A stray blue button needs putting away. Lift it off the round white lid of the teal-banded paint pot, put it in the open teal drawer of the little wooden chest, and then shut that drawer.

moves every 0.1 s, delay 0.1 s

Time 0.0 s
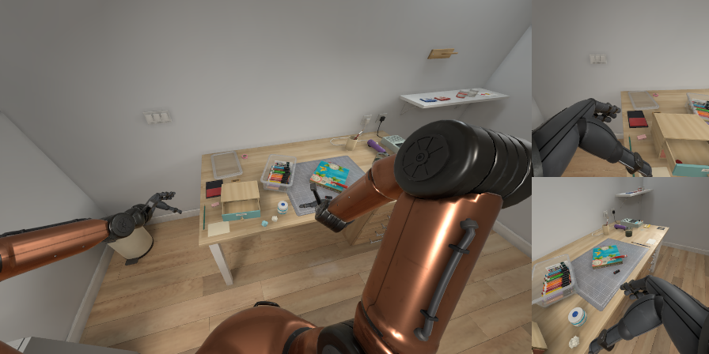C543 R545641361452567556587528542081t513490603i518589604m503590605r489590602e559537292 L415636359560566544555505417081t513510603i518411604m503411605r489410602e391562256

hold
Rm500499500
Ri498500500m500484499r500491501
Ri496500500m500463488r500464495
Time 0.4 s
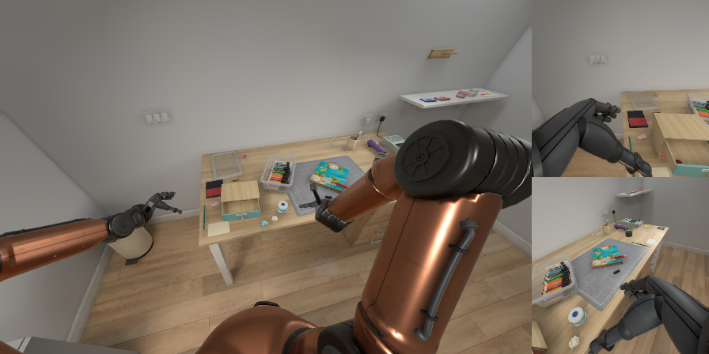C543 R545641361452567556587528542081t513490603i518589604m503588605r489590602e559537292 L415636359560566544555505417081t513510603i518411604m503411605r489410602e391562256

Ri496500500m501453468r502447473
Ri497500500m502466463r502458456
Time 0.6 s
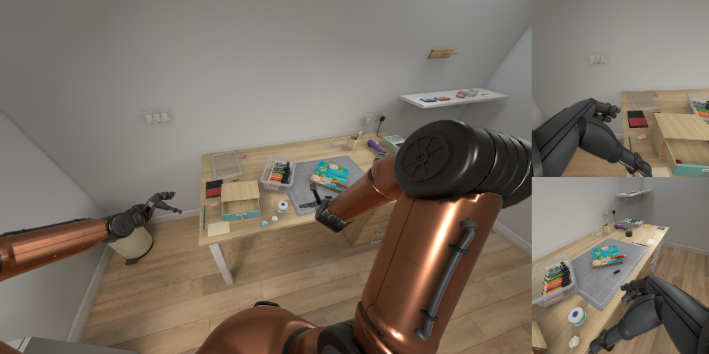C543 R545641361452567556587528542073t513490603i515589604m503561599r489564601e559537292 L415636359560566544555505417081t513510603i518411604m503411605r489410602e391562256

Rr502482464
Rr501497482
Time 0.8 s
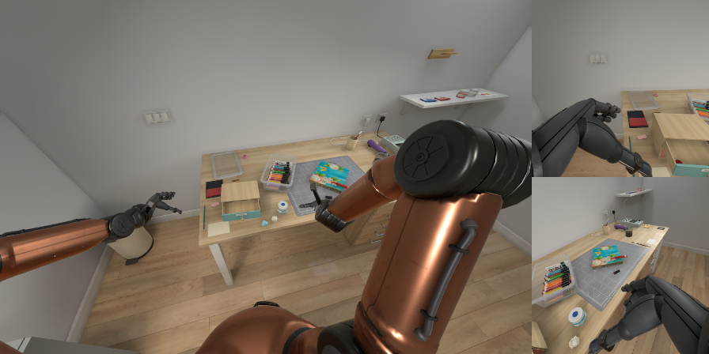C543 R545641361452567556587528542061t513490603i513589604m505538571r491534568e559537292 L415636359560566544555505417081t513510603i518411604m503411605r489410602e391562256

Rm500499494r500499494
Rt500501500i500499500m500500496r500500496
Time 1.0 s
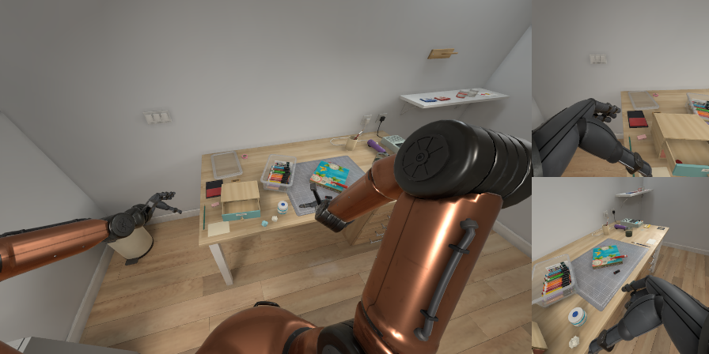C543 R545641361452567556587528542061t513489603i513589604m505537566r492534559e559537292 L415636359560566544555505417081t513510603i518411604m503411605r489410602e391562256

R498503504500499499500t500508501i500491500
R496509510499497497500t500512496i500486493
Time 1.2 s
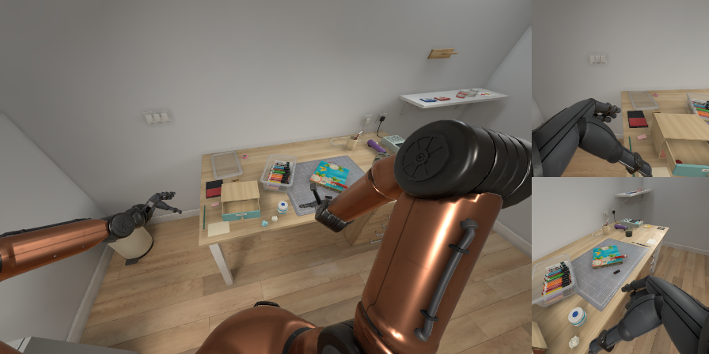C543 R545641361452567556587527542059t513491603i513587604m505537563r491534557e559537292 L415636359560566544555505417081t513510603i518411604m503411605r489410602e391562256

R493517519499495494500t500514490i500485487r500500499 L500500500
R489525528498493491500t500512487i500489488
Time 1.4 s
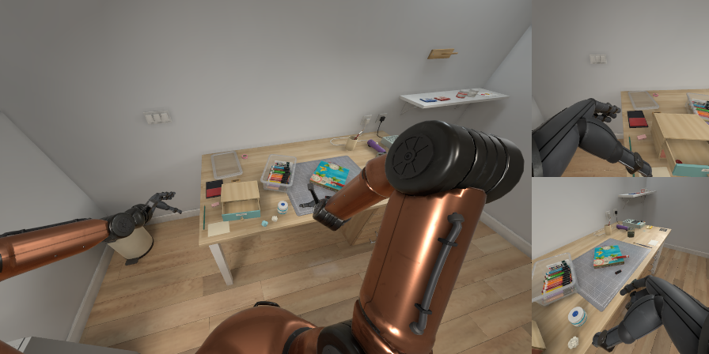C543 R544644364452569554586525544043t513500602i513575601m505537563r491534556e557538295 L415636359560566544555505417081t513510603i518411604m503411605r489410602e391562256

R486531534498491489500t500511490i500490494
R486534535498490489500t500511495i500497498
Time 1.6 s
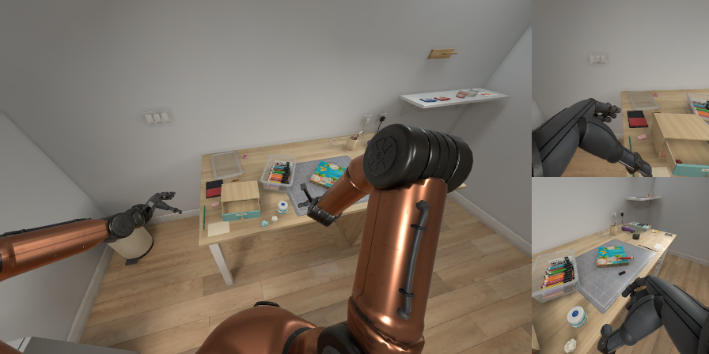C543 R541650371454574550585520549032t513508594i513568592m505537563r491534556e553542302 L415636359560566544555505417081t513510603i518411604m503411605r489410602e391562256

R486535536498490488500t500503498i501495500
R485535536498490488500t500501500i500499500
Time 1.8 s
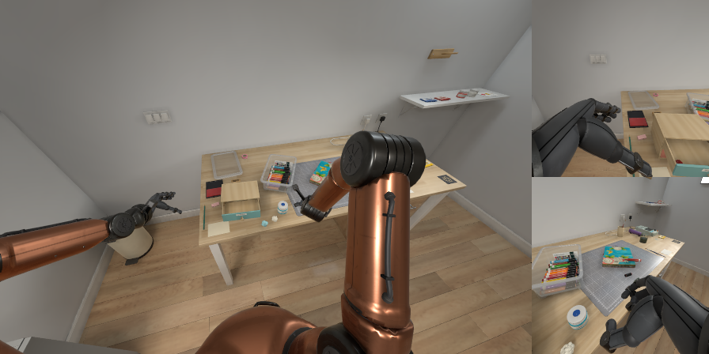C543 R539658378457578545582514555024t513514591i513565591m505537563r491534556e548549310 L415636359560566544556505417081t513510603i518411604m503411605r489410602e391562256

R484535533498490489500t500505499i501493498m500500498r500500499
R485534531498491490500t500503500i500498500m500500499r501500500
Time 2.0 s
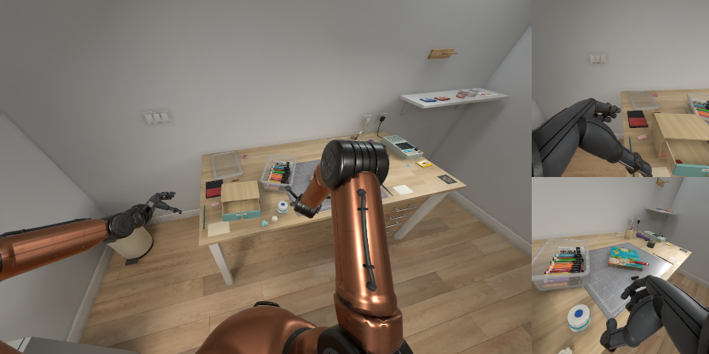C543 R535665386461582541579507561024t513514591i513563592m505537563r491534555e542556317 L415636359560567544556505417081t513510603i518411604m503411605r489410602e391562256

R487533527498493491500t501507498i502491497m500500499r500500499
R487533524499493492500t501500500i500501501m500500501r500500501
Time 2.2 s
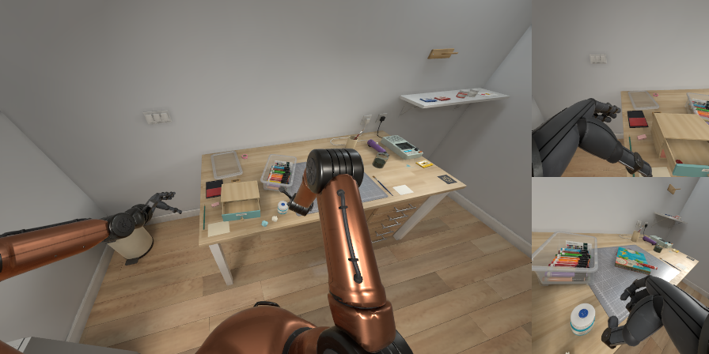C543 R532673392464586537575503566019t513517590i514560591m505537561r492534555e536564322 L415636359560567544556505417081t513510603i518411604m503411605r489410602e391562256

R489528518499495494500i499503501
R492521512499497496500
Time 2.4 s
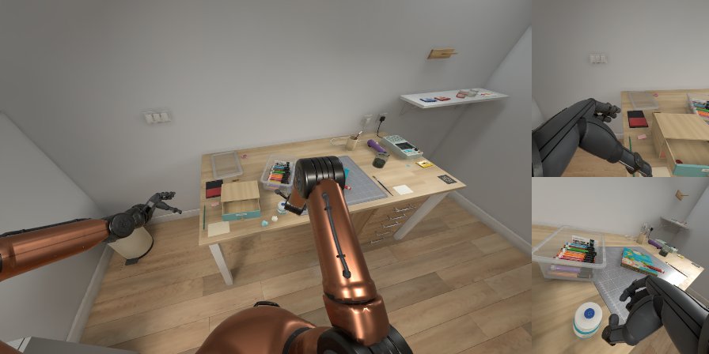C543 R530680397467588534572500570016t514519590i514558591m505537562r492534555e531572326 L415636359560566544556505417081t513510603i518411604m503411605r489410602e391562256

R495512506500498498500
hold
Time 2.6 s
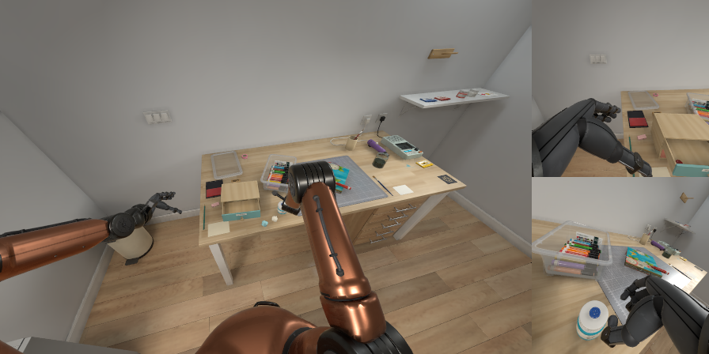C543 R528684399469589533571498571019t514517590i514562591m505537562r492534556e527577327 L415636359560566544555505417081t513510603i518411604m503411605r489410602e391562256

hold
hold
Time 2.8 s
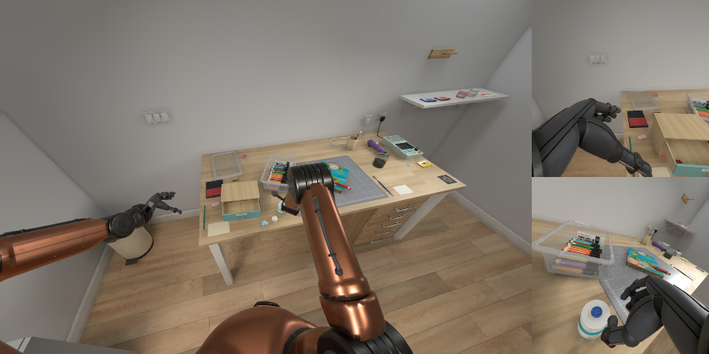C543 R528685399469589533570498571020t514517590i514562592m505537562r492534556e527579328 L415636359560566544555505417081t513510603i518411604m503411605r489410602e391562256

hold
R498505503
R495511507500500499500
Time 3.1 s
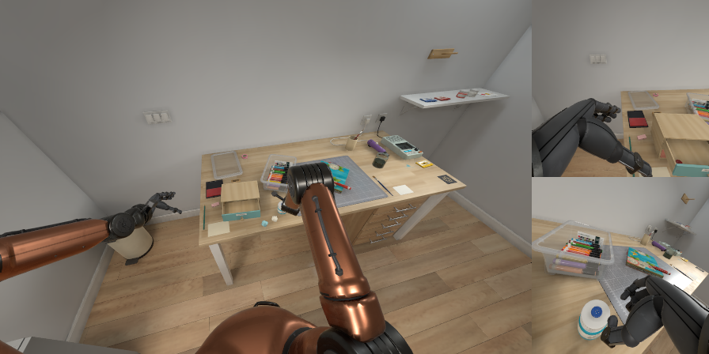C543 R528685399469589533570498571020t514517590i514562592m505537562r492534556e527579328 L415636359560566544555505417081t513510603i518411604m503411605r489410602e391562256

R492516510
R491517512
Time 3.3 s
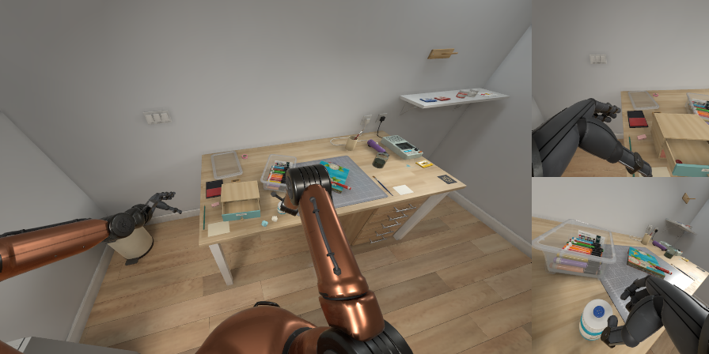C543 R526688401469589533570498571020t514517590i514562592m505537562r492534556e524584329 L415636359560566544555505417081t513510603i518411604m503411605r489410602e391562256

R493515510
R496511506
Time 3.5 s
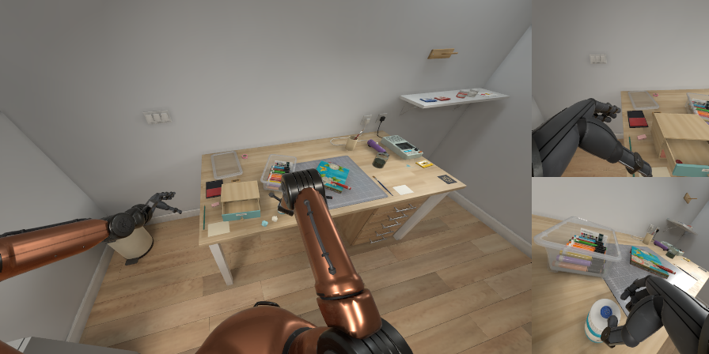C543 R525691403469589533570498571020t514517590i514562592m505537562r492534556e523586329 L415636359560566544555505417081t513510603i518411604m503411605r489410602e391562256

R498509503
R500508501
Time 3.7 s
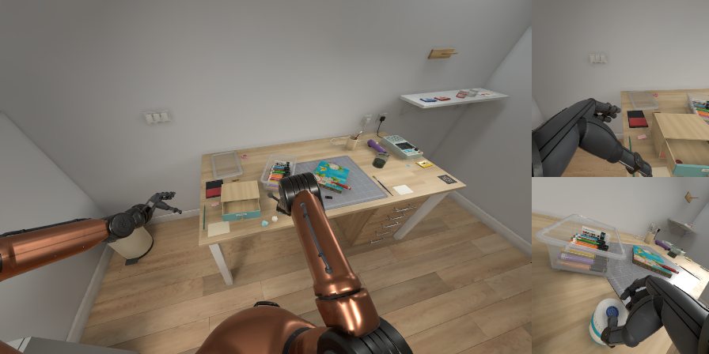C543 R524693405469589533570498571020t514517590i514562592m505537562r492534556e522590330 L415636359560566544555505417081t513510603i518411604m503411605r489410602e391562256

R500507500
R499506500
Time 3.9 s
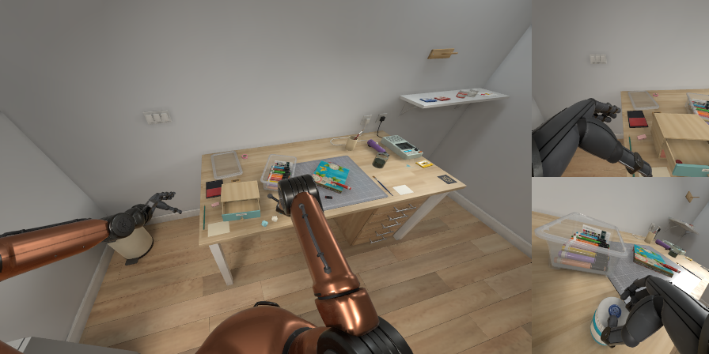C543 R524695405470589533570498571020t514517590i514562592m505537562r492534556e522592330 L415636359560566544555505417081t513510603i518411604m503411605r489410602e391562256

hold
R500501500
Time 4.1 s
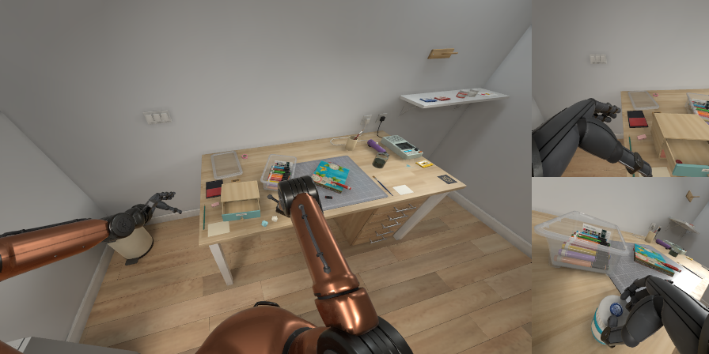C543 R524697405469589533570498571020t514517590i514562592m505537562r492534556e522593330 L415636359560566544555505417081t513510603i518411604m503411605r489410602e391562256

Rt500505501i501495500
hold
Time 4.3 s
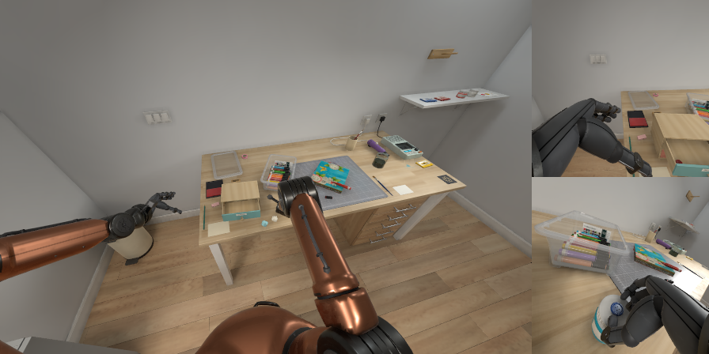C543 R524697406469589533570498571019t514517590i514562592m505537562r492534556e522593330 L415636359560566544555505417081t513510603i518411604m503411605r489410602e391562256

Ri501495500
Ri501495500
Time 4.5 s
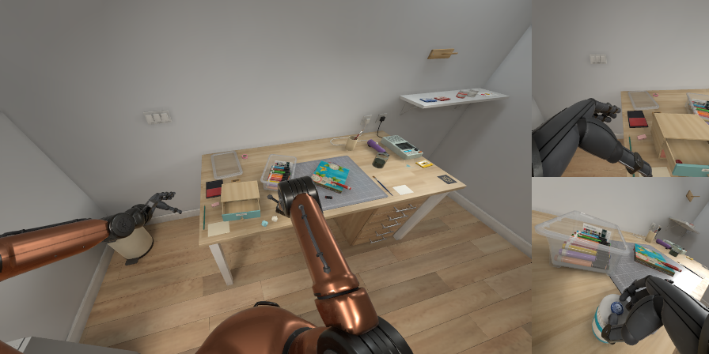C543 R524697406469589533570498571014t515521591i514558592m505537562r492534556e522593330 L415636359560566544555505417081t513510603i518411604m503411605r489410602e391562256

Ri500495500
Rt500502500i500495500
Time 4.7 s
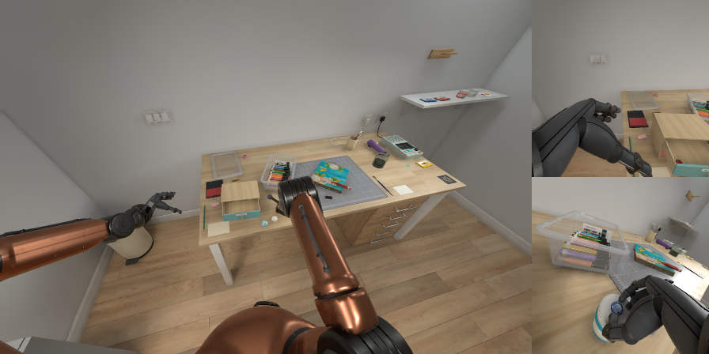C543 R524697406469589533570498571012t515522591i515555592m505537562r492534556e522593330 L415636359560566544555505417081t513510603i518411604m503411605r489410602e391562256

Rt500503500i500495500
Rt500504500i500499500
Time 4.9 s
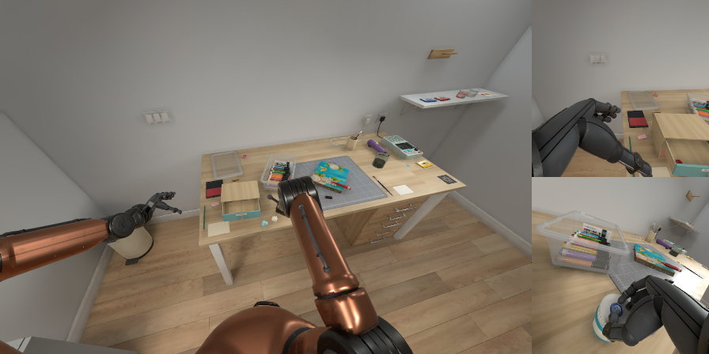C543 R524697406469589533570498571010t515522591i515552592m505537562r492534556e522593330 L415636359560566544555505417081t513510603i518411604m503411605r489410602e391562256

Rt499502499i500498499r500500499
Rt500504498i501496498m500500497r500500497
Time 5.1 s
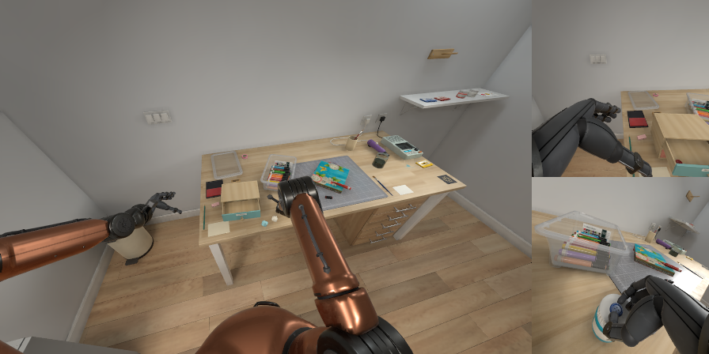C543 R524697406469589533570498571009t515523591i515553592m505537562r492534556e522593330 L415636359560566544555505417081t513510603i518411604m503411605r489410602e391562256

hold
Rt500504498i501494498r500500497
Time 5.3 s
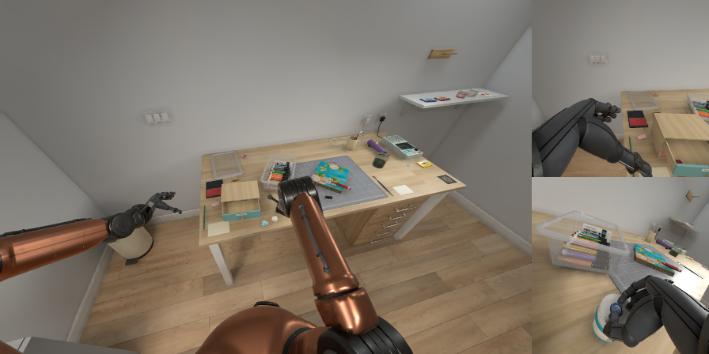C543 R524697406469589533570498571009t515523591i515553592m505537561r492534554e522593330 L415636359560566544555505417081t513510603i518411604m503411605r489410602e391562256

Rm500500497r500500498
hold
Rt499504498m500500497r500500498
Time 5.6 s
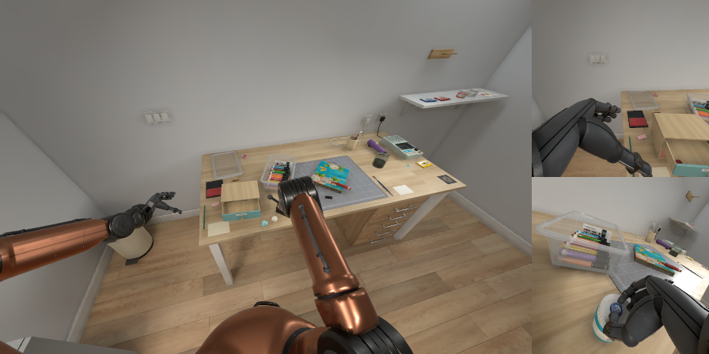C543 R524697406469589533570497571009t515523591i515553592m505537558r492534552e522593330 L415636359560566544555505417081t513510603i518411604m503411605r489410602e391562256

hold
R500496500m500500498r500500498
R500491499
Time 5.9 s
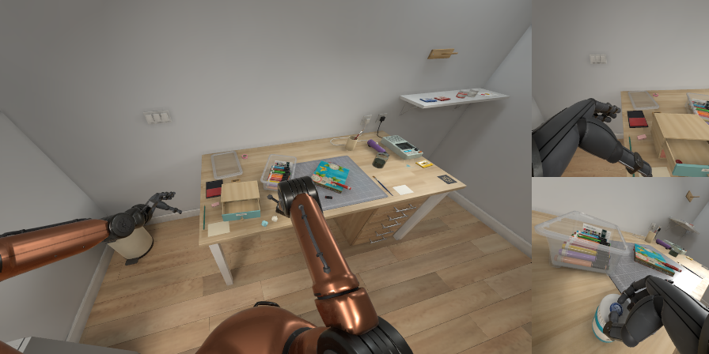C543 R524697406469589533570497571009t515523591i515553592m505537556r492534551e522593330 L415636359560566544555505417081t513510603i518411604m503411605r489410602e391562256

R499488499500501500500t500503498i501495497r500501499
R498487499t500502499i501496498
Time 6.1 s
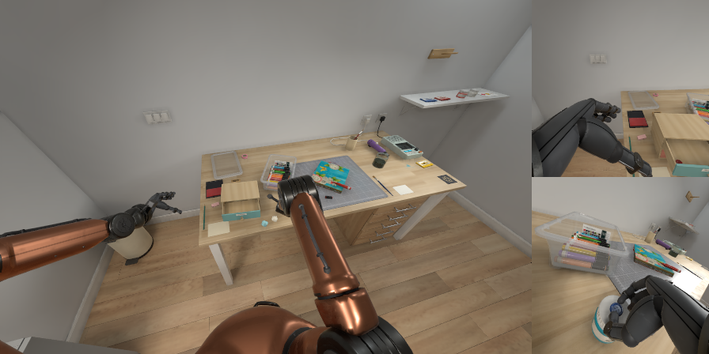C543 R524695405469589533570498571009t515523591i515553593m505537555r492534550e522591330 L415636359560566544555505417081t513510603i518411604m503411605r489410602e391562256

R494487499500501500500m500500501r500501500
R490486497499502499500r500500501
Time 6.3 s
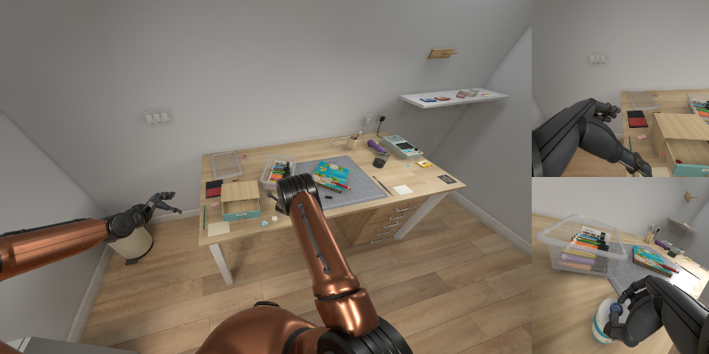C543 R523692405470589533571498571009t515523591i515553592m505537555r492535549e521589329 L415636359560566544555505417081t513510603i518411604m503411605r489410602e391562256

R482482494498504499500m500500502
R474478491498505499500e452489479
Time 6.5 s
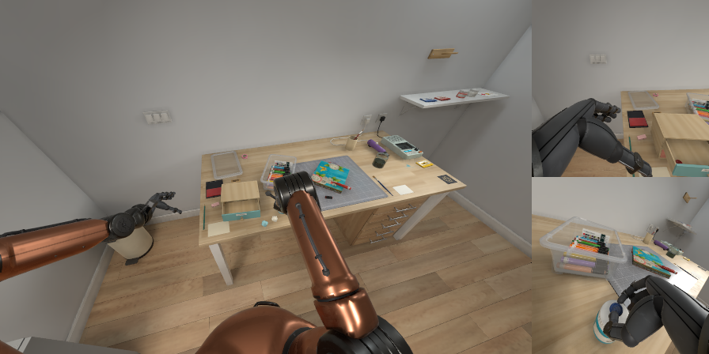C543 R521690404470590533572498570009t515523591i515553592m505537556r492535549e517587328 L415636359560566544555505417081t513510603i518411604m503411605r489410602e391562256

R475480491498505499500
R479484492498505499500
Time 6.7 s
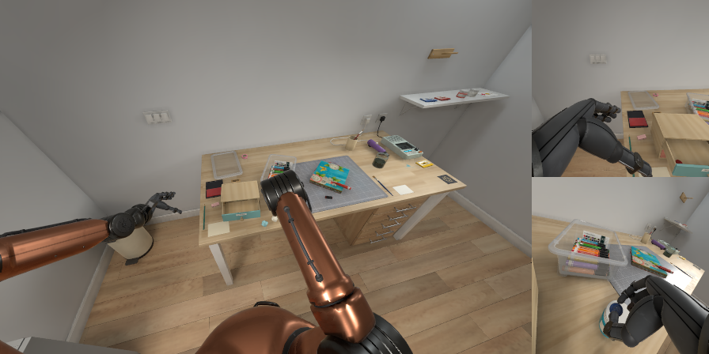C543 R516685403472590533574499567009t515523591i515553592m505537557r492535550e508584324 L415636359560566544555505417081t513510603i518411604m503411605r489410602e391562256

R482487493498504499500
R479485494498503499500e435539455
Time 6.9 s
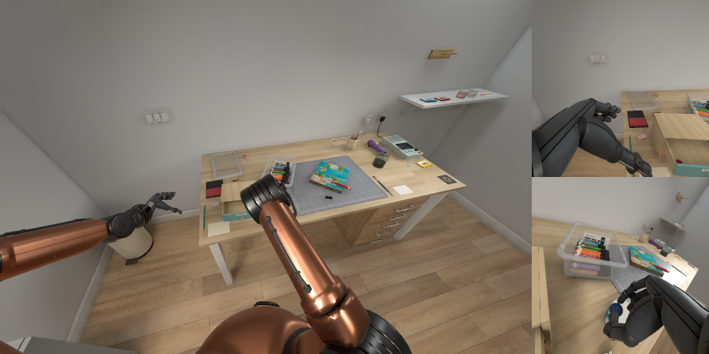C543 R512682401474591532577499564009t515523591i515553592m505537557r492535550e497585318 L415636359560566544555505417081t513510603i518411604m503411605r489410602e391562256

R468481491498505500500
R460480487497508499500
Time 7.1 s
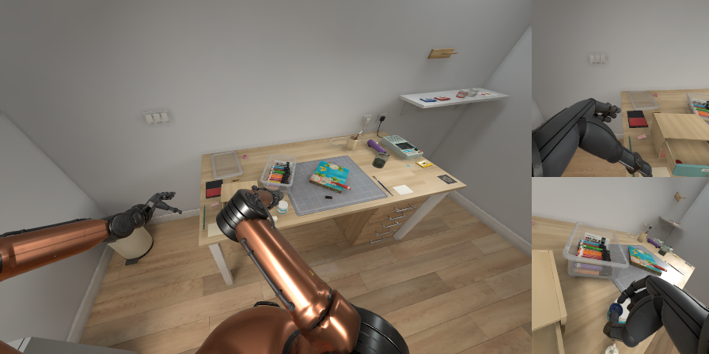C543 R507679400474591531578500563009t515523591i515552592m505537557r492535550e484592309 L415636359560567544555505417081t513510603i518411604m503411605r489410602e391562256

R456485485497509498500
R455493484497509498500
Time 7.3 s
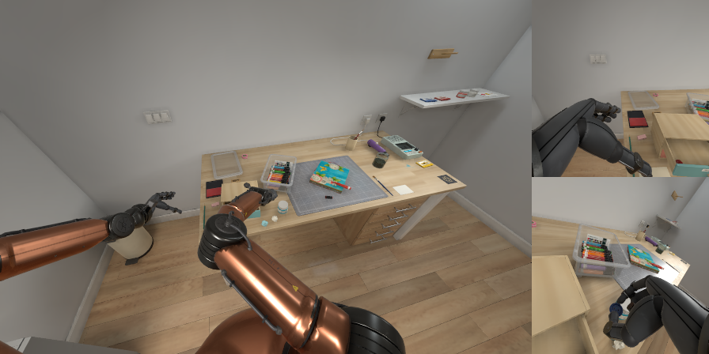C543 R499675397476592531581501559009t515523591i515552592m505537557r492535550e474601299 L415636359560566544555505417081t513510603i518411604m503411605r489410602e391562256

R456499485497508499500e490514483
R459502487497507499500e495506491
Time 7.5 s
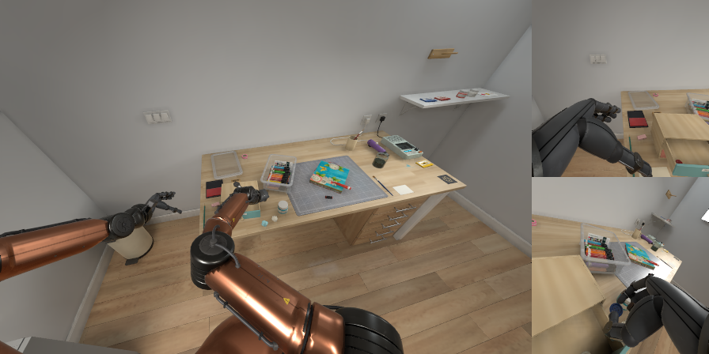C543 R489673394480593530584501553009t515523591i515552592m505537557r492535550e469607292 L415636359560566544555505417081t513510603i518411604m503411605r489410602e391562256

R469502490498506500500e498501496
R479503493498504500500e500499499
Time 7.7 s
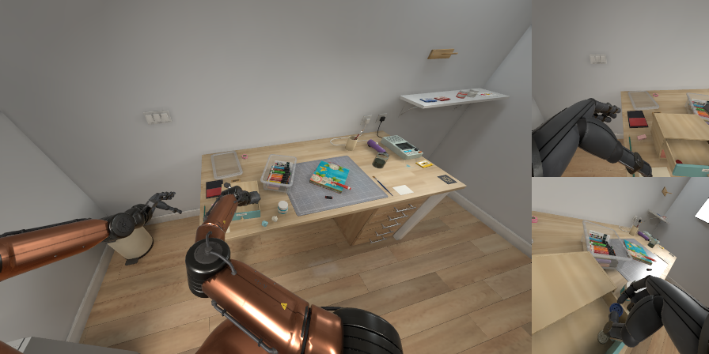C543 R480673391482594529587501549009t515523591i515552592m505537557r492535550e468608290 L415636359560566544555505417081t513510603i518411604m503411605r489410602e391562256

R489500497e501496501
Re501498502
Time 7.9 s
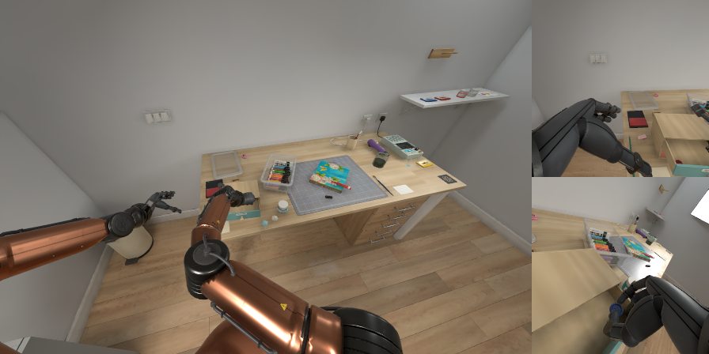C543 R474673389483595528589502546009t515523591i515552592m505537557r492535550e468608290 L415635359560566544555505417081t513510603i518411604m503411605r489410602e391562256

hold
hold
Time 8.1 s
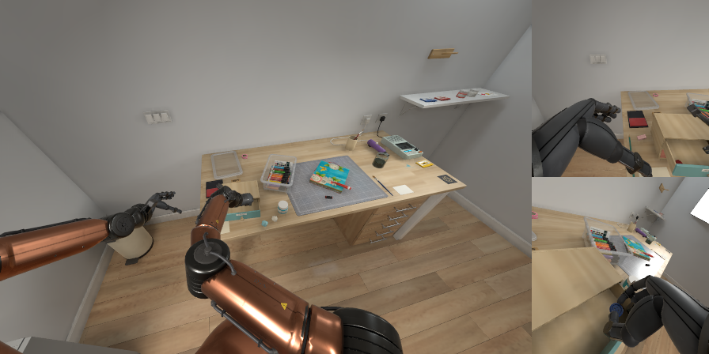C543 R474674389483595528589502546009t515523591i515552592m505537557r492535550e468608290 L415636359560566544555505417081t513510603i518411604m503411605r489410602e391562256

R498504499501498501500
R495509499501496501500
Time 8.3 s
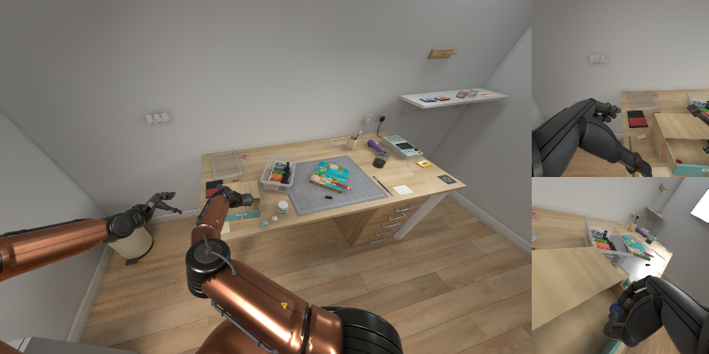C543 R474674389483595528589502546009t515523591i515552592m505537557r492535550e468608290 L415636359560566544555505417081t513510603i518411604m503411605r489410602e391562256

R495516502500496500500
R496521505500497500500e506508509
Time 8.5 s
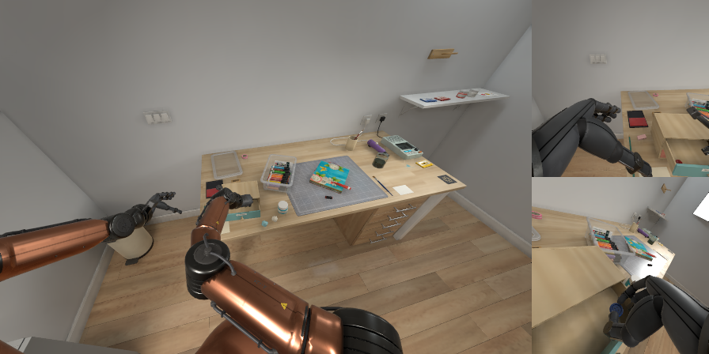C543 R473676389482594528588502548009t515523591i515552592m505537557r492535550e468609290 L415636359560566544555505417081t513510603i518411604m503411605r489410602e391562256

R498524507
R498524508
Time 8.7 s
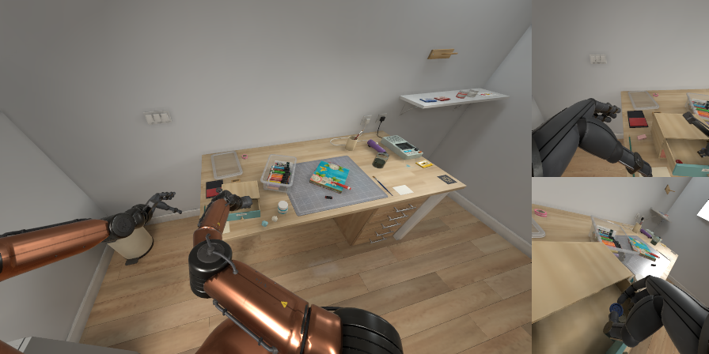C543 R472681390482594527586502550009t515523591i515552592m505537557r492535550e469611292 L415636359560566544555505417081t513510603i518411604m503411605r489410602e391562256

R499520506e508513511
R499514505e507507509
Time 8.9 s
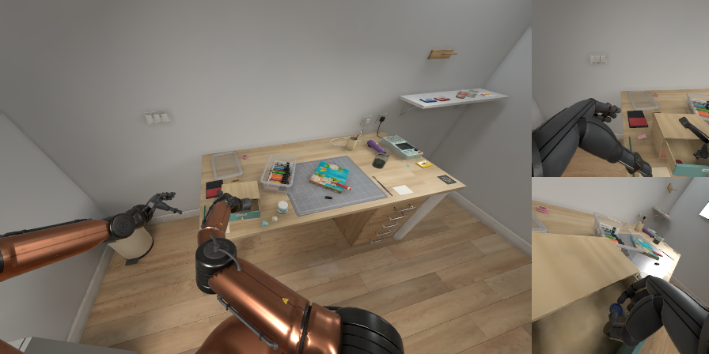C543 R472688392482594527586502550009t515523591i515552592m505537557r492535550e472616295 L415637359560566544555505417081t513510603i518411604m503411605r489410602e391563256

R500510504e506504507
R500508502i500497499e505501506
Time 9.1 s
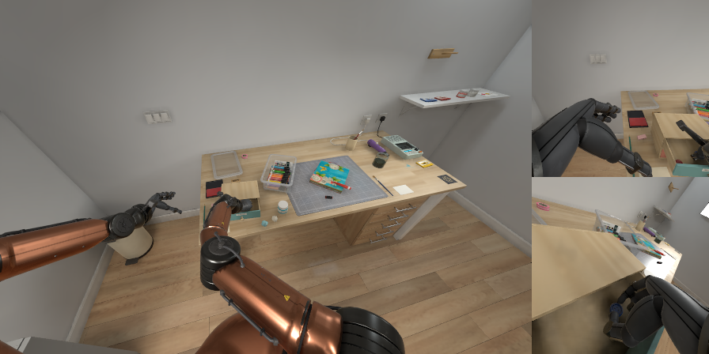C543 R472689393481594528586502550009t515523591i515552592m505537557r492535550e473616296 L415636359560566544555505417081t513510603i518411604m503411605r489410602e391562256

R500505501t500501500i500499500e503501503
Rt500499500i500501500e501501500
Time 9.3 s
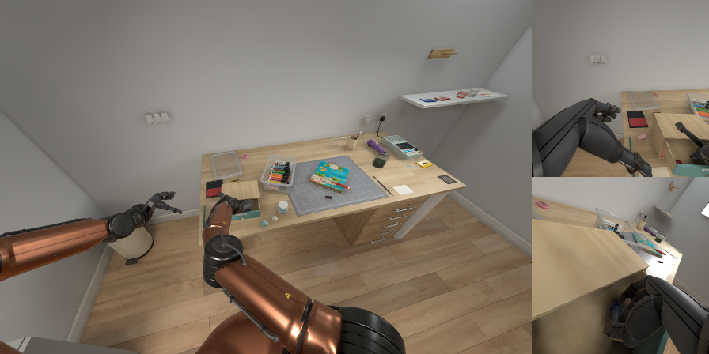C543 R472691393482594528586502550009t515523591i515552592m505537557r492535550e474617298 L415636359560566544555505417081t513510603i518411604m503411605r489410602e391562256

Rt500496500i500503500
Rt500494501i500506500
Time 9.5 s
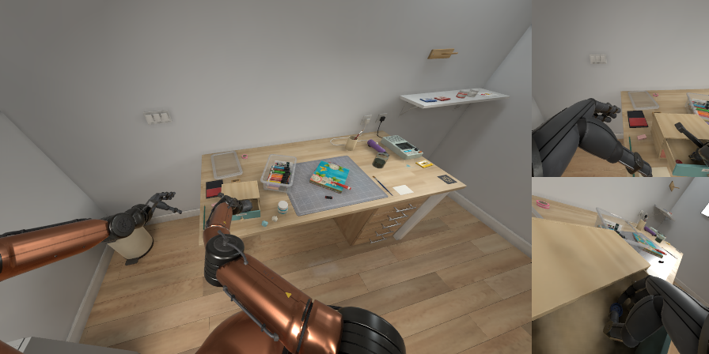C543 R472692393481594528586502550009t515523591i515553592m505537557r492535550e474617298 L415636359560566544555505417081t513510603i518411604m503411605r489410602e391562256

Rt499497500i499507500m500500502r500499502
Rt499499499i499504499m500500504r500499504
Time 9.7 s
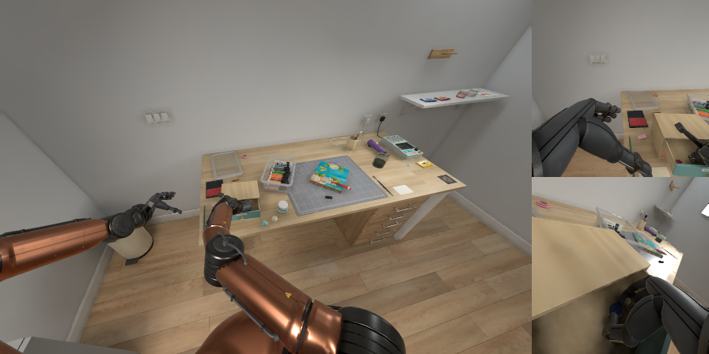C543 R472692393481594528586502550014t515520591i515556592m505537557r492535550e474617298 L415636359560566544555505417081t513510603i518411604m503411605r489410602e391562256

Rm500500504r500500504
Rm500500503r500500503
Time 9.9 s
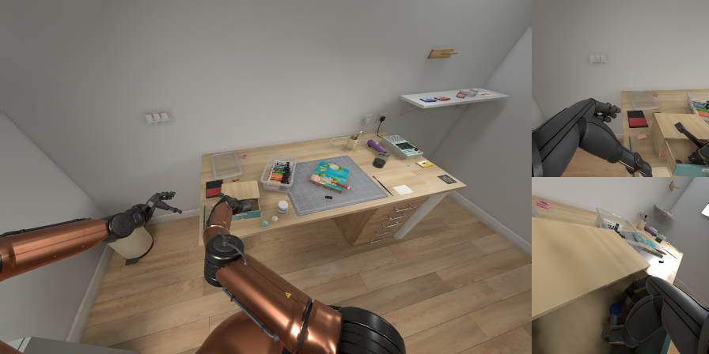C543 R472692393481594528586502550017t514518591i514559592m505537559r492534552e474617298 L415636359560566544555505417081t513510603i518411604m503411605r489410602e391562256

hold
Rr500500501
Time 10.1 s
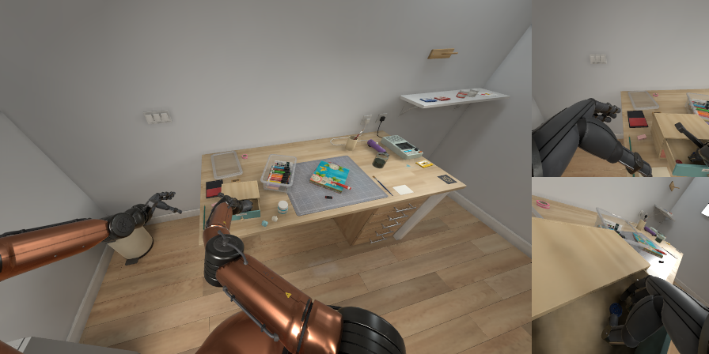C543 R472692393481594528586502550017t514519590i514559591m505537562r492534555e474617298 L415636359560566544555505417081t513510603i518411604m503411605r489410602e391562256

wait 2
R501491497
R501482494
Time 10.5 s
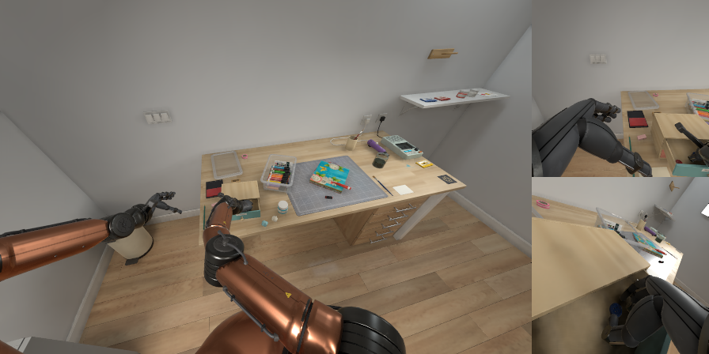C543 R472692393481594528586502550017t514519590i514559591m505537562r492534555e474617298 L415636359560566544555505417081t513510603i518411604m503411605r489410602e391562256

R501474492
R501471491
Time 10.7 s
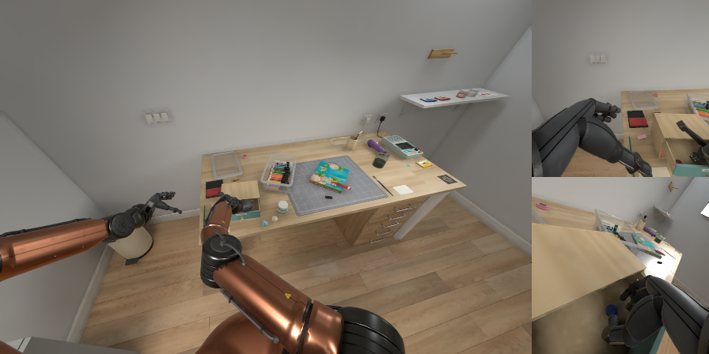C543 R472688392481594528586502550017t514519590i514559591m505537562r492534555e472613296 L415636359560566544555505417081t513510603i518411604m503411605r489410602e391562256

R501470488501500501500
R502473485503500502500t500505500i500495500
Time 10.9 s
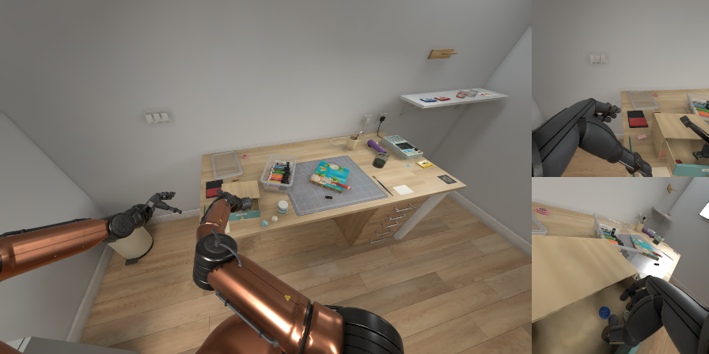C543 R472682390481594528586502551017t514519590i514559591m505537562r492534555e470608294 L415636359560566544555505417081t513510603i518411604m503411605r489410602e391562256

R501482480507501504500
R500491474512501506500i501495500
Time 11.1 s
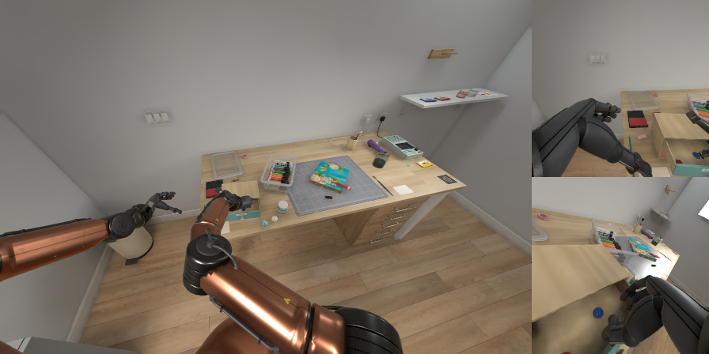C543 R472676387480593530586503551016t514519590i514558591m505537562r492534555e468602289 L415636359560566544555505417081t513510603i518411604m503411605r489410602e391562256

R500498470515501507500i501496500
R500501469516502508500t500502500
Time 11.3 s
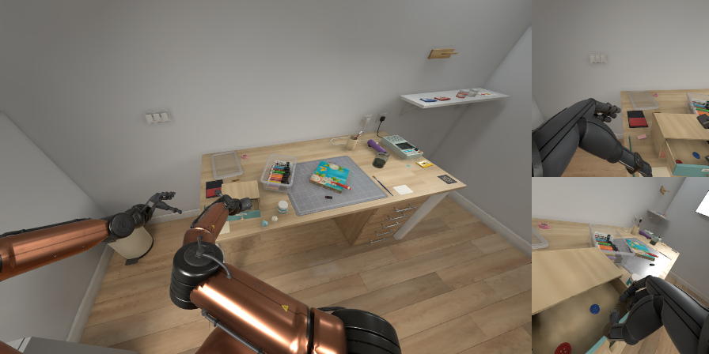C543 R472674382476590537586502550010t514523590i514555592m505537562r492534555e465600282 L415636359560566544555505417081t513510603i518411604m503411605r489410602e391562256

R499504471516502508500i500498500
R499505477513501507500t501503500
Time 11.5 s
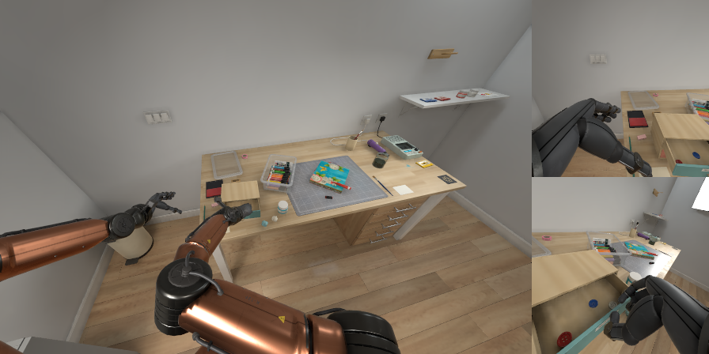C543 R472674376471583548587501549008t514524590i515553592m505537562r492534555e462600273 L415636359560566544555505417081t513510603i518411604m503411605r489410602e391562256

R500503488t500500499i500498499
R501501496502500501500t500502500i500499500
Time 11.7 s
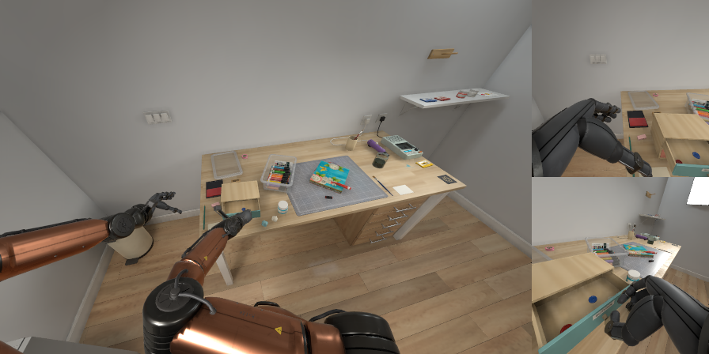C543 R472675371468576557587501549007t514525591i515552592m505537562r492534555e460603266 L415636359560566544555505417081t513510603i518411604m503411605r489410602e391562256

R500500500t500501499i500498499
Rt501503499i501496499m500500497r500500498
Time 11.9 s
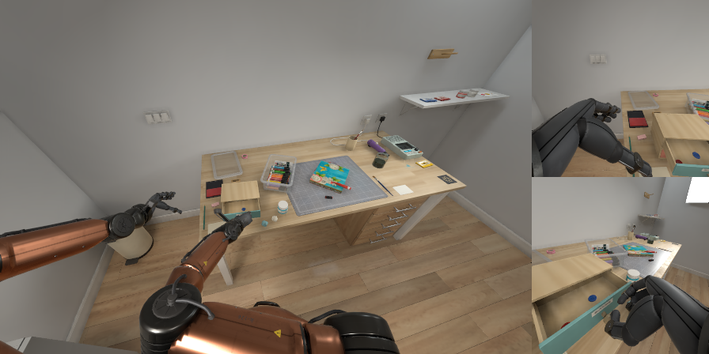C543 R472675370467574558587501549006t514526590i515551591m505537562r492534555e460603264 L415636359560566544555505417081t513510603i518411604m503411605r489410602e391562256

R500501500t500499500i500499500m500500501r500500501
R500505498501498501500t500500501i500502501m500500501r500500501
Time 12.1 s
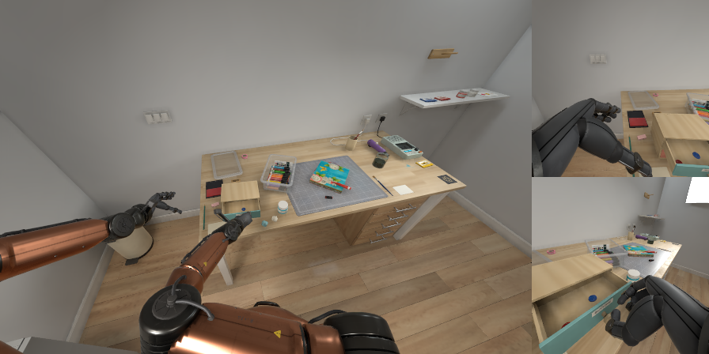C543 R472675370467574558587501549004t515527590i515550591m505537561r492534555e460603264 L415636359560566544555505417081t513510603i518411604m503411605r489410602e391562256

R498510495502495502500i499503501
R497517491504491503500
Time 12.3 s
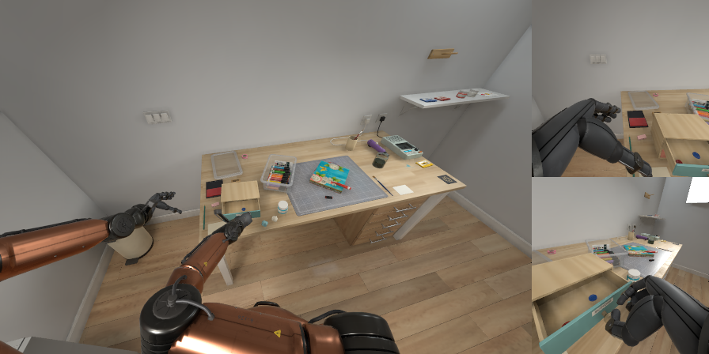C543 R472676370466574558587501550004t515527590i515550591m505536562r492534555e460603264 L415636359560566544555505417081t513510603i518411604m503411605r489410602e391562256

R496523489505487504500
R495525489506486504500
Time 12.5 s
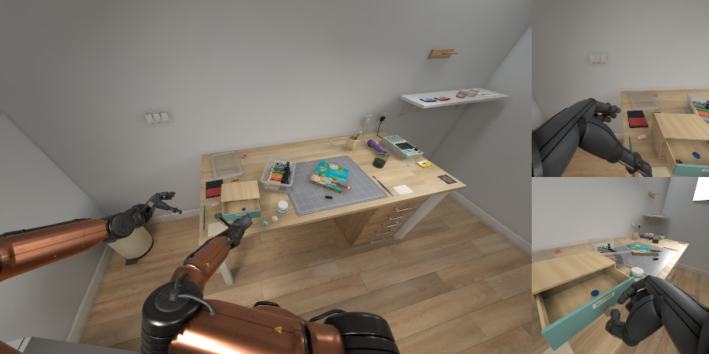C543 R471679368461572558584501555005t515527591i515552592m505537562r492534556e460602266 L415636359560566544555505417081t513510603i518411604m503411605r489410602e391562256

R494523492505487504500
R495517501503491503500
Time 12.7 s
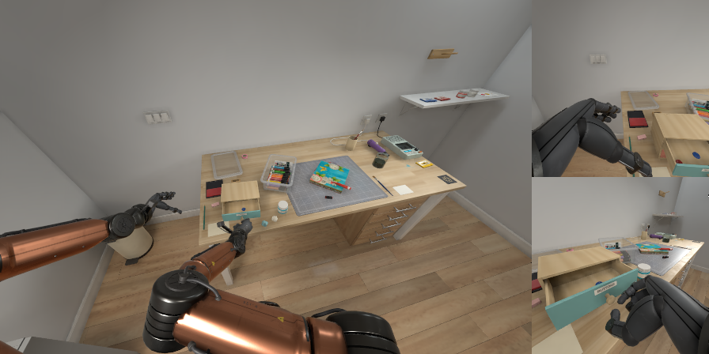C543 R469684366453568557577501563005t515527591i515552592m505537562r492534556e461600271 L415636359560566544555505417081t513510603i518411604m503411605r489410602e391562256

R496510510502495502500
R497504518
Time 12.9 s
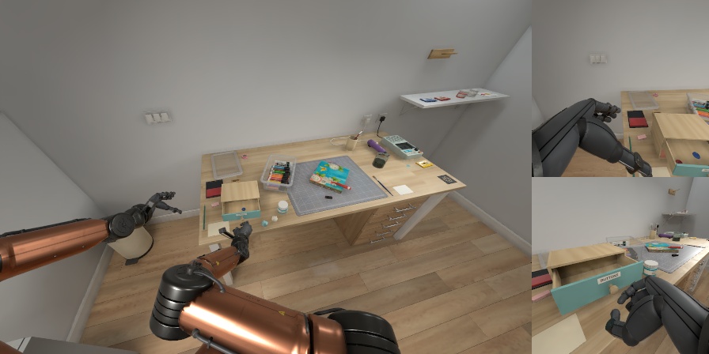C543 R468688365448565555573501569005t515527591i515552592m505537562r492534556e462602275 L415636359560566544555505417081t513510603i518411604m503411605r489410602e391562256

R497500522500499500500
R497499525
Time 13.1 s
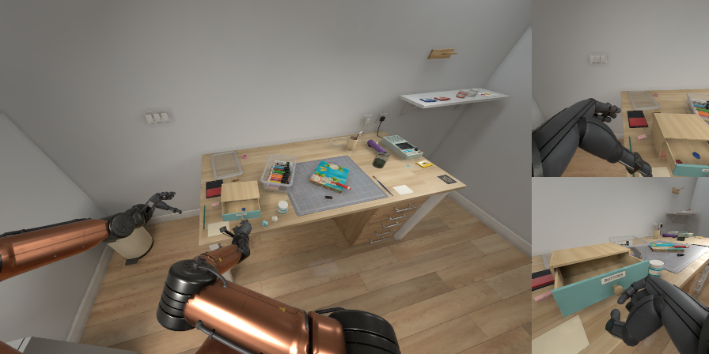C543 R467690369447564555572500570005t515527591i515552592m505537562r492534556e463604278 L415636359560566544555505417081t513510603i518411604m503411605r489410602e391562256

R497499528
R497500528
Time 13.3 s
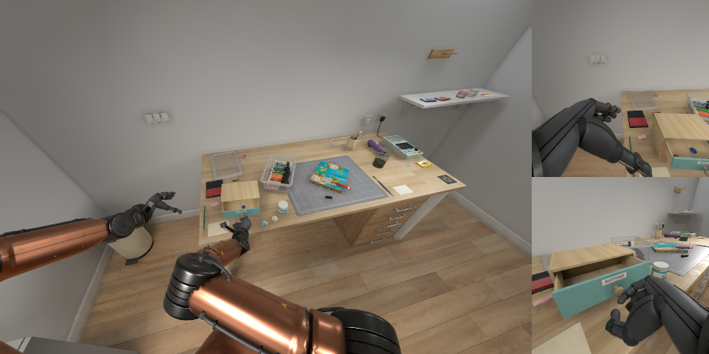C543 R467689374446565554571500570005t515527591i515552592m505537562r492534556e464604282 L415636359560566544555505417081t513510603i518411604m503411605r489410602e391562256

R497499526
R498499520
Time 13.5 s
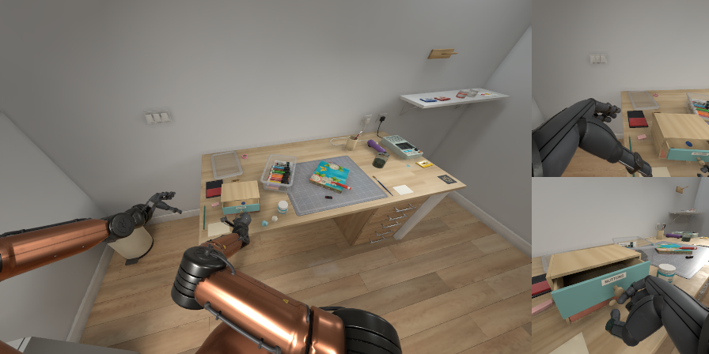C543 R466690380446565554571500570005t515527591i515552592m505537562r492534556e466606286 L415636359560566544555505417081t513510603i518411604m503411605r489410602e391562256

R498500513
R499500509
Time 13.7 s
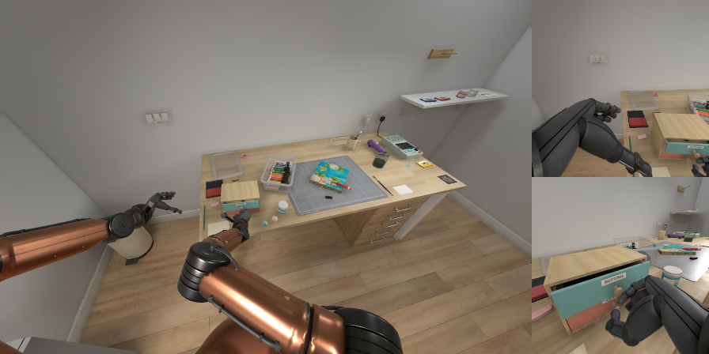C543 R465689386446565554571501570005t515527591i515552592m505537562r492534556e468608289 L415636359560566544555505417081t513510603i518411604m503411605r489410602e391562256

R499499507
R500500505
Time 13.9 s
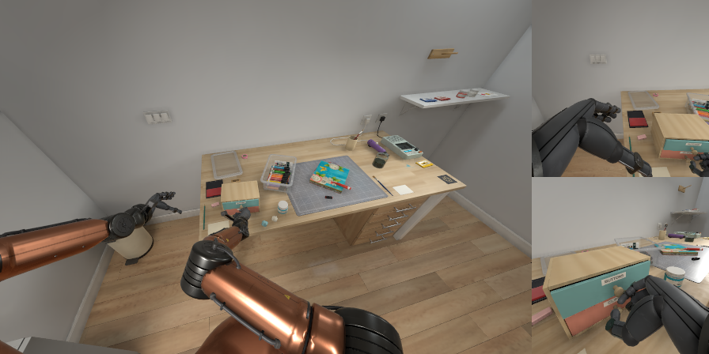C543 R465689387446565554571501570005t515527591i515552592m505537562r492534556e468608290 L415636359560566544555505417081t513510603i518411604m503411605r489410602e391562256

R500500502
hold
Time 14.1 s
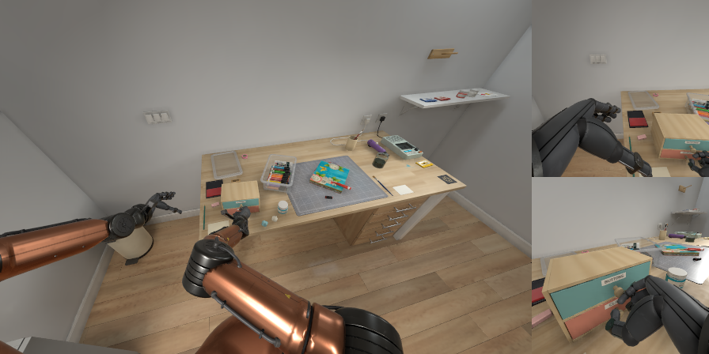C543 R465689388446565554571501570005t515527591i515552592m505537562r492534556e469608291 L415636359560566544555505417081t513510603i518411604m503411605r489410602e391562256

hold
hold
R501498492t499494500i499506500
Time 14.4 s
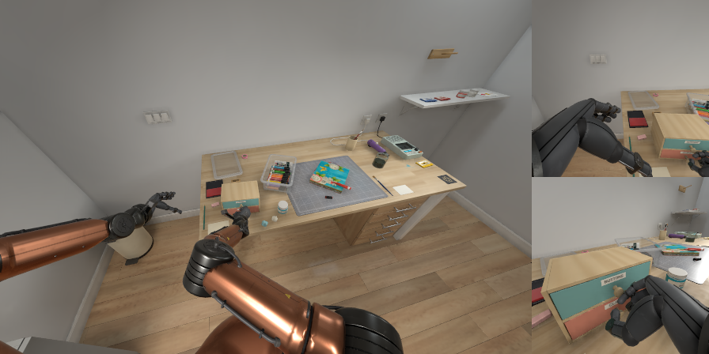C543 R465689389446565554571501570005t515527591i515552592m505537562r492534556e469608291 L415636359560566544555505417081t513510603i518411604m503411605r489410602e391562256

R502496483t499485501i498516500
R504490474t497485501e490486482
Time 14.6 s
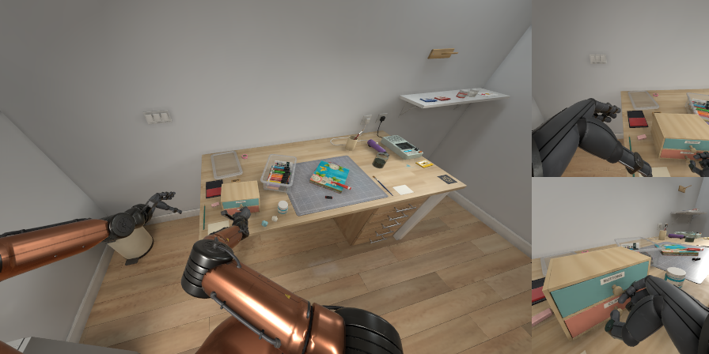C543 R465689386446565554571501570010t514524591i514555592m505537562r492534556e468607290 L415636359560566544555505417081t513510603i518411604m503411605r489410602e391562256

R504483467t498490500e490478478
R504478466
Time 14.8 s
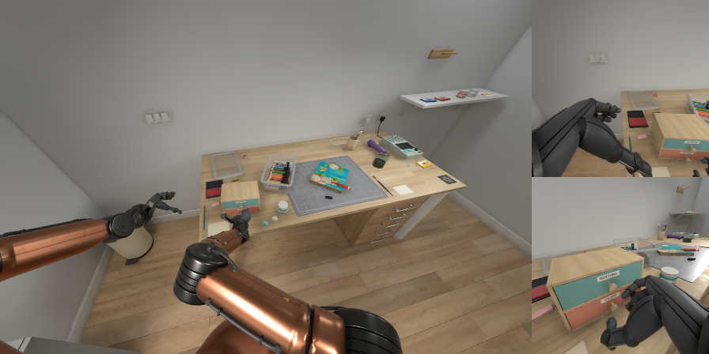C543 R466687380446565554571500570026t513513592i513566592m505537562r492534556e466605286 L415636359560566544555505417081t513510603i518411604m503411605r489410602e391563256

R504477469
R504481477
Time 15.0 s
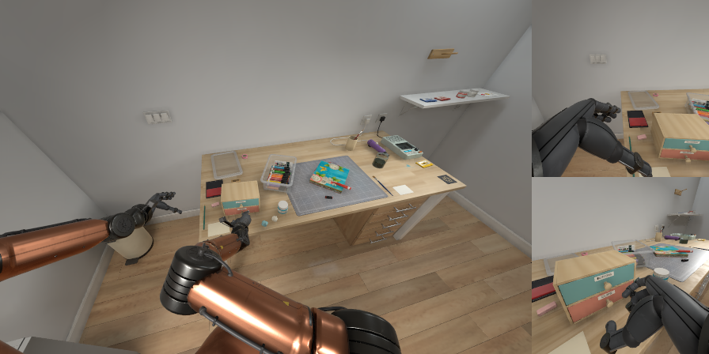C543 R467682373446565554571500570028t512511591i513568592m505537562r492534556e465598282 L415636359560566544555505417081t513510603i518411604m503411605r489410602e391562256

R503487485t501499500
R501493493
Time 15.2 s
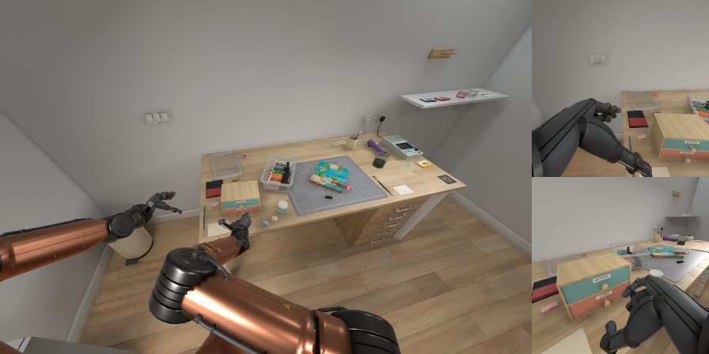C543 R468678369446565554571500570029t512511591i513568592m505537562r492534556e464593278 L415636359560566544555505417081t513510603i518411604m503411605r489410602e391562256

hold
R500500500
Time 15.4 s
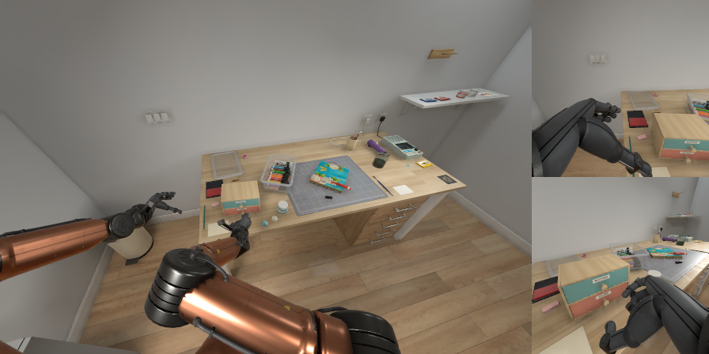C543 R468677367446565554571500570029t513510591i513568592m505537562r492534556e464591277 L415636359560566544555505417081t513510603i518411604m503411605r489410602e391562256

hold
hold
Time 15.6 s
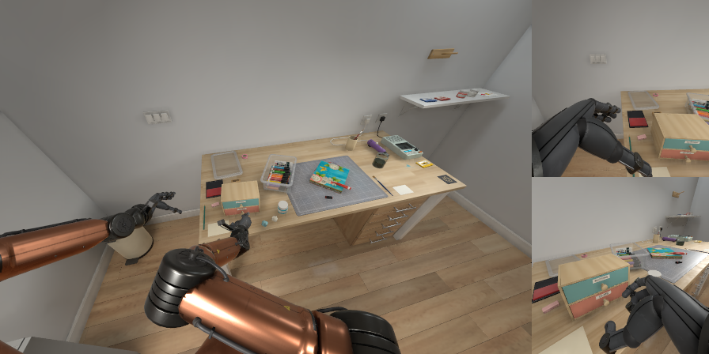C543 R468677367446565554571500570029t513510591i513568592m505537562r492534556e464591276 L415636359560566544555505417081t513510603i518411604m503411605r489410602e391562256

hold
hold
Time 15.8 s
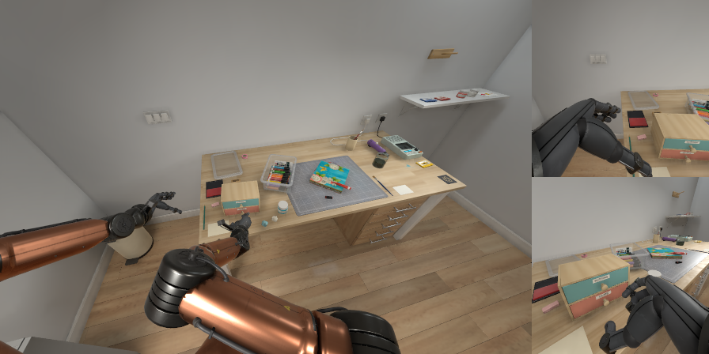C543 R468677367446565554571500570029t513510591i513568592m505537562r492534556e464591276 L415636359560566544555505417081t513510603i518411604m503411605r489410602e391562256

hold
hold
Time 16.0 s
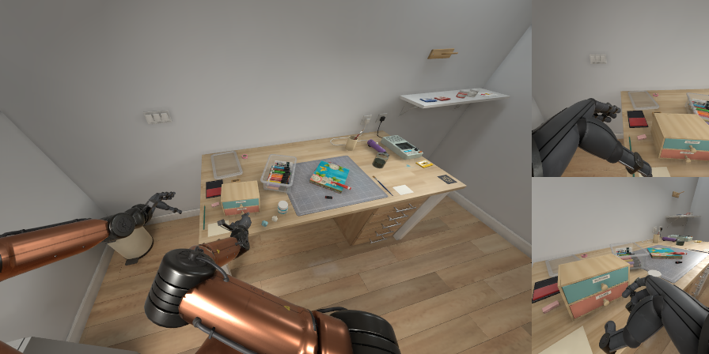C543 R468677367446565554571500570029t513510591i513568592m505537562r492534556e464591276 L415636359560566544555505417081t513510603i518411604m503411605r489410602e391562256

done
